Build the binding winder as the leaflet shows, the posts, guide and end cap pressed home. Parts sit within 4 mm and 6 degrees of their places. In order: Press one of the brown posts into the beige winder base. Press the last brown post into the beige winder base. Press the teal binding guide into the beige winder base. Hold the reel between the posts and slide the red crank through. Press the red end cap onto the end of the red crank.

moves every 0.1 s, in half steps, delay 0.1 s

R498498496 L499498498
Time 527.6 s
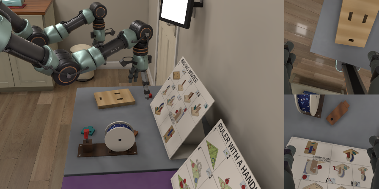C530 R499651531500600500460500591126t500425646i512574647m488574647e433612490 L448657621500600500540500409126t500575645i512426647m488426647e380623588

B501505506
B502515519
L496498502 B503526532
B504528534
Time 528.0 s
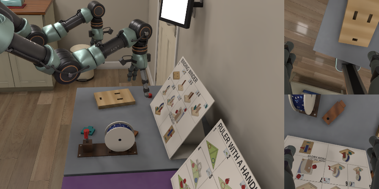C530 R497651538499600501456499590126t500425646i512574647m488574647e433612494 L443656627499600501544501410126t500575645i512426647m488426647e377623591

B503519523
B504507512
B510500514
B521498527
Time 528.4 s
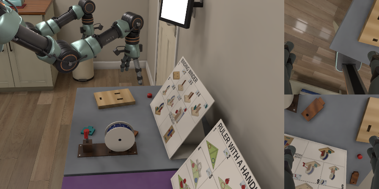C530 R491651559500600499451501587126t500425646i512574647m488574647e430612509 L430658644500600499549499413126t500575645i512426647m488426647e368623601

B532498542
B541501554
B548503563
B554505571
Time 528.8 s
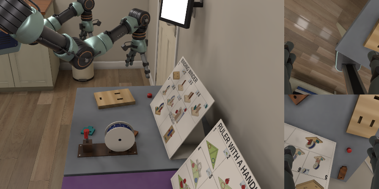C530 R497651580500600501440499580126t500425646i512574647m488574647e440612523 L426656657500600500560501420126t500575645i512426647m488426647e368623608

B555504574
B556504575
B554503573
B551503569
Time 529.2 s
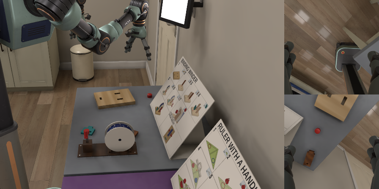C530 R495651626500600500424500565126t500425646i512574647m488574647e452612556 L410657686500600500576500435126t500575645i512426647m488426647e363623624

R497498499 B546503562
B539502553
B530501541
B519501526
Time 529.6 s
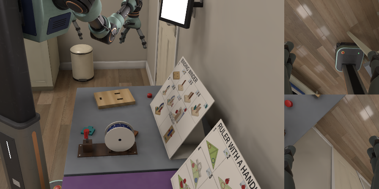C530 R486652664500600499413500550126t500425646i512574647m488574647e457612590 L392658706500600499587500450126t500575645i512426647m488426647e356623637

B509500511
hold
hold
hold
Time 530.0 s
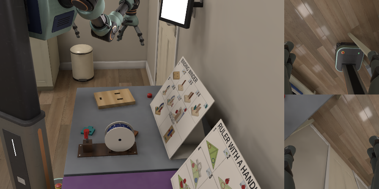C530 R485651666500600500412500548126t500425646i512574647m488574647e457612594 L389657707500600500588500452126t500575645i512426647m488426647e355623639

hold
hold
hold
hold
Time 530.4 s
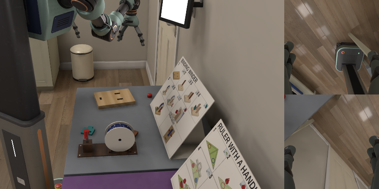C530 R485651666500600500412500548126t500425646i512574647m488574647e458612594 L389657707500600500588500452126t500575645i512426647m488426647e356623639

hold
hold
R501504497e504502503 L501504497e504504503
R502518499e505516504 L502518499e504516503
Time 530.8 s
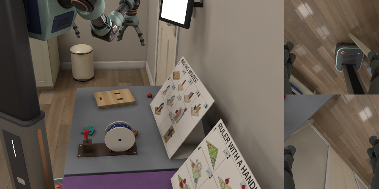C530 R485651666500600500412500548126t500425646i512574647m488574647e457612594 L389657707500600500588500452126t500575645i512426647m488426647e356623639

R502534499e504530503 L502534499e504532503
R501546497e503540501 L499546498e503540501
R500552496e502542499 L499552498e502544499
R500546496e503540501 L500544496e503540501
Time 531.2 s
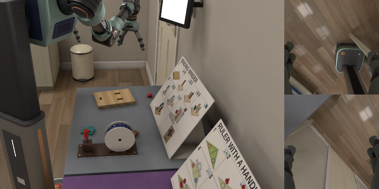C530 R485659666500600500412500548126t500425646i512574647m488574647e458618594 L390665707500600500588500452126t500575645i512426647m488426647e356629639

R498540496e504538503 L500538496e504538503
R498536496e504538503 L500536496e504538503
R501538497e504538503 L499538498e502538504
R501540497e504538503 L499538498e502538504
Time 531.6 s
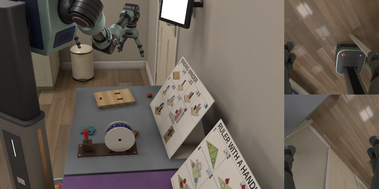C530 R485669666500600500412500548126t500425646i512574647m488574647e458627593 L390675707500600500588500452126t500575645i512426647m488426647e356638638

R501538497e504538503 L501538497e504538503
R498538496e504538503 L501538497e504540503
R498536496e504538503 L501536497e504540503
R501528497e503536505 L499526498e503536505
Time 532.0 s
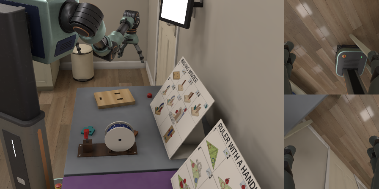C530 R485677666500600500412500548126t500425646i512574647m488574647e458636593 L390683707500600500588500452126t500575645i512426647m488426647e356647638

R501512497e505520504 L499512498e503522505
hold
hold
hold
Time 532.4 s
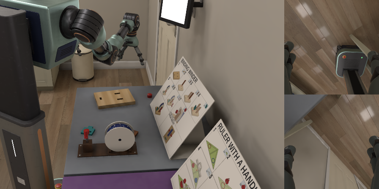C530 R485680666500600500412500548126t500425646i512574647m488574647e458641594 L389686707500600500588500452126t500575645i512426647m488426647e356652639

hold
R505524488495512498500t500502500i500498500m500498500
R513548477491524496500t500511500i500489500m500489500
R529572462487536489500t500512500i500488500m500488500 L501498497
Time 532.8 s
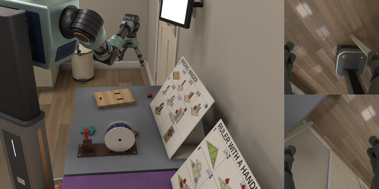C530 R486683665501600497415502553126t500427646i512572647m488572647e458641593 L389686707500600500588500452126t500575645i512426647m488426647e356652639

R548578454488542482500t500510499i500489499m500489499
R569568456491540475500t500507499i500490499m500490499
R591552462498536471500t500506500i500489500m500489500
R607530467504528473500t500506500i500488500m500488500
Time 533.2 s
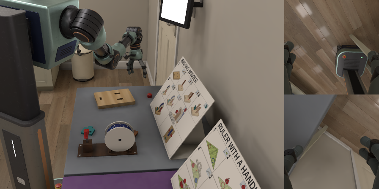C530 R498698656513598488435518574099t500440645i512556646m488556646e460645590 L389686707500600500588500452126t500575645i512426647m488426647e356652639

R613514469506520477500t500506500i500488500m500488500
R614500468506514486500t500508500i500495500m500495500
R614494466507512492500t500508500i500496500m500496500
R610490459509512500500t500509500
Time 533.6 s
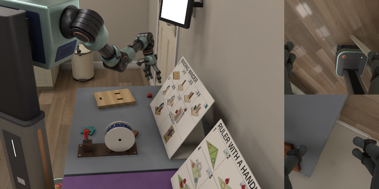C530 R522701650525596489449523583080t500448646i512545646m488545646e470646585 L390686707500600500588500452126t500575645i512426647m488426647e356652639

R609490450509514509500t500501500i500495500m500495500
R606486440514516522500t500513500i500486499m500486499
R595484435516516530500t500503500i500499500m500499500
R570494444513514529500t500509499i500495500m500495500
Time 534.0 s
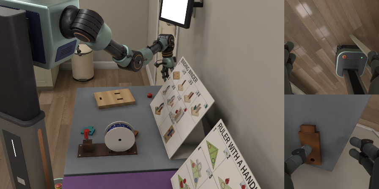C530 R545699640514599494457511590062t500458646i512537646m488537646e487643579 L390686707500600500588500452126t500575645i512426647m488426647e356652639

R536506465511510524500t500497500i500507501m500507501
R511506483i500505500m500505500
R501500493502502504500
R496498497
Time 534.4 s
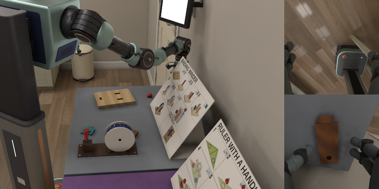C530 R552700634500600500462500592067t500457646i512542647m488542647e499638574 L390686707500600500588500452126t500575645i512426647m488426647e356652639

hold
hold
hold
R495498496
hold
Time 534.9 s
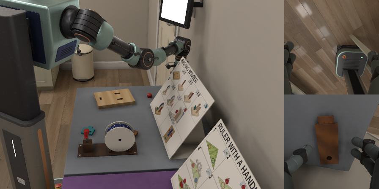C530 R552700633500600500462500593069t500456646i512543646m488543646e499638573 L390686707500600500588500452126t500575645i512426647m488426647e356652639

hold
R498496496
hold
hold
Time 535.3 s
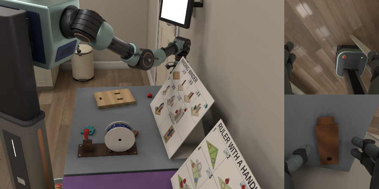C530 R551700633500600500462500593069t500456646i512543646m488543646e499638573 L390686707500600500588500452126t500575645i512426647m488426647e356652639

R503508494t500508500i500492500m500491500
R508520489t500512500i500488500m500488500
R506528490t500512500i500488500m500488500
R502528495t500512500i500488500m500488500
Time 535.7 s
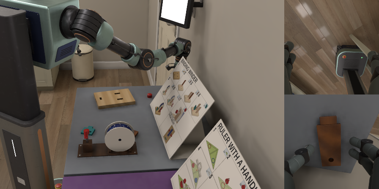C530 R552702632500600500462500593057t500463646i512537647m488537647e499638573 L390686707500600500588500452126t500575645i512426647m488426647e356652639

R498516496t500502500i500499500m500499500
Rt500505499i500497500m500497500
Rt500508498i500495499m500495499
Rt500510497i500492498m500492498
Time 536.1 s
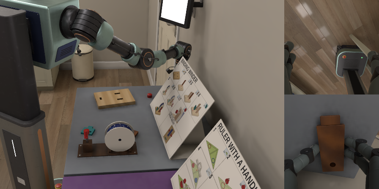C530 R553706632500600500462500593043t500470646i512530647m488530647e499638573 L390686707500600500588500452126t500575645i512426647m488426647e356652639

R497496499m500492498 L501498497t500496500i500504500m500504500
R493482508502504499500t500509497i500491498m500491498 L511496492506502494500t500488500i500512500m500512500
R484470525504510500500t500509498 L525494487511504487500t500488500i500512500m500512500
R463474554512522501500 L539488479514506479500t500490500i500511500m500511500
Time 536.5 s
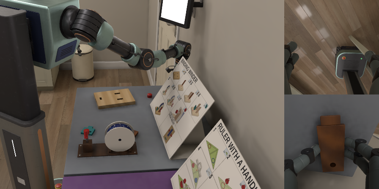C530 R552704633500600501464499593039t500472645i512529646m488529646e499638573 L392686706503600503587499451115t500567646i512434647m488434647e356653638

R443484583519534501500 L551484472515508474500t500493500i500511500m500511500
R430494594523544506500 L561480470515508469500t500495500i500511500m500511500
R426496594524550510500 L565478469513508466500t500495500i500511500m500511500
R425496588522556515500 L568478470511506465500t500494500i500511500m500511500
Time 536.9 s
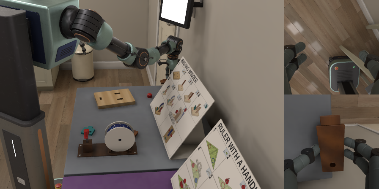C530 R541702651499599515490485598039t500472645i512528646m488528646e493639578 L404682701522597513583488446093t500558646i512448647m488448647e355658631

R423496585522560520500 L570480469508504464500t500492500i500511500m500511500
R426496574519562526500 L568484470508502459500t500492500i500511500m500511500
R428496564517562532500 L569488467509498459500t500491500i500512500m500512500
R434494551514562534500 L563494473510494460500t500491500i500512500m500512500
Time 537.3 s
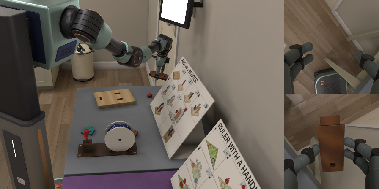C530 R525702669493595530535475590039t500472645i512528646m488528646e486640583 L419679695548586518576470442071t500549646i512461647m488461647e356662623

R438496540510560535500 L556502477511492465500t500491500i500511500m500511500
R443498533505560538500 L542512489506494478500t500491500i500506500m500506500
R448502526501558540500 L527516499t500489500i500504500m500504500
R450502520499558544500 L513512502502500499500i500501500m500501500
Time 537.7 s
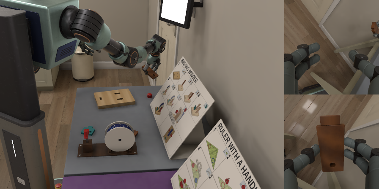C530 R511701678483590541579488560039t500472645i512528646m488528646e481641586 L431680692563574525571458444047t500537646i512472647m488472647e358665612

R453504514497556545500 L503504501t500491498i500508498m500508498
R456502510495554546500 Lt500496500i500501500m500501500
R457502505492550545500 Lt500492498i500505499m500505499
R456504503487550548500 Lt500499500i500497500m500497500
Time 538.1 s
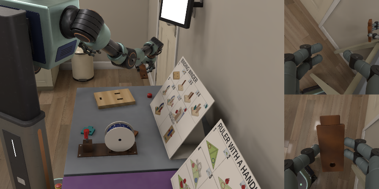C530 R502702681473585546595515529039t500472645i512528646m488528646e479642585 L431681693563573525571458443036t500529645i512476646m488476646e358666612

R455504501485550549500 Li500497500m500497500
R456500503484548550500
R454502502482546551500
R450498504480546552500
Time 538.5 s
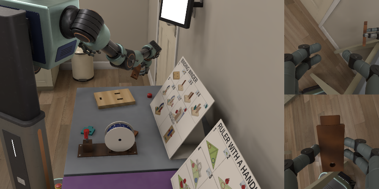C530 R493703682460578549587549492039t500472645i512528646m488528646e478643585 L431681693563573525571459443037t500528645i512474646m488474646e358666612

R446496504480544552500
R441492509480540552500
R438492511477538554500
R432490516475538554500
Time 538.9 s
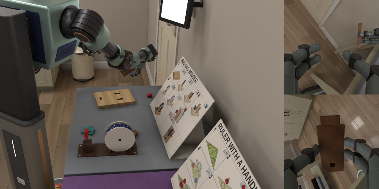C530 R479703685446566552549575456039t500472645i512528646m488528646e475644585 L431681692563573525571459443038t500528645i512473646m488473646e358666612

R425486520474536553500
R417482522472534554500
R411476525471532556500
R410472526469530556500
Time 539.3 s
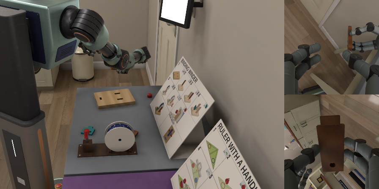C530 R464700690437556555511576435039t500472645i512528646m488528646e471644587 L431681693563573525571459443038t500528645i512473646m488473646e358666612

R408472527469526553500
R422474524474522544500
R444480514481516533500
R471486504490508519500
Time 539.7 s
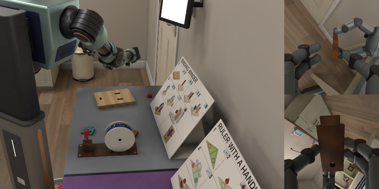C530 R446694696429542557472556422039t500472645i512528646m488528646e464643591 L431681693563573525571458443038t500528645i512473646m488473646e358666612

hold
hold
hold
hold
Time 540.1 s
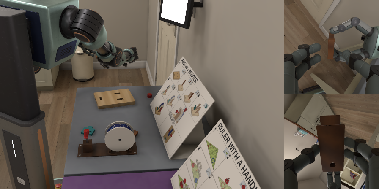C530 R445694696429541557469554422039t500472645i512528646m488528646e463642591 L431681693563573525571459443038t500528645i512473646m488473646e358666612

hold
L498496496
R501494497
hold
R500496496
hold
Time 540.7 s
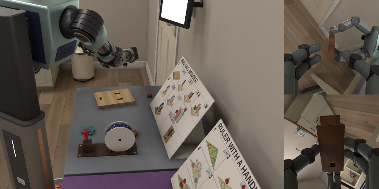C530 R445694696429541557469554422039t500472645i512528646m488528646e463642591 L431681692563573525571458443038t500528645i512473646m488473646e358666612

L501498497t500497500i500503500m500503500
L510508501t500496500i500504500m500504500
L520520507502500499500t500496500i500504500m500504500
L526528511t500496500i500504500m500504500
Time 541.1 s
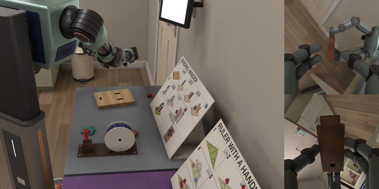C530 R445694696429541557469554422039t500472645i512528646m488528646e463643591 L431681693563573525571458443033t500526645i512475646m488475646e359665612

L528530510t500496500i500504500m500504500
L527528508t500496500i500504500m500504500
L522522506t500496500i500504500m500504500
L513512502t500496500i500504500m500504500
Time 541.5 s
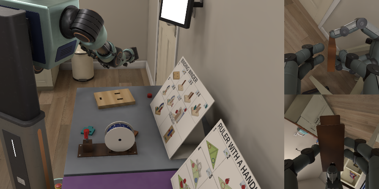C530 R445694696429541557469554422039t500472645i512528646m488528646e463643591 L438689695563573526571459443023t500520645i512480646m488480646e364664612

Lt500496500i500504500m500504500
L499498498t500496500i500504500m500504500
Lt500496500i500504500m500504500
Lt500496500i500504500m500504500
Lt500496500i500504500m500504500
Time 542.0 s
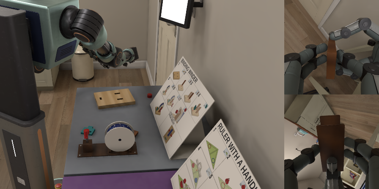C530 R445694696429541557469554422039t500472645i512528646m488528646e463643591 L439690696563573526571459443012t500515645i512485646m488485646e364664612

Lt500498500i500499500m500499500
Lt500491496i500507497m500507497
Lt500478488i500518492m500518492
Lt500468479i500527486m500527486
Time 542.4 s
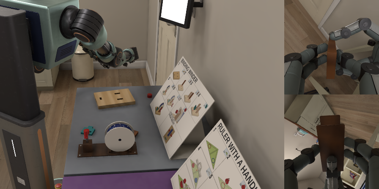C530 R445694696429541557469554422039t500472645i512528646m488528646e463643591 L439690696563573526571459443009t500513645i512487646m488487646e364664612

hold
Rt500508498i500494499m500493499
Rt500504500i500497500m500497500 Li500526486m500526486
Rt500499500i500501500m500501500
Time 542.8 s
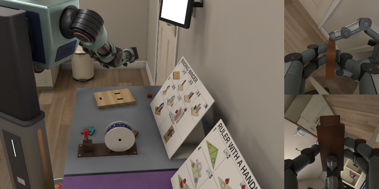C530 R445694696429541557469554422040t500472645i512528646m488528646e463643591 L439690696563573526571459443005t500511644i512488646m488488646e364664612

Rt500498500i500502500m500502500
Rt500497500i500503500m500503500
Rt500496500i500504500m500504500
Rt500495500i500504500m500504500
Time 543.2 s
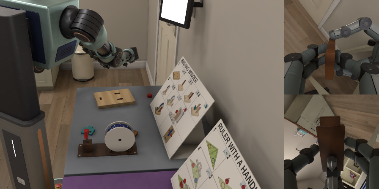C530 R445694696429541557469554422045t500469646i512531646m488531647e463643591 L439690696563573526571459443005t500510644i512488646m488488646e364664612

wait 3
Ri500501500m500501500
hold
hold
R507492492
R517486484 L496494497
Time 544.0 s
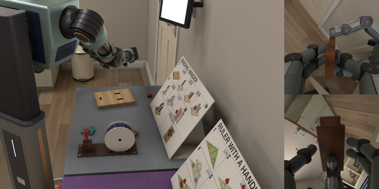C530 R445693696429541557469554422053t500464646i512534646m488534647e463643591 L439690696563573526571459443005t500510644i512488646m488488646e364664612

R528478471501498497500 L481482494501500502500
R533464464502496495500 L457470491499502503500
R529446462507490487500 L423470492494504506500
R521432464509482479500 L395474495489506508500
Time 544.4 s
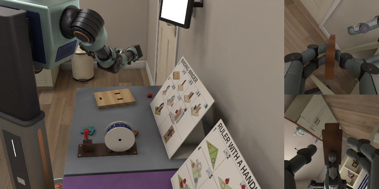C530 R452686689429543555474557422053t500464646i512534646m488535647e463650584 L430685695562575524571459443005t500510644i512488646m488488646e357665614

R512428464509480475500 L384480499485506510500
R513428461508484473500 L380482501482506512500
R515432456508488473500 L381484498478502514500
R517430455506490474500 L382482496476496515500t500471482
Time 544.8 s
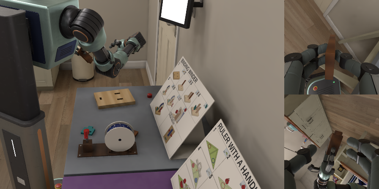C530 R455674683431553550493564424053t500464646i512535646m488535647e462652582 L409682695557581514572459445005t500510644i512488646m488488646e340663621

R514430454507492476500 L382482496473490517500
R512434455510494476500 L384482496474486519500
R511438458510494476500 L383484497473482521500
R509444461509496479500 L384484495476478522500
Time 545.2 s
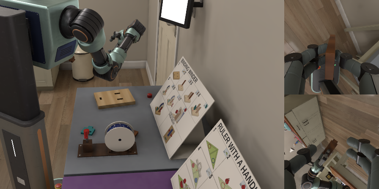C530 R458660673440562551509568428053t500464646i512535646m488535647e459655579 L383679694545589502582459459005t500511644i512488646m488488646e317654629

R506456469508498485500 L385486494477476524500
R506470477505498488500 L385486494480474527500
R504484486 L387484493483472527500
L391482493486474528500
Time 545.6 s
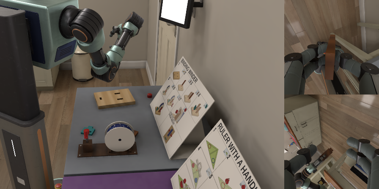C530 R459652668446566553518570431053t500464646i512535646m488535647e458655578 L358677693529595494593470481005t500511644i512488646m488488646e299640632

L412484493489478526500
L437486493494484519500
L467490493497492511500
hold
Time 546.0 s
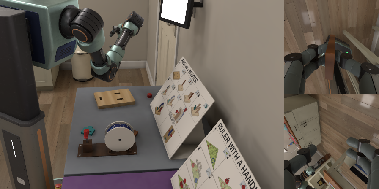C530 R459652668446566552518570431053t500464646i512535646m488535647e458655578 L341674692515598490599485497005t500511644i512488646m488488646e287625633

hold
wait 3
L500498496
hold
hold
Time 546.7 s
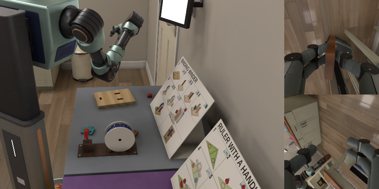C530 R459652668446566552518570431053t500464646i512535646m488535647e458655578 L341674692514598490599485497005t500511644i512488646m488488646e287625633

hold
B499500497
B497501489
B494503476
B490504463
B487505451
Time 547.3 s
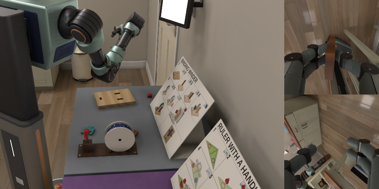C530 R462652665448566554516570430053t500464646i512535646m488535647e458655575 L345674693514598489599485494005t500511644i512488646m488488646e289625635

B484506441
B483507433
B482508428
B480509423
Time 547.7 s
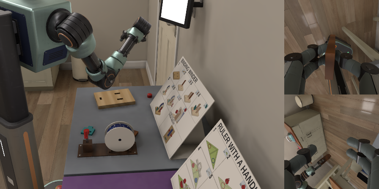C530 R475652647457566562504570429053t500464646i512535646m488535647e456655559 L364674694512598487596485477005t500511644i512488646m488488646e300625646

B479509420
R498496496 B480509423
B481509423
B482508430
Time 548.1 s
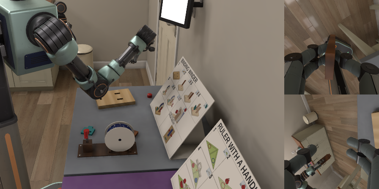C530 R489652619473566570488570430053t500464646i512535646m488535647e450655538 L391674690509598485589485456005t500511644i512488646m488488646e318625658

B484507436
B486506444
B489504456
L498498496 B492503469
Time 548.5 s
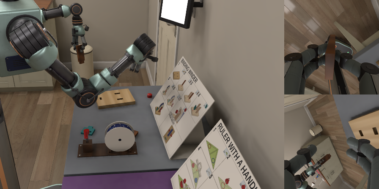C530 R495652594486566574474570433053t500464646i512535646m488535647e441655522 L412674683506598483579485440005t500511644i512488646m488488646e334626666

B495502480
B498501491
B498499491
B495498481
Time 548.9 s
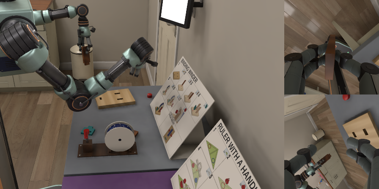C530 R496652585491566575470570435053t500464646i512535646m488535647e438655517 L419674679505598483574485435005t500511644i512488646m488488646e340626667

Lt500472483i500527485m500527485 B491497467
B487496456
B485495446
B482495435
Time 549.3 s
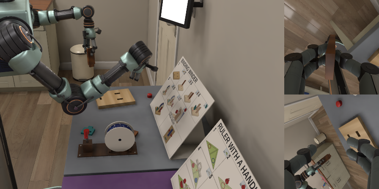C530 R497652572498566575465570438053t500464646i512535646m488535647e433655508 L429674672503598483569485429005t500511644i512488646m488488646e349625667

B480495428
B479495425
B479494422
B479495423
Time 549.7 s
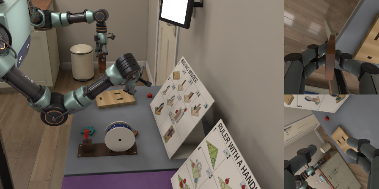C530 R495652539513566574453570446053t500464646i512535646m488535647e419655490 L448674651499598482553485416005t500511644i512488646m488488646e369625662

B479495423
B480495426
B482495433
B484495442
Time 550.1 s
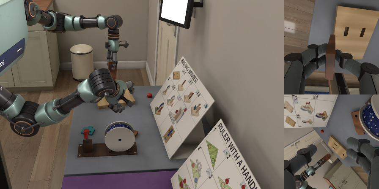C530 R483652501531566569441570460053t500464646i512535646m488535647e395655471 L466674621495598483530485406005t500511644i512488646m488488646e394625650

B488496453
B491497463
B494498476
B497499489
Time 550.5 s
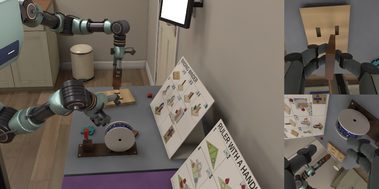C530 R473652482540565564436570468053t500464646i512535646m488535647e384655465 L472674603493598484518486403005t500511644i512488646m488488646e403626643

hold
hold
hold
hold
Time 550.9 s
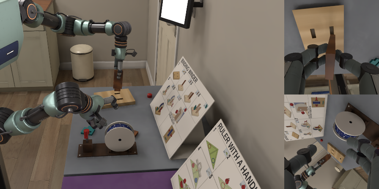C530 R473652481541566564436570469053t500464646i512535646m488535647e384655465 L472674602493598484517485403005t500511644i512488646m488488646e403625642

hold
L491500514508496498500
L487506530519490497500
L486514542526482493500
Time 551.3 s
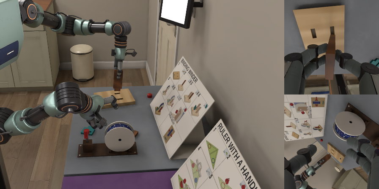C530 R472652481541566564436570469053t500464646i512535646m488535647e384655465 L472675603493599486518487402005t500511644i512488646m488488646e403624643

L490522544527478492500
L494528531521484493500
L494530514512492496500
L495520503
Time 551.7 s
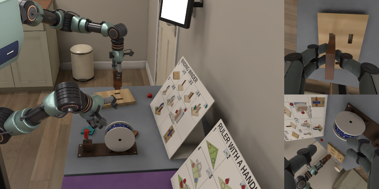C530 R472652481541566564436570468053t500464646i512535646m488535647e384655465 L470680612499600503530503405005t500511644i512488646m488488646e400622646

hold
hold
hold
hold
L496504497
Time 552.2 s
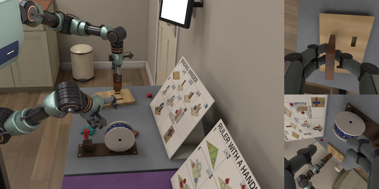C530 R472652481541566564436570468053t500464646i512535646m488535647e384655464 L470682612499600504531504405005t500511644i512488646m488488646e399624645

L498512496
L498512496
L497508499
L497508499
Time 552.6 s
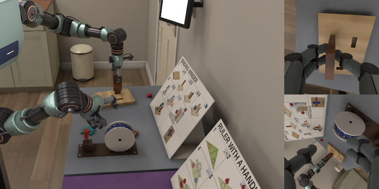C530 R472652481541566564436570468053t500464646i512535646m488535647e384655464 L470685612499600504531504405005t500511644i512488646m488488646e399627644

L497510499
L496506497
hold
hold
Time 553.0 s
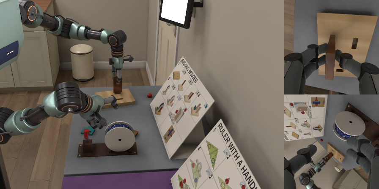C530 R472652481541566564436570468053t500464646i512535646m488535647e384655465 L470687612499600504531504405005t500511644i512488646m488488646e398629643

hold
hold
hold
L498496501
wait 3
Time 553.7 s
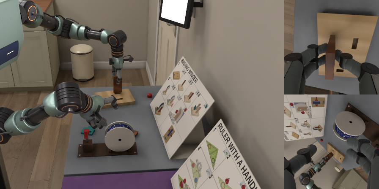C530 R472652481541566564436570469053t500464646i512535646m488535647e384655465 L470687612499600504531504405005t500511644i512488646m488488646e398629643

L496504497
L496510497
L497516499
L497518499
L497524499
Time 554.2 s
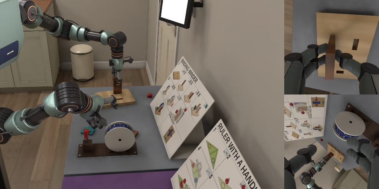C530 R472652481541566564436570469053t500464646i512535646m488535647e384655465 L470689612499600504531504405005t500511644i512488646m488488645e398630642

L498530501t500470480i500525487m500525487
L498528501
hold
hold
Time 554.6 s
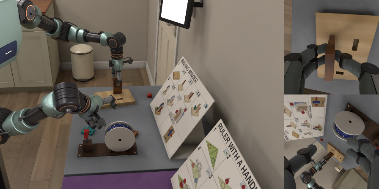C530 R472652481541565564436570469053t500464646i512535646m488535647e384655464 L470689612500600505531505405005t500509643i512487645m488487645e398633640

L496526502498500501500
hold
hold
L497516504
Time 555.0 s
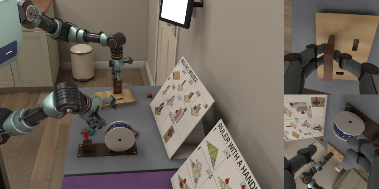C530 R472652481541565564436570469053t500464646i512535646m488535647e384655464 L470690612500600506530505405005t500509642i512487645m488487645e398633640

L497506504
L498498501
L498492501
L498490501
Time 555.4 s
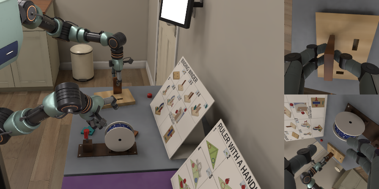C530 R472652481541566564436570469053t500464646i512535646m488535647e384655464 L470689612499600505530505405005t500509642i512487645m488487645e398632641

L496488500
hold
hold
hold
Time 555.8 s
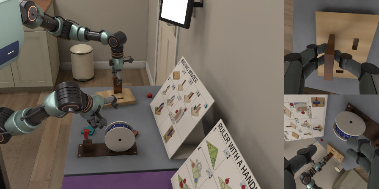C530 R473652481541566564436570468053t500464646i512535646m488535647e384655465 L470688612499600505531505405005t500509643i512487646m488487646e398630642

hold
L497498499t500478488i500521491m500521491
L497502499t500492497i500507498m500507498
L496502497t500501500i500499500m500499500
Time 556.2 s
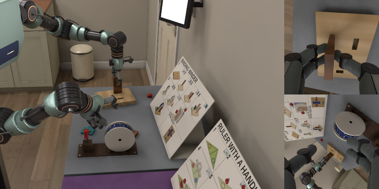C530 R473652481541566564436570468053t500464646i512535646m488535647e384655465 L470689612499600505531505405006t500510643i512487646m488487646e398630642

L496500497t500502500i500498500m500498500
Lt500503499i500497499m500497499
L497494499t500503499i500497499m500497499
L497472499t500514501i500487500m500487500
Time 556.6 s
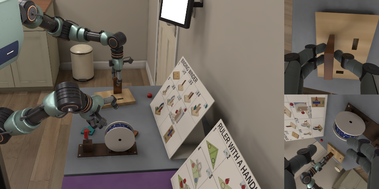C530 R472652481541566564436570469053t500464646i512535646m488535647e384655464 L470689612499600504531504405013t500513643i512483646m488483646e398630642

L496446497t500523503i500480501m500480501
L497418490500506500500t500527502i500477501m500477501
L500406475496514500500t500519501m500483500
L507428442489528497500
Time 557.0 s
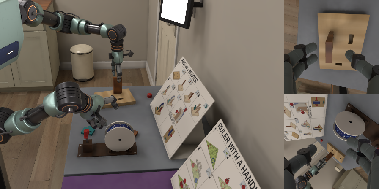C530 R472652481541566564436570468053t500464646i512535646m488535647e384655464 L470677610500600504528504404057t500537645i512463647m488463647e400623645

L513462411485540492500t500504500i500496500m500496500
L523492395481540490500
L529512394483534489500
L532524392484528488500
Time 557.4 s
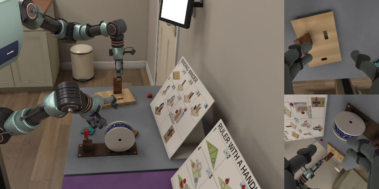C530 R472652481541566564436570468053t500464646i512535646m488535647e384655465 L475670592505600492502492400069t500543645i512457647m488457647e405632637

L533528396487520489500
L531532397488516491500
L531538397492514493500
L531542397495512496500
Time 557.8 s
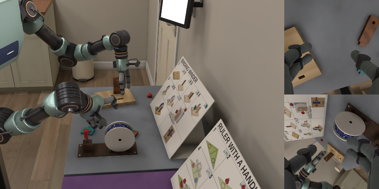C530 R472652481541566564436570468053t500464646i512535646m488535647e384655465 L483678567510598481485483403069t500544645i512457647m488457647e411655605

L527544399501510497500
L522544397507512501500
L520544398511516503500
L516542394519522506500
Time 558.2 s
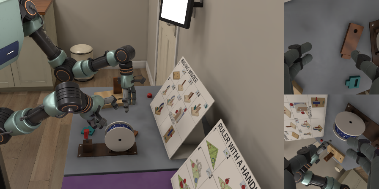C530 R472652481541566564436570468053t500464646i512535646m488535647e384655465 L488687548507598483477485404069t500544645i512457647m488457647e413659584

L511538399526528506500
L504530423523526506500
L499524453518520504500
L499514482
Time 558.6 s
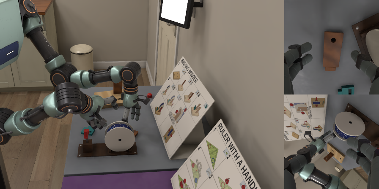C530 R472652481541566564436570469053t500464646i512535646m488535647e384655465 L490695530500600498460498408069t500544645i512457647m488457647e416654558

L499504498502504499500
hold
hold
hold
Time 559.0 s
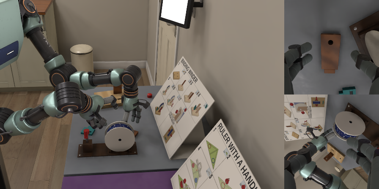C530 R472652481541566564436570469053t500464646i512535646m488535647e384655465 L490696529500600500457500410069t500544645i512457647m488457647e416653555

hold
hold
L499500503
hold
hold
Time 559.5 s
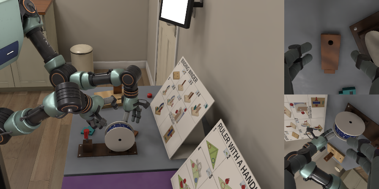C530 R472652481541566564436570469053t500464646i512535646m488535647e384655465 L491696529500600500458500409069t500544645i512457647m488457647e416653555

hold
L500520500500498500500t500491500i500508500m500508500
L501540502t500488500i500512500m500512500
L501550502t500488500i500512500m500512500
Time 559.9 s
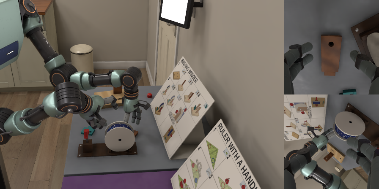C530 R472652481541566564436570469053t500464646i512535646m488535647e384655465 L491699529500600500458500409062t500539645i512461647m488461647e416653555

L501542502500498500500t500488500i500512500m500512500
L498524501t500497499i500503499m500503499
L496506500500500500500t500485496i500512497m500511497
L496504500t500473490i500521494m500521494
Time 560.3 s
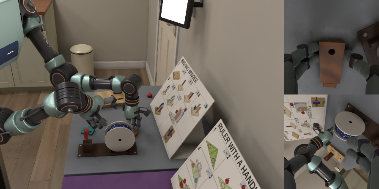C530 R472652481541566564436570469053t500464646i512535646m488535647e384655465 L492706530500600500459500409041t500530645i512471646m488471646e416654556

Lt500464483i500528490m500528490
L497498499t500466484i500528490
L496476502496502502500t500466484i500529490m500529490
L499452510492504502500
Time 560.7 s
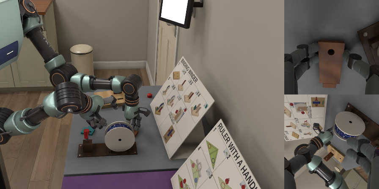C530 R472652481541566564436570469053t500464646i512535646m488535647e384655465 L491706529500600500459500409037t500526644i512472646m488472646e416654556

L504444537477516503500
L508450566462530505500
L511460592453540505500
L509468602452542499500
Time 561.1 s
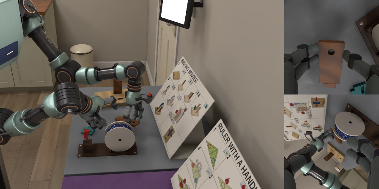C530 R472652481541565564436570469053t500464646i512535646m488535647e384655465 L493696538496598481446482418037t500526644i512472646m488472646e419654567

L503468607451544493500
L496462611449544486500
L488458609448540480500
L484456606446536475500
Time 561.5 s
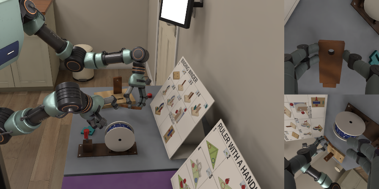C530 R473652481541566564436570469053t500464646i512535646m488535647e384655465 L493689560491586450422463449037t500526644i512472646m488472646e421651597

L480454602444530469500
L475454593444522464500
L470458584444516460500
L469464573445508457500
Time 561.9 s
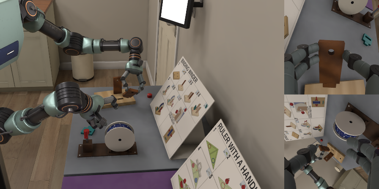C530 R472652481540566564436570468053t500464646i512535646m488535647e384655465 L489680581496562422407469481037t500526644i512472646m488472646e413642623

L462474564445498457500
L457486555446488459500
L448502551446478463500
L442518545449472468500
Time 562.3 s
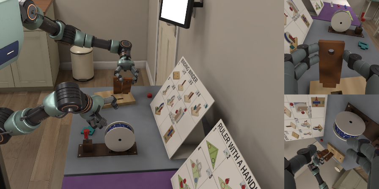C530 R472652481540566564436570469053t500464646i512535646m488535647e384655464 L481675596516522404402495482037t500526644i512472646m488472646e397635639

L451528531462476480500
L466532516476484490500
L482522505486492496500
hold
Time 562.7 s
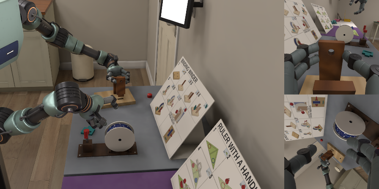C530 R472652481541566564436570469053t500464646i512535646m488535647e384655464 L474681601531501405405499469037t500526644i512472646m488472646e390640638

hold
hold
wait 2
L496496497
L495494496
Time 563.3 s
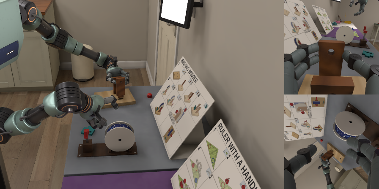C530 R472652481541566564436570468053t500464646i512535646m488535647e384655464 L474681601530500405405499470037t500526644i512472646m488472646e390640637

hold
hold
hold
L497504499502498499500
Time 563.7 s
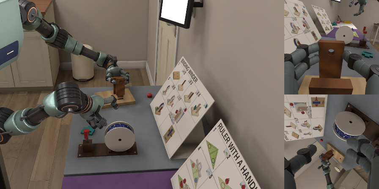C530 R472652481541566564436570469053t500464646i512535646m488535647e384655464 L474681600530500405405499470037t500526644i512472646m488472646e390640638

L496510500501496497500
L496512500
L497510499
L497508499
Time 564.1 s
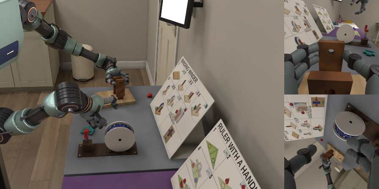C530 R472652481541566564436570469053t500464646i512535646m488535647e384655464 L474683601532500405405501468037t500526644i512472646m488472646e389641637

L497510499
hold
hold
hold
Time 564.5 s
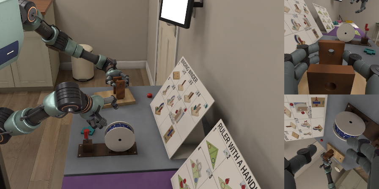C530 R472652481541566564436570469053t500464646i512535646m488535647e384655464 L474685601532500405405500468037t500526644i512472646m488472646e391642635

L497504499
L497512499
L499516498
L499516498
L497522499
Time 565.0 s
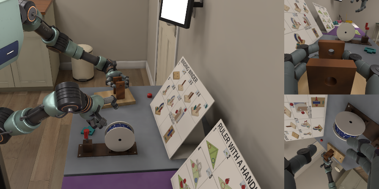C530 R472652481541566564436570469053t500464646i512535646m488535647e384655464 L474687601532499405405501468037t500527644i512472646m488472646e392644633

L497526499
hold
hold
L496520502
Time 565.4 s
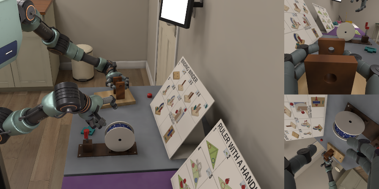C530 R472652481541565564436570469053t500464646i512535646m488535647e384655465 L474688600532499405405502468037t500527644i512472646m488472646e394645631

L496520502505498504500
hold
hold
L496512502
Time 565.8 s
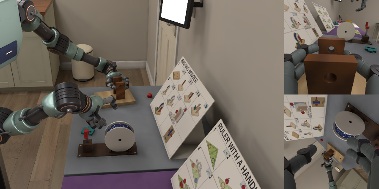C530 R472652481541565564436570469053t500464646i512535646m488535647e384655464 L474688600532499405405501468037t500527644i512472646m488472646e394645631

L496504502
L498498501
L498494501
L498492501
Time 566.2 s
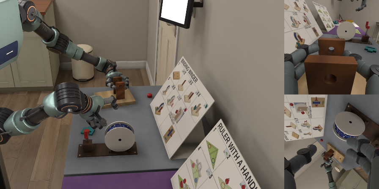C530 R472652481541566564436570469053t500464646i512535646m488535647e384655464 L474688600532500405405501468037t500527644i512472646m488472646e392644633

L498490501
hold
L495492498
hold
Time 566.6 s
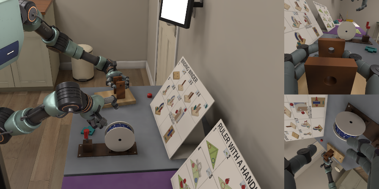C530 R473652481541566564436570468053t500464646i512535646m488535647e384655464 L474688601533501405405500467037t500527644i512472646m488472646e391644634

L496494497
Rt500499500i500501500m500501500 Lt500467485i500527491m500527491
R501500497496496497500t500491500i500509500m500509500 L497498499t500483495i500514497m500513497
R505502493492492493500t500488500i500512500m500512500 L497502499t500501500i500500501m500500501
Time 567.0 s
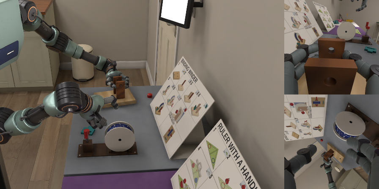C530 R472652481541566564436570468053t500464646i512535646m488535647e384655464 L474687601532501405405501468037t500526644i512472646m488472646e391643634

R511504487484484488500 Lt500502500i500499500m500499500
R516506483477478483500i500506500m500506500 L496502497t500502500i500498500m500498500
R523508479472474481500 L497500499t500503499i500497499m500497499
R526510477468470483500t500499500 L497498499t500509500i500492499m500492499
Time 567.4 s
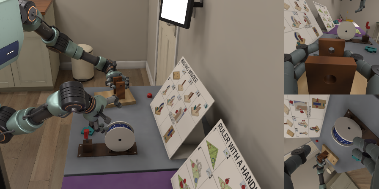C530 R475653479539569561446571454076t500453646i512546646m488546647e387653463 L474688601532501405405500468042t500529645i512470647m488470647e392644633

R530510475466468484500 L497484499i500493500m500493500
R530510472466468484500 L497466499t500506501
R529508473468470483500 L496446502504504498500t500503501
R526506477467470481500 L493430504512510498500
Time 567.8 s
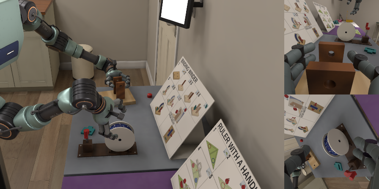C530 R483656473535579550470560426077t500452646i512547647m488547647e395646461 L474684601532501405405500468058t500538645i512463646m488463647e389640638

R522504481467470481500 L497428506522518495500
R519502485468470483500 L503436510530526488500
R515502490474476489500 L503450505527528488500
R511500492482484492500 L495460491518524488500
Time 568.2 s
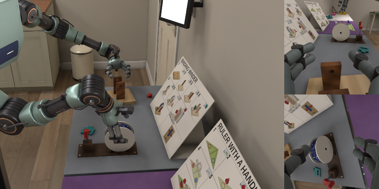C530 R487658469535585540493545411077t500452646i512547647m488547647e397643463 L474672603521514403402508480059t500539645i512462646m488462647e391628646

R504498495490490494500 L491472487510516493500
R498496496 L489486492
hold
hold
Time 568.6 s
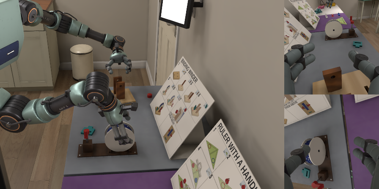C530 R489658468535587536502537407077t500452646i512547647m488547647e399642464 L473666601510522403401515493059t500539645i512462646m488462647e394622648

hold
hold
hold
R499500498
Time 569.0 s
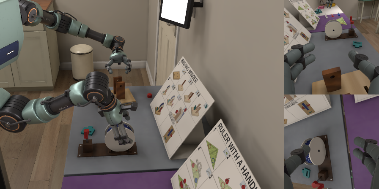C530 R489658468535587536502537407077t500452646i512547647m488547647e399642463 L473667601510522403401515493059t500539645i512462646m488462647e394622648

hold
hold
hold
B497502502
B489507507
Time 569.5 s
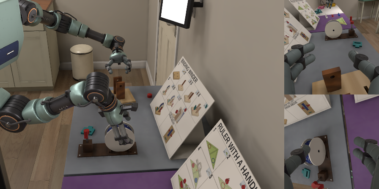C530 R490658469535586536502538407077t500452646i512547647m488547647e399642464 L473667602510522403401515493059t500539645i512462646m488462647e393622648

L496496500 B477513515
R491494505497500499500 B466519523
B456524529
R490492507 B449528533
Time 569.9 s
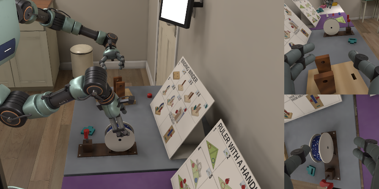C530 R483658488533587537508537407077t500452646i512547647m488547647e392642479 L458667620516522404402515487059t500539645i512462646m488462647e376622662

B445530536
B443531538
L501496493502500499500 B442531539
B446529536
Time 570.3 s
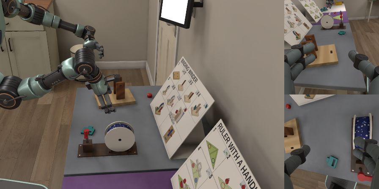C530 R468658520529587540516537408077t500452646i512547647m488547647e381642498 L431667648525522406404515478059t500539645i512462646m488462647e350622679

B451526533
B460522527
B469518522
B479512515
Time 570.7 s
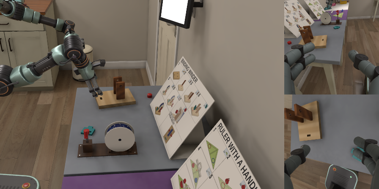C530 R452658547526587542525536410077t500452646i512547647m488547647e367642518 L403666672534522409406516469059t500539645i512462646m488462647e318622696

B490506507
hold
hold
hold
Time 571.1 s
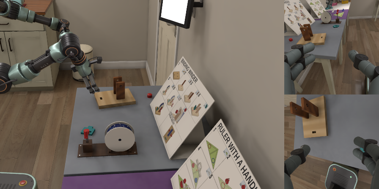C530 R449658552525587543526536411077t500452646i512547647m488547647e363642524 L398666676536522409407515467059t500539645i512462646m488462647e309622700

hold
hold
hold
hold
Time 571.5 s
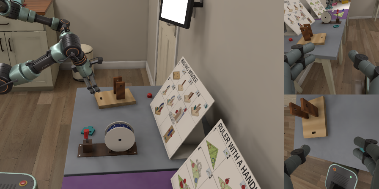C530 R449658553525587543526537411077t500452646i512547647m488547647e363642524 L398666676536522409407515467059t500539645i512462646m488462647e309622700

hold
hold
hold
R495512491493488499500
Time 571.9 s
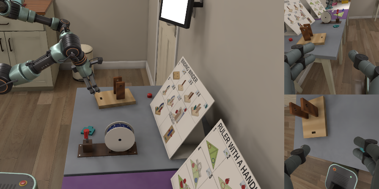C530 R449658552525587543526537411077t500452646i512547647m488547647e363642524 L398666676536522409407515467059t500539645i512462646m488462647e309622700

R491530484485472497500
R490550473478456496500
R490566465471444497500
R488580457470438498500
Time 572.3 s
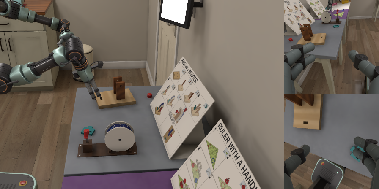C530 R447668548515592535552523418077t500452646i512547647m488547647e364641523 L398666676536522409407515467059t500539645i512462646m488462647e309622700

R486584453469438501500
R486580453468438499500
R488568457468440499500
R487558464470438498500
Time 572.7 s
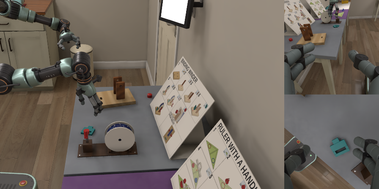C530 R445686538503599517583507445077t500452646i512547647m488547647e365641521 L398666676536522409407515467059t500539645i512462646m488462647e309622700

R490550469470440500500
R492546477477454499500
R495536487487472500500
R494522494494486501500
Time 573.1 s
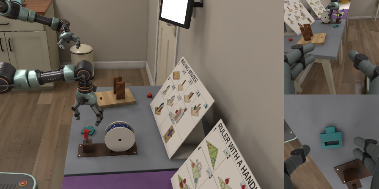C530 R444695533500600502597500474077t500452646i512547647m488547647e364640523 L398666676536522409407515467059t500539645i512462646m488462647e309622700

hold
hold
hold
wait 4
R497518499501502497500t500508500i500492500m500492500
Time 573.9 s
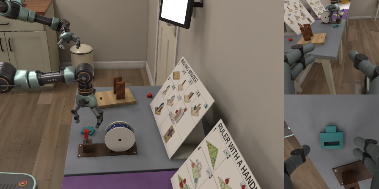C530 R443697533499600500597501478077t500452646i512547647m488547647e364640523 L398666676536522409407515467059t500539645i512462646m488462647e309622700

R498538501t500512500i500488500m500488500
R496548500i500488500m500488500
R499540498t500511500i500488500m500488500
R498524496t500501500i500499500m500499500
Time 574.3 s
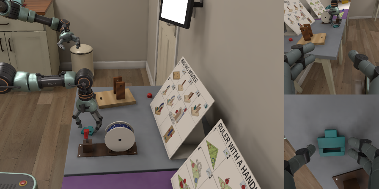C530 R443704533500600500597500477055t500463646i512536647m488536647e364641523 L398666676536522409407515467059t500539645i512462646m488462647e309622700

R498506496t500505499i500496499m500496499
Rt500509498i500494499m500495499
Rt500511498i500492499m500492499
R497498499502502499500 L500496496502500499500t500496500i500504500m500504500
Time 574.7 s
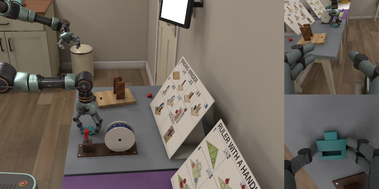C530 R444706533501600500597499477048t500467645i512532646m488533646e364640523 L398666676536522409407515467059t500539645i512462646m488462647e309622700

R497480504504506500500t500510498i500492499m500491499 L510496481508506489500t500492500i500507500m500507500
R499460510510514501500 L521494464515512478500t500490498i500507499m500507499
R504452525521534505500 L536488444524520464500t500498500i500502500m500503500
R507458537529552507500 L547484431532524453500t500496500i500504500m500505500
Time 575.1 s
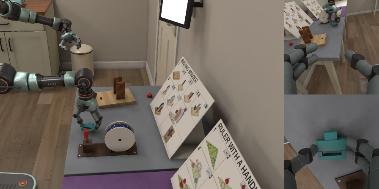C530 R444700536500600508593503465047t500467645i512532646m488532647e365640522 L402666670531527409408532478045t500531645i512468646m488469646e312625699

R510466544533560510500 L557482424534526450500i500504501
R511468546534562513500 L558480419538526448500
R513470545534560516500 L557480417539522450500t500487497i500510498m500510498
R515470544535560518500 L556482415540522451500t500499500i500501500m500501500
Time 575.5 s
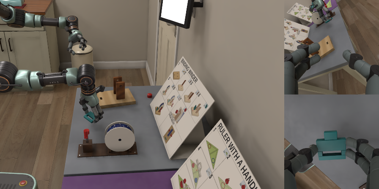C530 R447694545499596529573520434047t500467645i512532646m488532647e367638521 L413663655527538411422563503039t500528645i512472647m488473646e318632694

R514472543534560520500 L556484413540520451500t500502501
R516472542533560523500 L558486410540518449500i500497501
R516472542535560527500 L558488410542516448500
R517472541535558527500 L557488412542514448500
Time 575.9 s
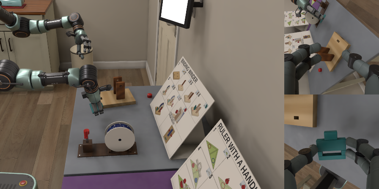C530 R450689556502586550534547418047t500467645i512532646m488532647e369635519 L426661637531552420452581534037t500527645i512473647m488474646e328642684

R520470541536556528500 L556488413540512447500
R521470543537556530500 L554486414541510446500
R522470545538554529500 L550484421542508448500
R521468548541552530500 L547482423544508447500
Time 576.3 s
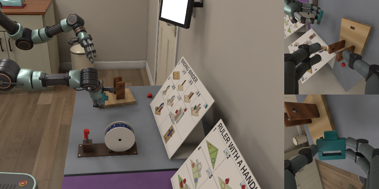C530 R456682565510572569489569429047t500467645i512532646m488532647e370634518 L439658620546559434487578561037t500528646i512473647m488474646e337653667

R520462550544546531500 L543484427543510449500
R519456556547544532500 L539484429546510450500
R517446561550540530500 L533486435549512456500
R513440561551534527500 L529490439547512461500
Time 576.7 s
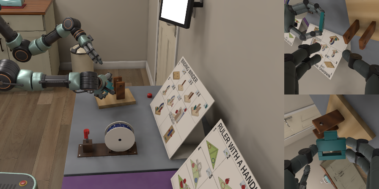C530 R461674577522551583453580464047t500467645i512532646m488532647e369635519 L448655605563558448518554582037t500528646i512473647m488473646e342660643

R509442550544526522500 L526500452537510471500
R503456535534518516500 L522510465523506483500
R501474518520510507500 L514510483512502493500
hold
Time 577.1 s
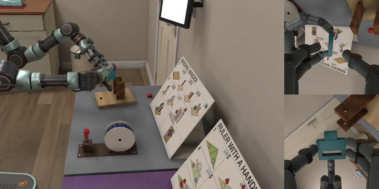C530 R463663587531529591437578496047t500467645i512532646m488532647e367638523 L454656595570557457531529590037t500528646i512473647m488473646e343661623

hold
R496498500
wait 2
R496498500
L496500502
hold
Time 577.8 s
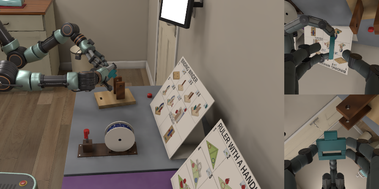C530 R463663587532528591437578498047t500467645i512532646m488532647e366638523 L455656596571557458531528591037t500528646i512473647m488473646e343661622

R496496500
hold
hold
L508504493504500498500t500495500i500505500m500504500
L517510486504498495500
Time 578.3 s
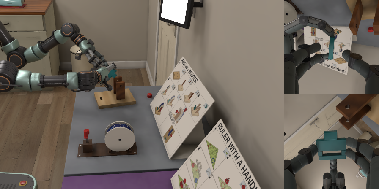C530 R463663587531528591437578498047t500467645i512532646m488532647e366638523 L455657596571557458531528591037t500528646i512473647m488474646e343661621

L523512483t500495500i500505500m500504500
L519512485502500499500t500495500i500505500m500504500
L510508493t500495500i500505500m500504500
Lt500495500i500505500m500504500
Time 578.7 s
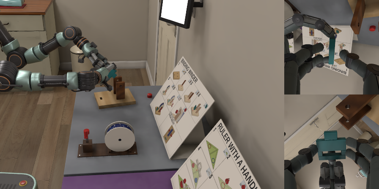C530 R463663587532528591437578498047t500467645i512532646m488532647e366638523 L459659593572557460531526592026t500522646i512479647m488478646e345660619

Lt500495500i500505500m500504500
L497496499t500495500i500505500m500504500
Lt500495500i500505500m500504500
Lt500495500i500505500m500504500
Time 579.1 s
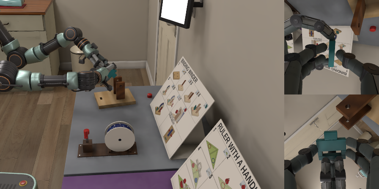C530 R463663587531528591437578498047t500467645i512532646m488532647e366638523 L459660593572557460531526592015t500516646i512485647m488483646e345660618

Lt500495500i500505500m500504500
Lt500499500i500506500m500504500
L499496498t500500499i500501499m500504500
Li500500499m500505500
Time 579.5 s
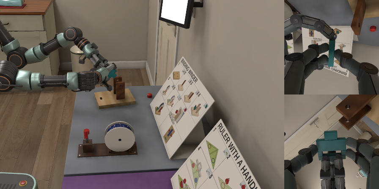C530 R463663587532528591437578498047t500467645i512532646m488532647e366638523 L459660593572557460531526592007t500512646i512488648m488487646e345660618

Lm500505500
Lt500492497i500507498m500504498
Rt500505499i500496499m500496499 Lt500478490i500517493m500514493
Rt500501500i500499500m500500501 Lt500468481i500526487m500523487
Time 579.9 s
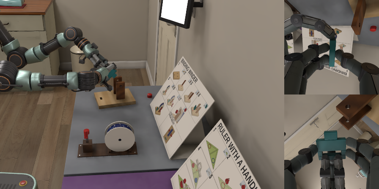C530 R463663587532528591437578498047t500467645i512532646m488532647e366638523 L460660593572557460531526592007t500513645i512489647m488490647e345660618

Rt500499500i500502500m500502500 Lt500466478i500528485m500526486
Rt500497500i500503500m500503500 Lm500526485
Rt500496500i500504500m500504500
Rt500495500i500505500m500505500 Lt500468479
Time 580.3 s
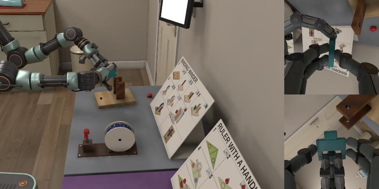C530 R463663587531528591437578498051t500465645i512534647m488534647e366638523 L460660593572557460531526592003t500510645i512490646m488490646e345660618

hold
hold
hold
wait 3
R488490477t500505500i500495500m500495500
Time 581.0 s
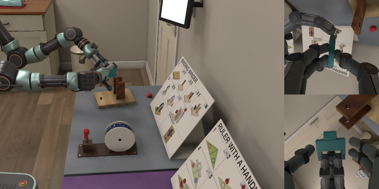C530 R463663587531528591437578498061t500461645i512538647m488538647e366638523 L460660593572557460531526592003t500510645i512490646m488490646e345660618

R480484454497498499500 L496498500
R478488437485488485500t500505500i500495500m500495500 L487492505
R478492434471478472500t500501500i500499500m500499500 L478486510504502503500
R481496440462470464500t500504499i500497499m500496499 L480498509515512508500
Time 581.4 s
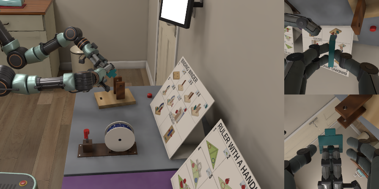C530 R461661580530531590440580493052t500465645i512534647m488534647e363642520 L459659593572557460531526592003t500510645i512490646m488490646e345660618

R484500449459466463500t500503500i500497500m500497500 L487514505525522512500
R487502450457462462500t500503500m500497500 L493526504529528516500
R485504451458460464500t500500501m500499500 L494528501529532521500
R484502449459458465500 L494528501530534522500
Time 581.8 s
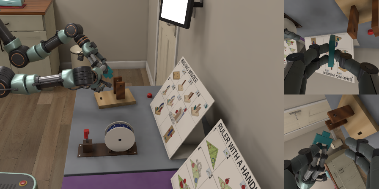C530 R457662566518552583474584453046t500468645i512531646m488531647e367639514 L456663594559570460544513589003t500510645i512490646m488490646e351657620

R484502449460458467500 L492526502529534521500
R484500449461456469500 L490526503528534522500t500469480i500528484
R485500451460454472500 L492526502526532522500
R486502449460454472500 L494528501528532523500
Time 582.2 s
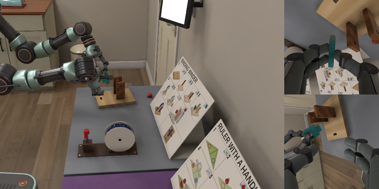C530 R454663557510569571507571430046t500467646i512531647m488531646e369636513 L454669595540584464561505579003t500510645i512490646m488490646e358652619

R487502450461454473500 L496532502529532521500
R486502449460450476500 L496532500529534521500
R486502449461448478500 L496532500528534519500
R488504448460448481500 L495532503529536516500
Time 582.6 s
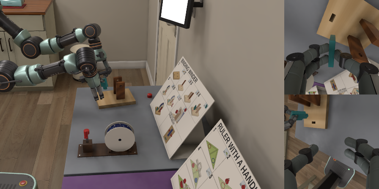C530 R452665545504586551544544422046t500467646i512531647m488531646e372633513 L453676595518595475578502563003t500510645i512490646m488490646e366644616

R489506447461448482500 L490532503529536516500
R489504447460446485500 L488528504526534515500
R489506447461446487500 L488526504523530513500
R490506444461446491500 L490528503515520508500
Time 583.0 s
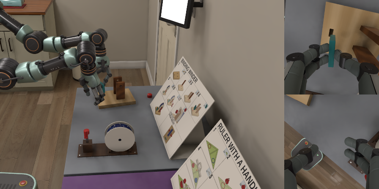C530 R450667533501597525576516437046t500467646i512531647m488531646e372631515 L452683597501600493591502541003t500510645i512490646m488490646e372635612

R489508442459444495500 L494528501508510502500
R490508439459446499500 L496516500
R489510438460446501500
R488510436460446506500 L496498502500500500500
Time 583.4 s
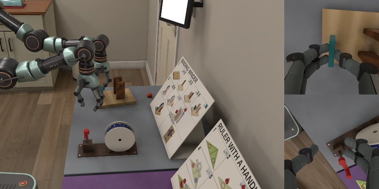C530 R448669518501600493597498474046t500467646i512531647m488531646e371633518 L451689597497600500595502532003t500510645i512490646m488490646e373633610

R489510438461450507500
R492516447470464507500
R493520463480478506500
R496516480490488503500
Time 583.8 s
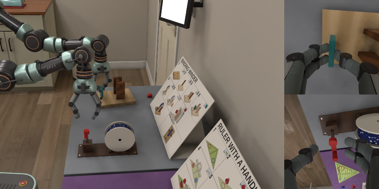C530 R447671507502596471600499504046t500467646i512531647m488531646e369636519 L451689597497600500595503532003t500510645i512490646m488490646e373633610

hold
hold
hold
hold
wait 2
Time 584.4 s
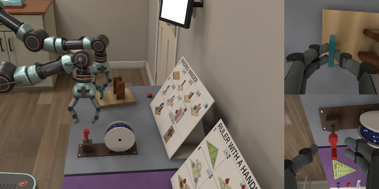C530 R447674504502595468600501509046t500467646i512531647m488531646e368637519 L451689597497600500595503532003t500511645i512490646m488490646e373633610

Li500529483m500527484
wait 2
L493504504500502500500
L490510507501504502500
L492510507
L496506505
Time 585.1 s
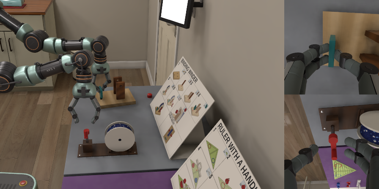C530 R447674504502595468600501509046t500467646i512531647m488531646e368637519 L450691598496600501595503530003t500511645i512490646m488490646e373634611

L496508502
L496512500
hold
hold
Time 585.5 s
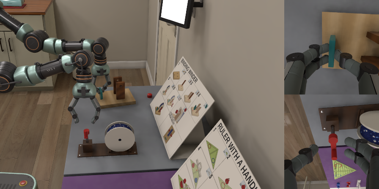C530 R447674504502595468600501509046t500467646i512531647m488531646e368637519 L450693598496600501595503530003t500511645i512490646m488490646e373634611

L498498501
hold
hold
L498504501499502503500
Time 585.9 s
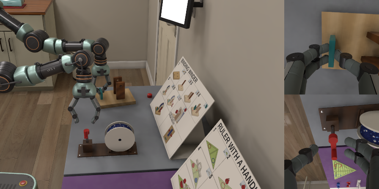C530 R447674504502595468600501509046t500467646i512531647m488531646e368637519 L450693598496600501595503530003t500511645i512490646m488490646e373634611

R498498501 L498510501500502504500t500469481
L496514502
L496518500501500502500
L494524501
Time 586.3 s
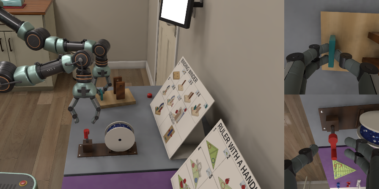C530 R447674504502595468600501509046t500467646i512531647m488531646e368637519 L450695598495600501595505529003t500511645i512490646m488490646e374632611

L495528503
L495530503t500468478i500528485m500525486
hold
hold
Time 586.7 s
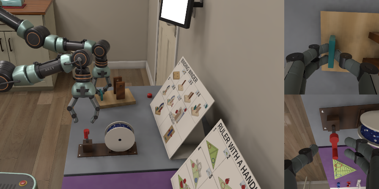C530 R446673504502595468600501509046t500467646i512531647m488531646e368636519 L450695598495600501595505529003t500510644i512490646m488490645e376629612

R503500501
L492524502
L492516502
L492506502
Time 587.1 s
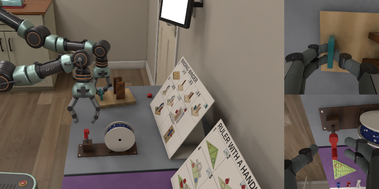C530 R447673504502595468600501509046t500467646i512531647m488531646e368636519 L450696598494600501595505529003t500509643i512489646m488489645e376629612

L492498502
L494494501
L494490501
L494488501
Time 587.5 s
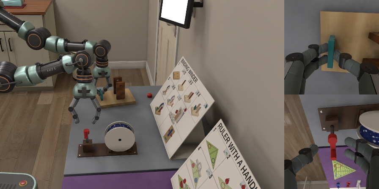C530 R447674504502595468600501509046t500467646i512531647m488531646e368637519 L450695598493600501595506529003t500509643i512489647m488489646e375631611

hold
hold
hold
hold
R498520492502498499500t500505500i500496500m500496500 L496498500t500476486i500522489m500521490
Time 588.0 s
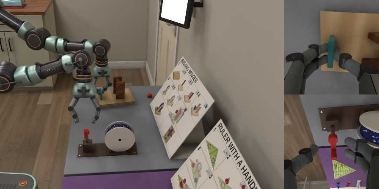C530 R447674504502595468600501509046t500467646i512531647m488531646e368637519 L450694598493600501595506529003t500509643i512489647m488489646e375631611

R497540486503496496500t500506500i500495500m500495500 L496500500t500491496i500508497m500507497
R497550481t500506500i500495500 L496502500t500501500i500499500m500499500
R499542485t500506499i500495500m500495500 Lt500502500i500498500m500498500
R498526492t500506500i500495500m500495500 Lt500503500i500497500m500497500
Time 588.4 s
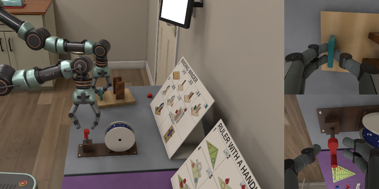C530 R447682502504595469599499511036t500473646i512526646m488526646e366640516 L450695598494600501595506529007t500511644i512487647m488487646e375631611

Rt500506500i500495500m500495500 L496496502t500503500i500497500m500497500
Rt500505500i500495500m500495500 Lt500509500i500491499m500492500
Rt500505500i500495500m500495500 Lt500509501
Rt500505500i500495500m500495500 L496498500i500494500
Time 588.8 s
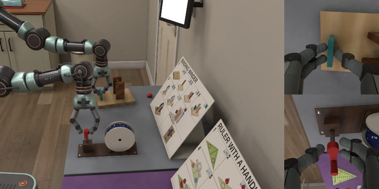C530 R447684501504595469599499511024t500480646i512521646m488521646e366640516 L450695598494600501595506529015t500515644i512483647m488483646e375631611

R497498499t500505500i500495500m500495500 Li500498500
Rt500505500i500495500m500495500
Rt500500499i500495500m500501500 Lt500501500
Rt500507497i500496498m500495498
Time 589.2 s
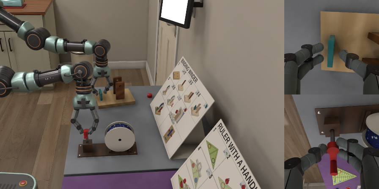C530 R447684501504595469599499511015t500484646i512516647m488517647e366640516 L450695598494600501595506529026t500522645i512478646m488478646e375631611

R498498496t500521490i500486494m500484493
Rt500527486i500482491m500479491
Rt500525487
R497496499t500527485i500480491m500477490
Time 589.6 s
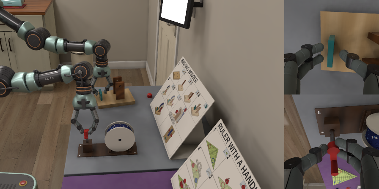C530 R447684501504595469599500511011t500486645i512514646m488516646e366640516 L450695598494600501595506529027t500523645i512478646m488478646e375631611

Rt500530482i500477489m500474488
R497492499t500532479i500475487m500472486 L496486500t500509500i500491500m500491500
R497482499 L496466500t500518500i500482500m500483500
R497470499t500532480 L491442496499486503500t500520500i500480500m500481500
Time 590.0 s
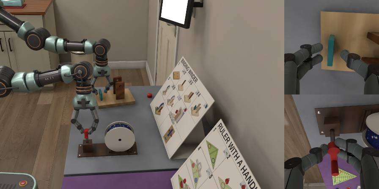C530 R447684501504595469599500511011t500487644i512513646m488516646e366640516 L450693598494600501595506529036t500527645i512474647m488474646e375631611

R497462499 L486426487495464507500i500486500m500486500
R498452496496500500500 L497418486492448507500
R502438495491500500500 L519416490489442501500
R506440486483504498500 L539426497489442492500
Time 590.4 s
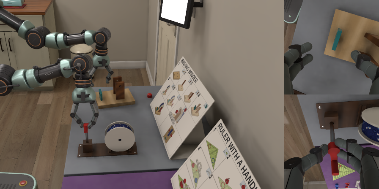C530 R448673500504594466599500511010t500487644i512513645m488516646e368638517 L451676595492599493580511558069t500544645i512457647m488457646e377627612

R514458472469512494500 L548440504488442486500
R515472465466514491500 L544456506487450484500
R510480472473508492500 L532472505491464487500
R502484483483502493500 L518482504493476490500
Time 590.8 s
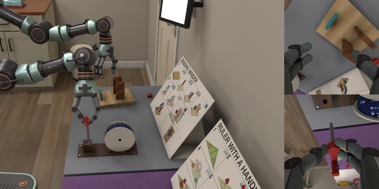C530 R451667494505586449600497504010t500487644i512513645m488516646e370635518 L460667596504599485558510581070t500544645i512457647m488457646e379624614

R499490494492500498500 L505490502
hold
hold
hold
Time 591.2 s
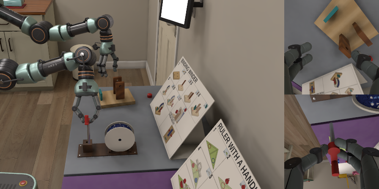C530 R451665492506583444600495504010t500487644i512513645m488516646e370634519 L462666596508598483552510585070t500544645i512457647m488457646e379624615

hold
hold
B505494494
B514485485
B524473474
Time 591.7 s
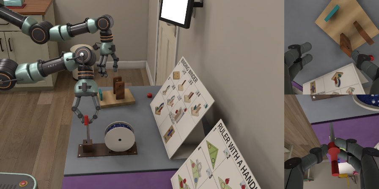C530 R451665490505583444600495503010t500487644i512513645m488516646e370634518 L463665594508598483553511584070t500544645i512457647m488457646e380625614

B532463464
B537456457
B539454455
B539454455
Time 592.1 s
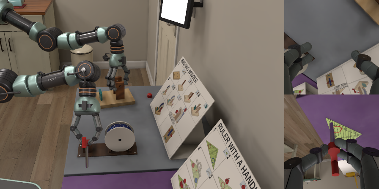C530 R456666455499583444600496492010t500487644i512513645m488516646e377634495 L478666557505598482562510578070t500544645i512457647m488457646e396624590

R490490510499500498500t500531481m500471485 B537456456
B532462462
B524471471
R496494505 B516481481
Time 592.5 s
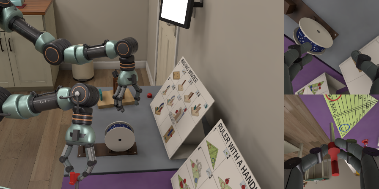C530 R454666417493583445598495480010t500487644i512513645m488516646e381635466 L489666516504598482571510570070t500544645i512457647m488457646e412625557

L494496510
hold
hold
hold
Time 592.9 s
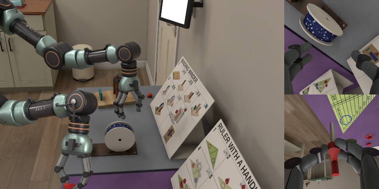C530 R453665411491583445597495478010t500487644i512513645m488516646e381635458 L490665509503598482573510568070t500544645i512457647m488457646e415625548

hold
hold
hold
hold
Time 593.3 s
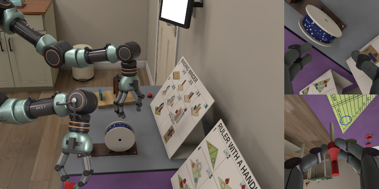C530 R453666411491583445597495478010t500487644i512513645m488516646e382634458 L491666508503598482573510568070t500544645i512457647m488457646e416624549

hold
hold
hold
L489500497502486504500
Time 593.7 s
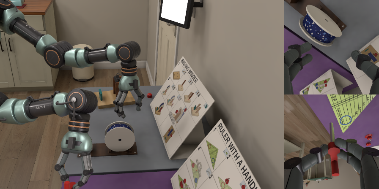C530 R453665411491583445597495478010t500487644i512513645m488516646e382634458 L490666509503598482573510568070t500544645i512457647m488457646e416624548

L483500493507472508500
L476500493508456511500
L472500495508444511500
L472502495508436511500
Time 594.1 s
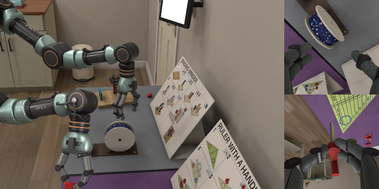C530 R453665411491583445597495478010t500487644i512513645m488516646e382634458 L487666508501599486554511584070t500544645i512457647m488457646e415625547

L476500493510434510500
L477498492513434507500
L476500490514440504500
L477510492512456501500
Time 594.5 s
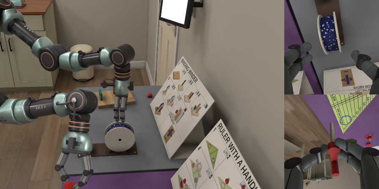C530 R453666411491583445597495478010t500487644i512513645m488516646e382634458 L482667506500600494509506599070t500544645i512457647m488457646e412625543

L484516495509472500500
L490514499504486500500
hold
hold
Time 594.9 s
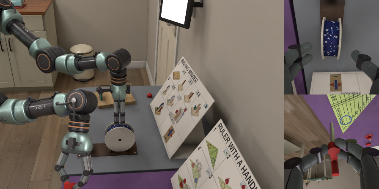C530 R453665411491583445597495478010t500487644i512513645m488516646e382634458 L480669505500600500490500600070t500544645i512457647m488457646e410627540

hold
L497520499t500495500i500504500m500504500
Rt500530482m500470485 L499544498499498498500t500488500i500512500m500512500
L498554501t500488500i500512500m500512500
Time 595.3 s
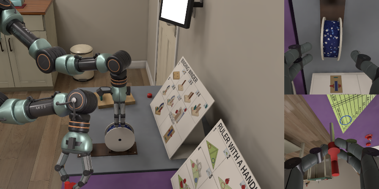C530 R453665411491583445597495478010t500487644i512513645m488516646e382634458 L480673504500600500490500600066t500542645i512459647m488459646e410627540

L498546501t500488500i500512500m500512500
L496526502t500489500i500512500m500512500
L496508502t500492499i500507499m500506499
Lt500480494i500515496m500514496
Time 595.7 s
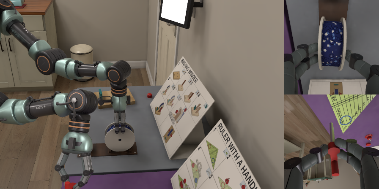C530 R453665411491583445597495478010t500487644i512513645m488516646e382634458 L480681504500600499489501599040t500529646i512472647m488472647e409629541

Lt500468486i500525491m500524492
R499498503502500499500 L497496504t500466483i500527489m500527490
R506506515512494498500 L496478502t500464483i500530489m500529490
R511516528525488496500 L500456500500502500500m500529489
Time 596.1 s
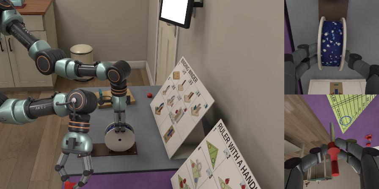C530 R454666412493585448598495479010t500487644i512513645m488516646e382634458 L480680505500600499489501599037t500527645i512472646m488472646e409629541

R516524542539482493500 L509430491493506499500m500530489
R519530549552478490500 L516416483485508501500
R521530552561478487500 L524406473478508501500
R519526549562480485500 L528412467477508499500
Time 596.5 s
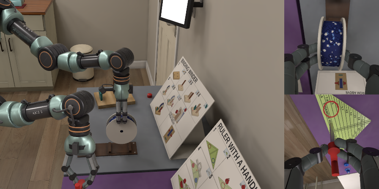C530 R458672421502596474599495490010t500487644i512513645m488516646e381635455 L483666502500600492494508600037t500527645i512472646m488472646e412624541

R513522545562482485500 L528414464477510494500
R509518545562482485500 L523418467478512494500
R504512546562482480500 L515434474485514492500
R501506547561480478500 L509450484489514492500
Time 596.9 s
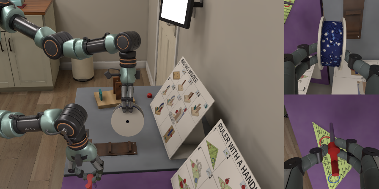C530 R462677433515596524599484500010t500487644i512513645m488516646e378635443 L490648493502597476503524597037t500527645i512472646m488472646e418609542

R498506551559478475500 L502472492
R500504550554480473500
R499502544541484475500 L495498503499500498500
R498498530528490480500
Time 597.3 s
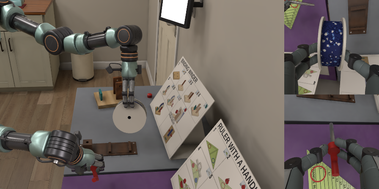C530 R463678443524578558595468505010t500487644i512513645m488516646e374637438 L491645492503596473507526596037t500527645i512472646m488472646e419607542

R496498518515494490500
R495498507507498496500
hold
hold
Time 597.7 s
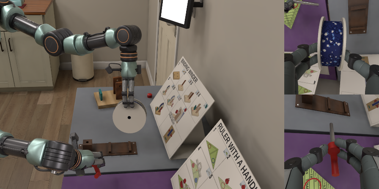C530 R463678446526570566592461505010t500487644i512513645m488516646e373638437 L491645492503596473507527596037t500527645i512472646m488472646e419608542

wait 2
R497496504
R496496505
hold
Rt500530483m500470484
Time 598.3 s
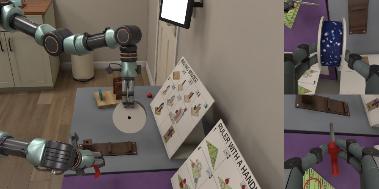C530 R463678446526570566592461505010t500487644i512513645m488516646e373639437 L491645492503596473507526596037t500527645i512472646m488472646e419608542

L496496502
hold
B500500503
B501501512
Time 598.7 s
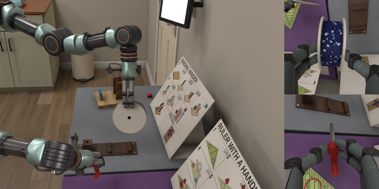C530 R463678446526570566592461505010t500487644i512513645m488516646e372639437 L491645492503596473507526596037t500527645i512472646m488472646e419608542

L496496505 B502502524
R498498505 B503503538
B503504549
B504505560
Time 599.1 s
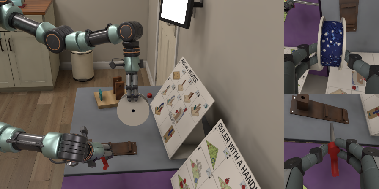C530 R470678459521570568591461512010t500487644i512513645m488516646e379639441 L494645507506596474499526596037t500527645i512472646m488472646e418608549

B504506567
B505506573
B505506577
B505506580
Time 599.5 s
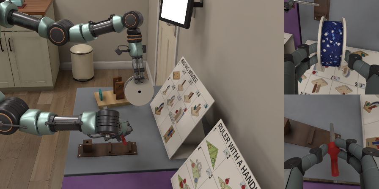C530 R482678493507570571587461530010t500487644i512513645m488516646e396639457 L497645545511596475480526594037t500527645i512472646m488472646e415608569

B505507577
B505506573
B504506567
B503505559
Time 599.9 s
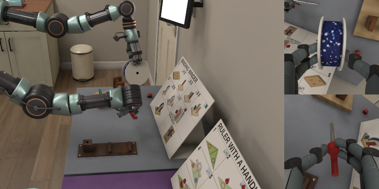C530 R488678534491570570578461549010t500487644i512513645m488516646e413639479 L491645587516596478460527588037t500527645i512472646m488472646e405608593

B503504550
B503503537
B502502524
B501501512
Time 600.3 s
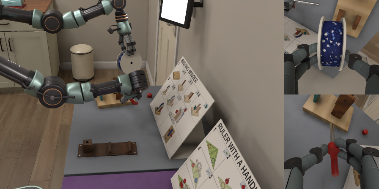C530 R487678558481570569571461559010t500487644i512513645m488516646e420639495 L482645611519596480448527581037t500527645i512472646m488472646e396608607

hold
hold
hold
hold
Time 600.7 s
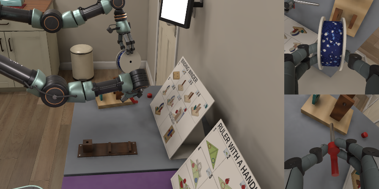C530 R487678560481570569570461560010t500487644i512513645m488516646e421639498 L482645613519596481447526581037t500527645i512472646m488472646e394608609

hold
hold
hold
R497496499
hold
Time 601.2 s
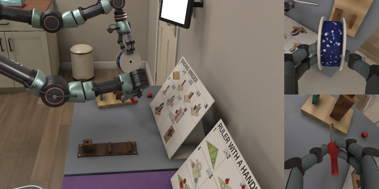C530 R487678560481570568570461560010t500487644i512513645m488516646e421639498 L482645613519596481447527581037t500527645i512472646m488472646e394608609

hold
R495506507507506505500 L485496492502506504500
R492516515517514514500 L474496485507514508500
R491526521524518523500 L465498473514522513500
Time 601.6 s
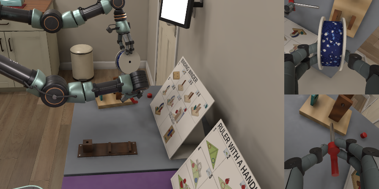C530 R487679561481567571573461556010t500487644i512513645m488516646e421639497 L480645612517597481449525583037t500527645i512472646m488472646e394608608

R489528522530522531500 L460500467519526519500
R484524517535522536500 L462502468525526516500
R481518515537520535500 L472506477526524511500
R482508517527514524500 L482516487517518507500
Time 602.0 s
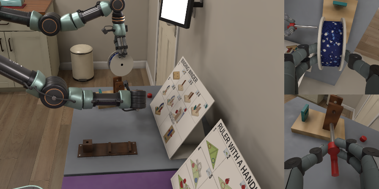C530 R485685566480541589590471534010t500487644i512513645m488516646e421639496 L473646606503600497465504594037t500527645i512472646m488472646e395610599

R482502521517510514500 L488522495509510504500
R486498517507504505500 L493514499t500466484i500530488
L494504501
L496498500500500500500
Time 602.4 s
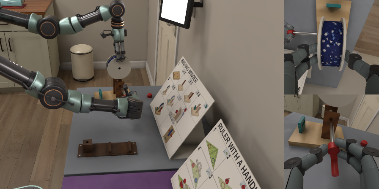C530 R483686569481532593593475528010t500487644i512513645m488516646e420640497 L472650605501600501469500595037t500527645i512472646m488472646e394612597

L496498500
L496496500
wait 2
R494494501
L495496503
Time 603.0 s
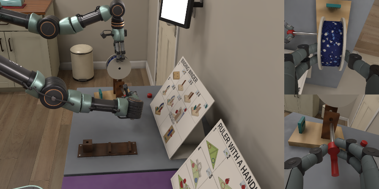C530 R483686569481532593593475528010t500487644i512513645m488516646e420640497 L472650605501600501469500595037t500527645i512472646m488472646e394612597

R494494501
L494496501
hold
hold
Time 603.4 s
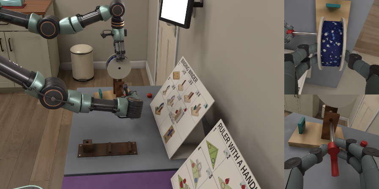C530 R483685569481533593593475528010t500487644i512513645m488516646e420640497 L472650605501600501469500595037t500527645i512472646m488472646e394612597

R494496501 L496504500497502499500
R493496504t500530483m500469483 L496512500
R491496505503500501500 L494518501
R491494505 L496518500499500498500
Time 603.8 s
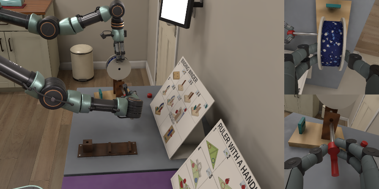C530 R483685570481533593593475528010t500487645i512513645m488516646e420641497 L472651605501600499470501595037t500527645i512472646m488472646e394613598

R491494505 L496520500
R491496505501500502500 L496528500
R493496504 L496554500
R495496503 L496574500
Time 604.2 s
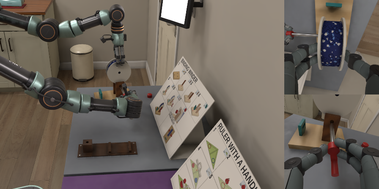C530 R482685571481531593593475528010t500487645i512513645m488516646e419641497 L472657605501600499470501595037t500527645i512472646m488472646e393616598

L494574501
L496554502
L496530500
hold
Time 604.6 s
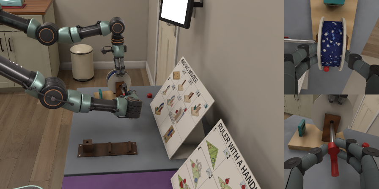C530 R482685571480531593593476528010t500487645i512513645m488516646e420641498 L472671606501600499470501595037t500527645i512472646m488472646e392620598

hold
hold
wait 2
L496496497
hold
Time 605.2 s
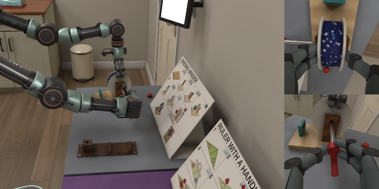C530 R482685571480531593593476528010t500487645i512513645m488516646e420641498 L472673605501600499470501595037t500527645i512472646m488472646e391620598

hold
hold
R496494502 L495496503
R496492505502500499500 L495496503499502498500
R495494507 L495496503
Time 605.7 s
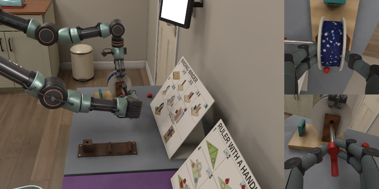C530 R482685571480531593593476528010t500487645i512513645m488516646e420641498 L472672605502600499470501595037t500527645i512472646m488472646e391620597

R492496507
R491496509
R490496510
R491494512
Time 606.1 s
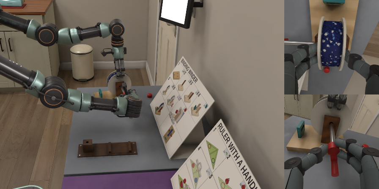C530 R481685573481530593593475527010t500487645i512513645m488516646e420640498 L472672606502600499471502596037t500527645i512472646m488472646e391621598

R491496512
R491496512
R492496511
R493496508
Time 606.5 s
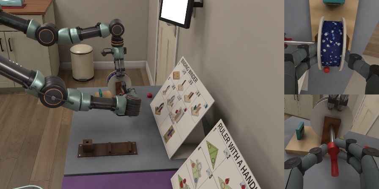C530 R480685576480530593593475527010t500487645i512513645m488516646e419641500 L472672606502600499471502596037t500527645i512472646m488472646e391621598

R493496508
hold
hold
hold
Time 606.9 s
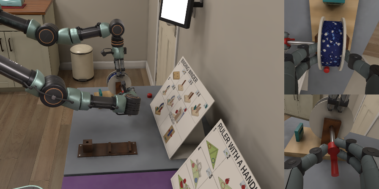C530 R480685577480530593593475527010t500487645i512513645m488516646e419641501 L472672606502600499471502596037t500527645i512472646m488472646e391621598

R491496512498500501500 L496496500500498500500
R486496525
R482494535498498501500 L494496501
R483494536
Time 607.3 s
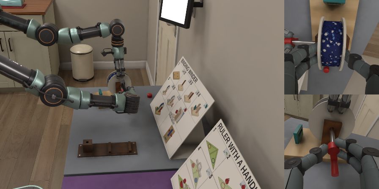C530 R478685582480531593593476528010t500487645i512513645m488516646e418641503 L472672606502600499470502595037t500527645i512472646m488472646e391621598

R487496530
R488496525
R490496515
R491496512
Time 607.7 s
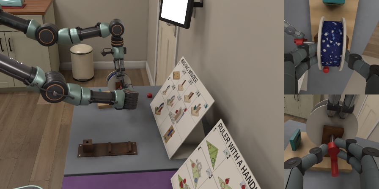C530 R477685587479531593593476529010t500487645i512513645m488516646e418639506 L472672606502600499470502595037t500527645i512472646m488472646e391621598

R491496512
R491494516
R489496517
R489496517
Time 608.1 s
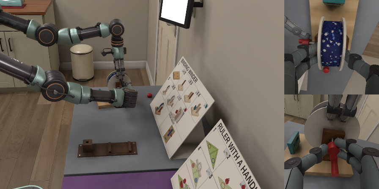C530 R476685590479531593593476528010t500487645i512513645m488516646e418639508 L472672606502600499470502595037t500527645i512472646m488472646e391621598

R491496509
hold
hold
Rt500523488i500481491m500476488 L496500500t500474490i500524492m500523492
Rt500508497i500493498m500491497 Lt500491498i500508498m500508498
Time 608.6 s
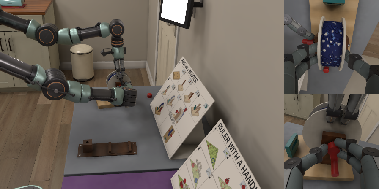C530 R475685592479531593593476528010t500487645i512513645m488516646e418638509 L472672606502600499470502595037t500527645i512472646m488472646e391621598

Rt500499500i500501500m500501500 L496498500t500501500i500499500m500499500
Rt500498500i500502500m500502500 L496492500t500502500i500498500m500498500
Rt500498500i500504500m500503500 L496484500t500502500i500497500m500497500
Rt500497500i500504500m500504500 L496474500t500503500i500496500m500496500
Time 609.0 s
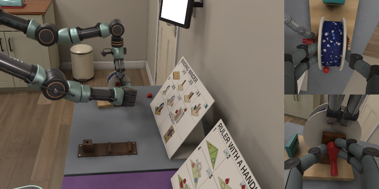C530 R475685592479531593593476529015t500484645i512514646m488518646e418638509 L472673606502600499470502595042t500530645i512471647m488471646e391621598

Rt500489500i500511501m500510500 L496462500t500509500i500492500m500492500
R495496496t500490500m500508500 L495454503498502501500
R498490479t500493500i500510501m500504500 L496460514492512502500
R505482459502502504500t500498500 L499472528488524504500
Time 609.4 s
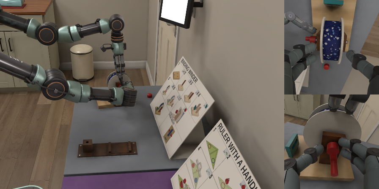C530 R475685592479531593593476528032t500475645i512522646m488525646e418638509 L472666606502600498471502596055t500537645i512464647m488464646e392619598

R519474442508510514500i500501500 L500474534488528504500
R533470439513516525500 L500468530491526500500
R529480453516518525500 L496472522498522501500
R516490475516518521500 L494482514503516501500
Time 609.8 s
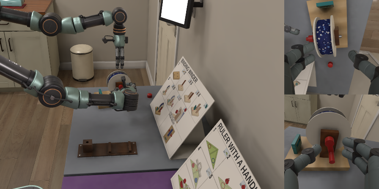C530 R480681582483525595596484522036t500473645i512527647m488526646e417642502 L473660612499600491488509599059t500539645i512462647m488462646e394610605

R502498492 L495490507503508501500
R499498498504504503500
hold
R496496500 L493500499
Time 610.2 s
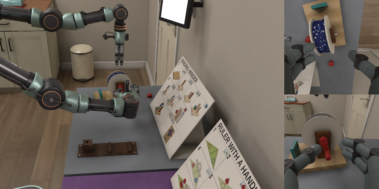C530 R483680578489516598599492513036t500473645i512526647m488526646e417643500 L473657614497600492495508600059t500539645i512462647m488462646e395606606

hold
hold
hold
hold
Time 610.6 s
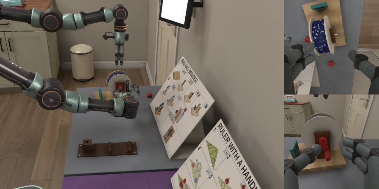C530 R483680578489516598599492513036t500473645i512526647m488526646e417643500 L473658614497600492495508600059t500539645i512462647m488462646e395607606

L493498499
hold
hold
hold
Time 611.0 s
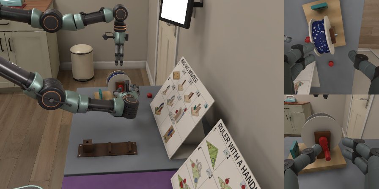C530 R483680578489516598599492513036t500473645i512526647m488526646e417643500 L472658614497600492495508600059t500539645i512462647m488462646e395607606

B501502498
B503510491
B506520482
B509532472
B512541464
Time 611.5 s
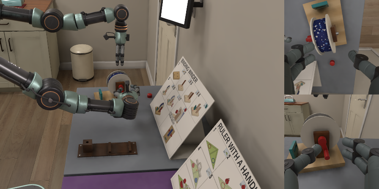C530 R484680577492516598599492509036t500473645i512526647m488526646e415643503 L475657613497600493499507600059t500539645i512462647m488462646e398607610

B515550455
B517556449
B519560445
B521564440
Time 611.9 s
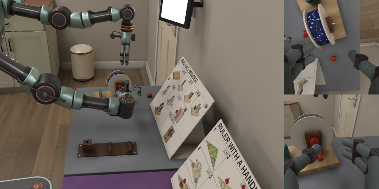C530 R487680579503516599600492498036t500473645i512526647m488526646e410643511 L482658616496600492510508599059t500539645i512462647m488462646e404607619

B521564440
B521564441
B520563443
B519558447
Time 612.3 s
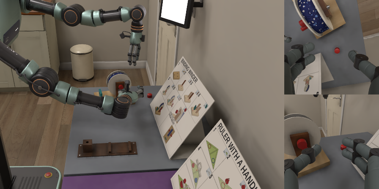C530 R493680578523516596597492478036t500473645i512526647m488526646e403643528 L495658615495600493530508595059t500539645i512462647m488462646e421607635

B517553451
B514546458
B511536466
B508527475
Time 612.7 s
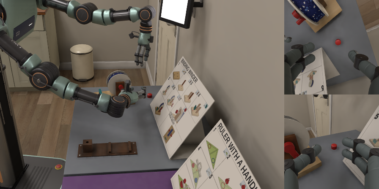C530 R496680577535517592594492466036t500473645i512526647m488526646e401643536 L503658614494600494541508591059t500539645i512462647m488462646e430607641

B505517484
hold
hold
hold
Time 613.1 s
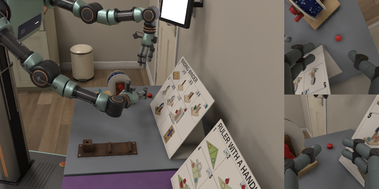C530 R498680576540517590592492461036t500473645i512526647m488526646e401643541 L506658612494600494546508589059t500539645i512462647m488462646e435607644

hold
hold
hold
L500524504497506495500t500495500i500505500m500505500
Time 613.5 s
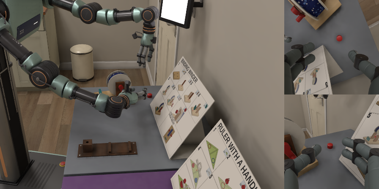C530 R497680575539516590592492461036t500473645i512526647m488526646e401643540 L506658611494600495546508589059t500539645i512462647m488462646e435607643

L506552503493510488500
L512586505491508482500i500505500m500505500
L516600509489504476500t500497500m500502500
L514612513488508470500t500487497i500510498m500510498
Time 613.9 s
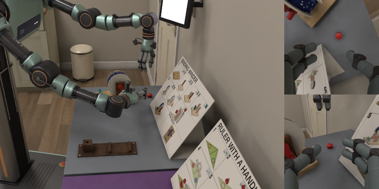C530 R497680576539516590592492461036t500473645i512526647m488526646e401643540 L508668612501600491550508586051t500535645i512466647m488466646e433616645

L511614517489512467500t500497500i500503500m500503500
L506590515494514472500t500488498i500510498m500510499
L500564509497514481500t500505502i500497501m500497501
L497534504500508491500
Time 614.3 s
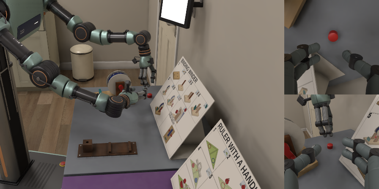C530 R497680576539516590592492461036t500473645i512526647m488526646e401643540 L512690614520597483558503582037t500527644i512473646m488473646e424635648

hold
hold
hold
hold
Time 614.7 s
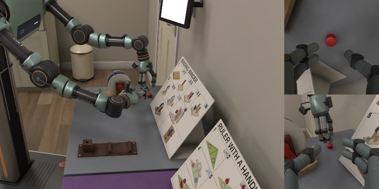C530 R497680576539516590592492461036t500473645i512526647m488526646e401643540 L512695615523596482561500579045t500532646i512470647m488469646e422638649

hold
L497498499
L499498498
hold
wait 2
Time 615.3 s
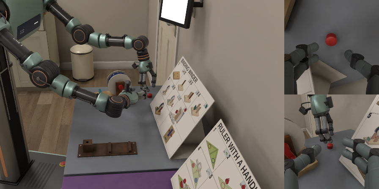C530 R497680576539516590592492461036t500473645i512526647m488526646e401643540 L512695614523596482561500579045t500532646i512469647m488469646e422637649

L496518500499502498500t500495500i500505500m500505500
L496538497
L497546499t500495500i500505500m500505500
L498538501t500495500i500505500m500505500
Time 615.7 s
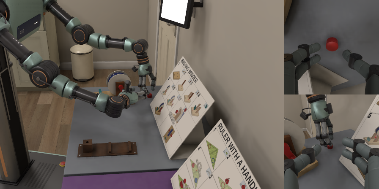C530 R497680576539516590592492461036t500473645i512526647m488526646e401643540 L512701614523596482561500579037t500528646i512473647m488473646e422637649

L496524502t500495500i500505500m500505500
Lt500495500i500505500m500505500
Lt500495500i500505500m500505500
Lt500495500i500505500m500505500
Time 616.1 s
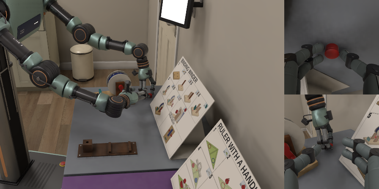C530 R497680576539516590592492461036t500473645i512526647m488526646e401643540 L512705614523596482561500579026t500522646i512479647m488479646e423636649

Lt500495500i500505500m500505500
Lt500495500i500505500m500505500
Lt500498500i500501500m500501500
Lt500487494i500510496m500509496
Lt500474486i500520491m500519492
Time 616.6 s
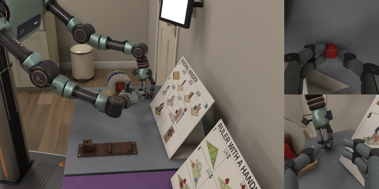C530 R497680576539516590592492461036t500473645i512526647m488526646e401643540 L512705614523596482561500579019t500519646i512482647m488482647e423636649

Lt500465478i500528486m500527487
Lt500467480
Li500528486m500527487
Lt500469482
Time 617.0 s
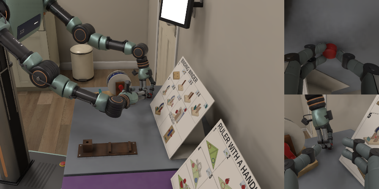C530 R497680576539516590592492461036t500473645i512526647m488526646e401643540 L512705614523595482561500579014t500515644i512483646m488484646e423636649

R495498503498500496500t500507500i500493500m500493500 L496490502500498500500
R493500504493502488500t500512500i500488500m500489500 L496470505496494500500
R489504506488502474500t500512500i500488500m500489500 L492460507486486503500i500529486m500523489
R485506506485504463500t500504500i500498500m500498500 L484466513471472509500
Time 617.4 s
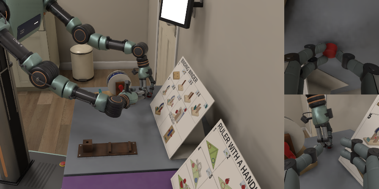C530 R497680576540517590591488461025t500479646i512521647m488521646e399645541 L512702614524595481560501580013t500515644i512483646m488486645e422637649

R481506508481506456500t500513495i500490497m500490497 L480478522458460511500
R478506510477506453500t500503500i500495500m500496500 L476488527453456514500
R476504511476506452500 L473490530452456512500
R476508511476506452500t500501500i500499500m500499500 L471488534450458513500
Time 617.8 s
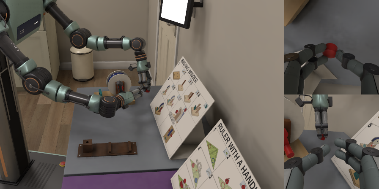C530 R494682577549516586579452463005t500490644i512511646m488512646e387655544 L508697618524588460533532589013t500515644i512483647m488486645e414649660

R475510509475506450500t500515493i500489495m500489496 L464486538449458514500
R475510509475508450500t500502499i500498499m500498499 L457484539447460515500
R475510509476508452500t500506498i500494498m500495498 L447484537447462515500
R473510510474510452500t500492504i500505503m500504503 L441482534446464518500
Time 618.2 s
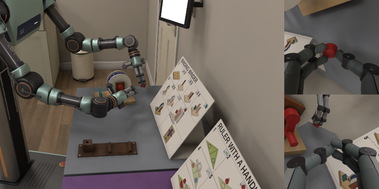C530 R490684579557512581558424470000t500496641i512506644m488507644e379660546 L502695624531574440506561579013t500515644i512483647m488486645e405658670

R473510508473512453500 L434482529445466520500
R470510507474512455500t500493503 L432486521448468521500
R470512507471512454500 L428490514447468524500i500530485
R469510510473514458500i500501500m500501500 L429490504449468528500
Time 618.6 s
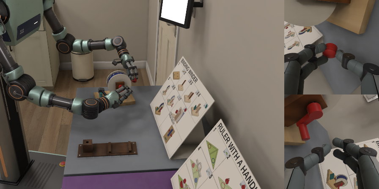C530 R484687580567505574523404485004t500489645i512510647m488510647e366666551 L487691630540550424475586544013t500515644i512483646m488486645e382666687

R471508513477512465500 L431492499448470530500
R475504520483508477500 L434492492450472534500
R484500520491504487500 L438492490451474535500
L441490484450476538500
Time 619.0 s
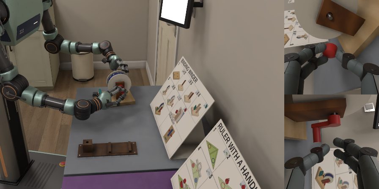C530 R479688583573501568502400499006t500488646i512511647m488511647e360668555 L475689630547533418452587508013t500515644i512483646m488486645e369668691

L453488480458482532500
L471490475471488522500
L485492476483494514500
L495496487492498507500
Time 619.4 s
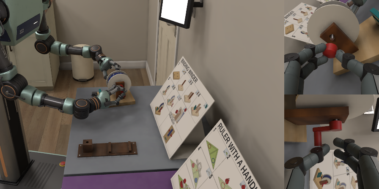C530 R478688584574500568500400500006t500488645i512511647m488511647e359668556 L465687626553520418434572476013t500515644i512483646m488486645e356668689

hold
hold
hold
Rt500499500 L497498499
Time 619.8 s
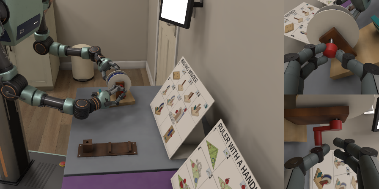C530 R478688584574500568500400500006t500488645i512511647m488511647e359668556 L465686624553519417433569473013t500515644i512483646m488486645e356668687

hold
R499500498 L498498496
hold
hold
Lt500470483i500531484
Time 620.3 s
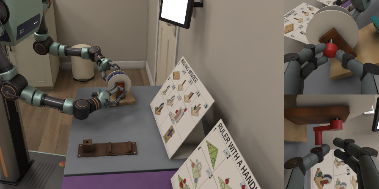C530 R478689584574500568500400500005t500488645i512511647m488511647e359668556 L465686624553519417433569473013t500515644i512483646m488486645e356668687

hold
L500500500500498500500
R494498510t500498501 L498498496503488501500
R491500521 L496498493507478501500
R489500522 L496496493506482499500
R491500514 L500496491502492499500
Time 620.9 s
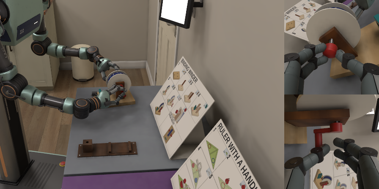C530 R478688586574500568500400500005t500489645i512511647m488511647e358668558 L465686623559521422435569469013t500515644i512483646m488486645e352669683

R498500508 L502498492
Rt500497501 L504498491
L503498489
L502498487
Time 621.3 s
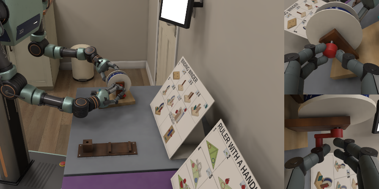C530 R477689588574500568500400500004t500489645i512511646m488511647e358668559 L466686621562522425436569467013t500515644i512483646m488486645e351669679

Rt500496502 L500500491
hold
Rt500495502
hold
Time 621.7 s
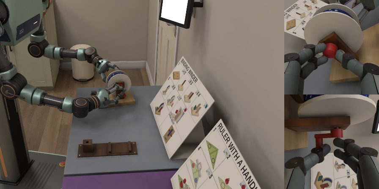C530 R477689588574500568500400500004t500489645i512511646m488511647e358668559 L466686620562522425436569467013t500515644i512483646m488486645e351669677

Rt500494502
L500498500
R498500505 L501498497
R497500511 L503498489
R494500519t500493502 L506500481
R493502524i500501501 L508498477
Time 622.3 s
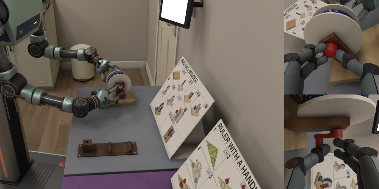C530 R477688588574500567500400500004t500489645i512510646m488511647e357668559 L466686619562522425436569467013t500515644i512483646m488486645e352669676

R488502529 L510498472t500469481i500528487
R487506534i500503503 L510498467
R488506536i500505503 L512496467
L512496467
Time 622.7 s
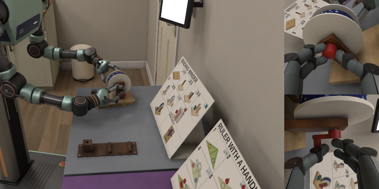C530 R477688588576500566499400500005t500487646i512508644m488511647e357668560 L466686618563522426436570467013t500514643i512482646m488485644e351669674

R499500498500500500500i500507504 L499498498500500500500
R499500498t500496501i500508505
Rt500496501
Ri500500499
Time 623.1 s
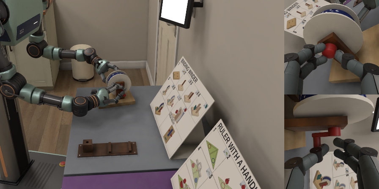C530 R477687588576499565499400500008t500487646i512513648m488511647e356669560 L466686618564522426437570466013t500513643i512482646m488485645e351669674

Rt500497501
R496502502500498500500 L499498498
R496508500500494500500i500499500 L499498498501506502500
R497510499498492501500 L500498500501508502500
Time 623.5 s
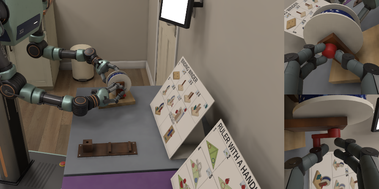C530 R477687588576499565499400500008t500486646i512513647m488511647e356669560 L466686618564522426437570466013t500513643i512482646m488485645e351669674

R497508499498494501500t500497501 L500498500
R498506496i500497499 L498498501498502505500
R499504494 L496496502495502521500
R500502491t500494502 L497496506491502534500
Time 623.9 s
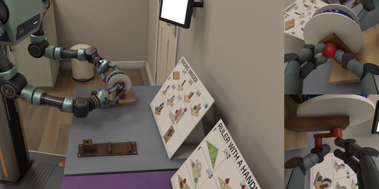C530 R477688588573500568499400500005t500489645i512513647m488511647e358668559 L466686619561523424434568467013t500513643i512482647m488485645e352669676

R501502490 L498496508488500541500
R504502491t500493502 L498498508489500535500
Ri500501500
hold
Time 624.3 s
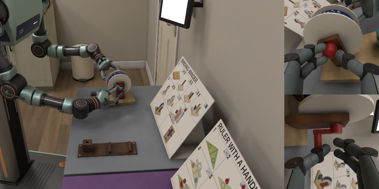C530 R477689586573500568499400500005t500489645i512511646m488511647e359668557 L466686619555531422420547463013t500514643i512482647m488486645e356669678

Rt500493502
Rt500492503
R500502496t500485502i500507500m500507500 Lt500480490i500518493m500515494
R506502477t500474501i500515500m500516500 L496500502t500497499i500503499m500503499
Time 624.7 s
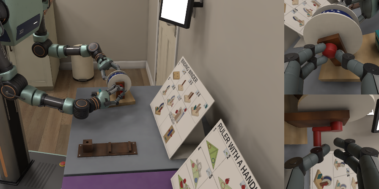C530 R478688585573500568499400500006t500488645i512512646m488511647e359668557 L466686619554532422419545463013t500514643i512482647m488486645e357669679

R514498454t500464500i500520500m500521500 Lt500501500i500499500m500499500
R521482434t500480499 Lt500502500i500498500m500497500
R522474427t500498499 Lt500503500i500497500m500496500
R516474437t500507500 L496498502t500506500i500495499m500493500
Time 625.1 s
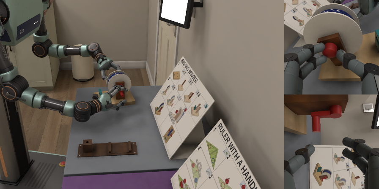C530 R481688577573500568500400500054t500458646i512529647m488529647e362667551 L466686620554532422419545463018t500517644i512480647m488484645e357669679

R509480459t500507500 L493494508t500516501i500485499m500482501
R504490482 L484488525498500501500t500519501i500482499m500480501
L473476542t500515501i500487500m500485501
L462460557i500494500m500493500
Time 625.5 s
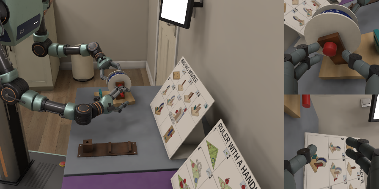C530 R483684568573500568500400500051t500465645i512533647m488533647e365666544 L464684623553533422419545463051t500533645i512465646m488466646e354668686

L459452559t500504500i500499500
L465456548
L478468530
L489484513
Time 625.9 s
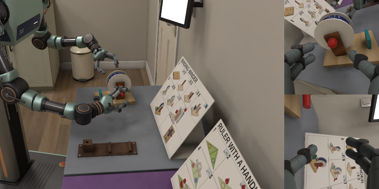C530 R483684568573500568500400501050t500465645i512533647m488533647e365666544 L457677633553533422418545463059t500539645i512462646m488462646e350664701

L496494502
hold
hold
hold
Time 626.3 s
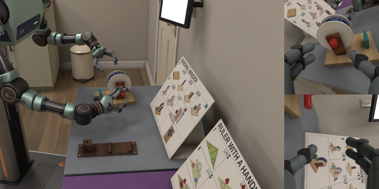C530 R483684568573500568500400501050t500465645i512533647m488533647e365666544 L456675634553532422418545463060t500539645i512462646m488462646e350662706

hold
R498498501 L498500501
L499500503
R498498501
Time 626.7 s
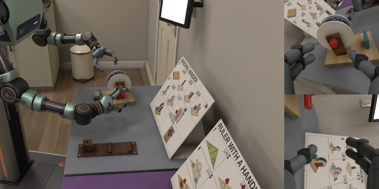C530 R483684568573500568500400501050t500465645i512533647m488533647e365666544 L456675634553532422419545463060t500539645i512462646m488462646e350662706

hold
hold
R498498505501490511500t500502500i500498500m500497500
R499498512500480525500t500504499i500497499m500497499
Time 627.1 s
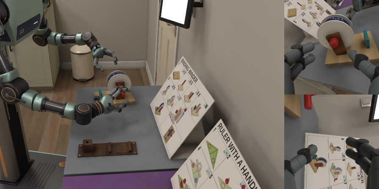C530 R483684568573501569500400500050t500466645i512533647m488533647e365666544 L456675635553532422419545463060t500539645i512462646m488462646e350662706

R501496515499472539500t500515497i500489498m500488498 L497498499
R500498516495470550500t500503500i500498500m500497500
R500496516490472558500t500512497i500490498m500489498
R501496515484476563500t500495502i500503501m500504501
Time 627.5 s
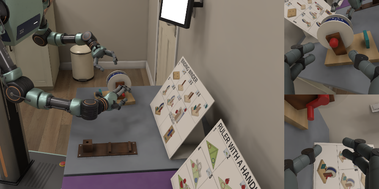C530 R483684571558518580525403503034t500475644i512526645m488526646e372663542 L456675635553532422419545463060t500539645i512462646m488462646e350662706

R501494515481482565500
R501494515478488564500
R500494516475494563500
R500492516471500561500m500501500
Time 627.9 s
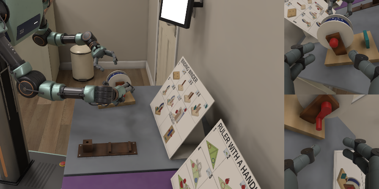C530 R483685575531549582563426521040t500471646i512528646m488528647e387655543 L456675635553532422419545463060t500539645i512462646m488462646e350662706

R496490518466504559500
R494490522463506558500
R487490527461508555500
R485492531460510549500
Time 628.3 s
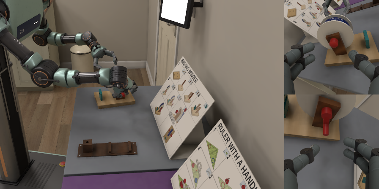C530 R482684578505574567588466531042t500470646i512529646m488529647e401645550 L456675635553532422419545463060t500539645i512462646m488462646e350662706

R485500531469508535500
R486508525478504523500
R489510513
R495502503496500502500
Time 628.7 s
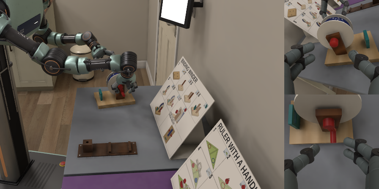C530 R479685584486586549595498531042t500470646i512529646m488529647e408637559 L456675635553532422419545463060t500539645i512462646m488462646e350662706

R496500497
hold
R498500501
R496514509
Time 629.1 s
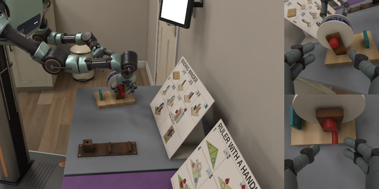C530 R479685585485587548595500530042t500470646i512529646m488529647e408637560 L456675635553532422419545463060t500539645i512462646m488462646e350662706

R492528515
R489534517
R492530515
R494518510
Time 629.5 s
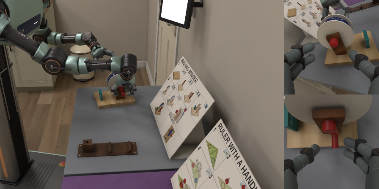C530 R478690587485587548595500531042t500470646i512529646m488529647e407638561 L456675635553532422419545463060t500539645i512462646m488462646e350662706

hold
hold
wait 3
R498496496
hold
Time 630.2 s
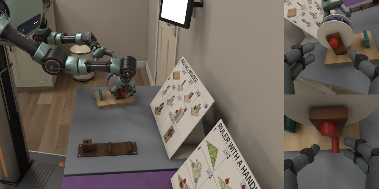C530 R478693589485587548595500531042t500470646i512529646m488529647e407638562 L456675635553532422419545463060t500539645i512462646m488462646e350662706

hold
hold
Rt500506500i500496500m500495500
hold
Rt500506500i500496500m500495500
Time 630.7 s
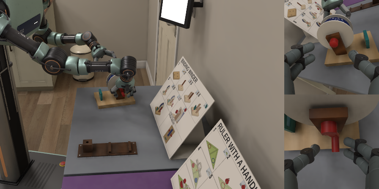C530 R478693588485587548595500531040t500471646i512528646m488528647e407638561 L456675635553532422419545463060t500539645i512462646m488462646e350662706

Rt500506500i500496500m500495500
Rt500506500i500496500m500495500
Rt500506500i500496500m500495500
Rt500506500i500496500m500495500
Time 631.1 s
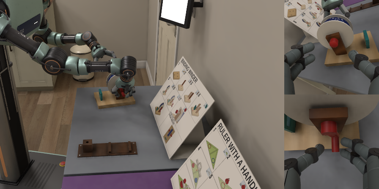C530 R478693588485587548595500531025t500480646i512523646m488521647e407638561 L456675635553532422419545463060t500539645i512462646m488462646e350662706

Rt500506500i500496500m500495500
Rt500506500i500496500m500495500
Ri500496500m500495500
Ri500496500m500495500
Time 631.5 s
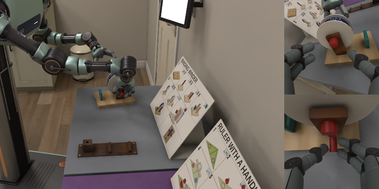C530 R478693588485587548595500531014t500486646i512519646m488516647e407638561 L456675635553532422419545463060t500539645i512462646m488462646e350662706

Ri500496501m500499500
Ri500496500
Ri500495500
Rt500505498i500498499m500496499
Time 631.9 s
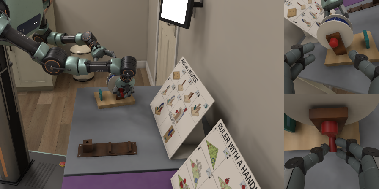C530 R478693588485587548595500531010t500487646i512515647m488515647e407638561 L456675635553532422419545463060t500539645i512462646m488462646e350662706

Rt500509496i500496498m500492497
Rt500509496i500496498
Ri500495498
Rt500508497
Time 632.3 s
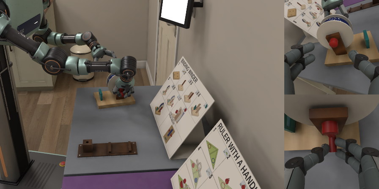C530 R478693588485587548595500531008t500489645i512514646m488514647e407638561 L456675635553532422419545463060t500539645i512462646m488462646e350662706

Ri500495498m500492498
R497498499t500509497
Rm500492497
Rt500509496i500495498
R496498497i500494498
R497498495
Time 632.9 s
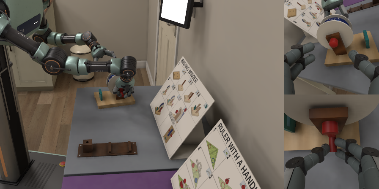C530 R478693588485587548595500531007t500489646i512513646m488514647e407638561 L456675635553532422419545463060t500539645i512462646m488462646e350662706

R499498494t500509496m500491497
R501498493
R499498494t500510496
Rt500510495i500493497
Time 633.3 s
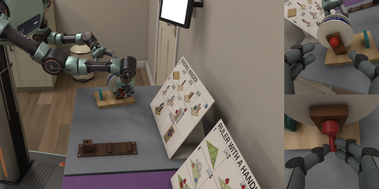C530 R478693588485587548595500531007t500489645i512513646m488514647e407638561 L456675635553532422419545463060t500539645i512462646m488462646e350662706

Rm500490496
hold
hold
R495498498
R493498499
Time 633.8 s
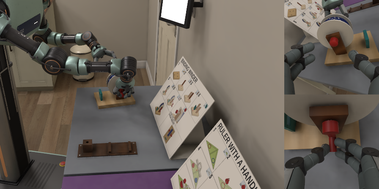C530 R478693587485587548595500531007t500489645i512513646m488513647e407638561 L456675635553532422419545463060t500539645i512462646m488462646e350662706

R493498499
hold
hold
hold
hold
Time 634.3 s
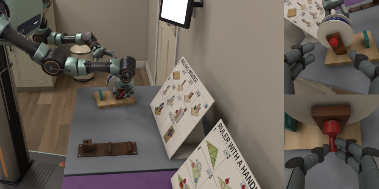C530 R477693587485587548595500530007t500490645i512513646m488513647e406639561 L456675635553532422419545463060t500539645i512462646m488462646e350662706

Rt500508497i500495498m500493497
Rt500503499i500498499m500498499
Rt500499500i500501500m500501500
Rt500498500i500502500m500502500
Rt500497500i500503500m500503500
Rt500496500i500504500m500504500
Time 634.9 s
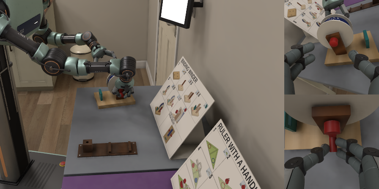C530 R477693587485587548595500530010t500488645i512515646m488515647e406639561 L456675635553532422419545463060t500539645i512462646m488462646e350662706

Rt500486500i500512501m500511500
Rt500480500i500518501m500516500
Ri500513500
hold
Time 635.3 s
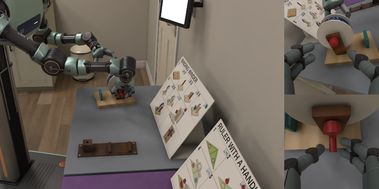C530 R477693588485587548595500531033t500475646i512525647m488525647e406639561 L456675635553532422419545463060t500539645i512462646m488462646e350662706

hold
Ri500501500
hold
hold
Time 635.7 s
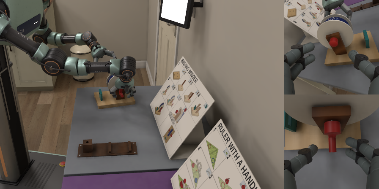C530 R477693588485587548595500531049t500466645i512532646m488533647e406639561 L456675635553532422419545463060t500539645i512462646m488462646e350662706

hold
hold
R497498499500502500500
hold
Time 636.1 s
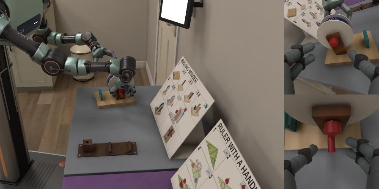C530 R477693588485587548595500531050t500466645i512533647m488533647e406639561 L456675635553532422419545463060t500539645i512462646m488462646e350662706

R497494499
R500480491
R503464480
R506444469
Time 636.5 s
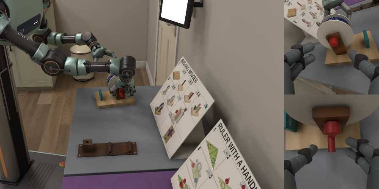C530 R477691587485587548595500530050t500466645i512533647m488533647e406639561 L456675635553532422419545463060t500539645i512462646m488462646e350662706

R510432463
R508440464
R505454475
R500476487
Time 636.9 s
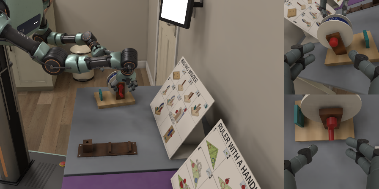C530 R480679580486587548596500530050t500466645i512533647m488533647e409636557 L456675635553532422419545463060t500539645i512462646m488462646e350662706

hold
hold
hold
hold
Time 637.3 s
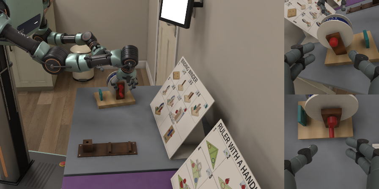C530 R480677579485587548595500530050t500466645i512533647m488533647e409635556 L456675635553532422419545463060t500539645i512462646m488462646e350662706

hold
hold
hold
hold
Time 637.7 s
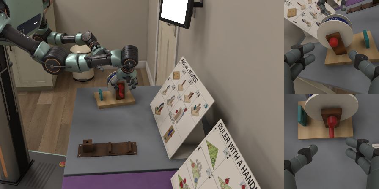C530 R480677579485587548595500530050t500466645i512533647m488533647e409635556 L456675635553532422419545463060t500539645i512462646m488462646e350662706

hold
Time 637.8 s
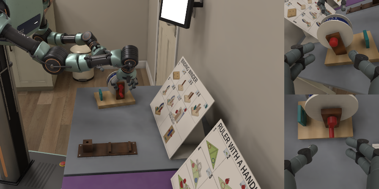C530 R480677579485587548595500530050t500466645i512533647m488533647e409635556 L456675635553532422419545463060t500539645i512462646m488462646e350662706

hold
hold
hold
hold
hold
hold
hold
hold
R497496499
done
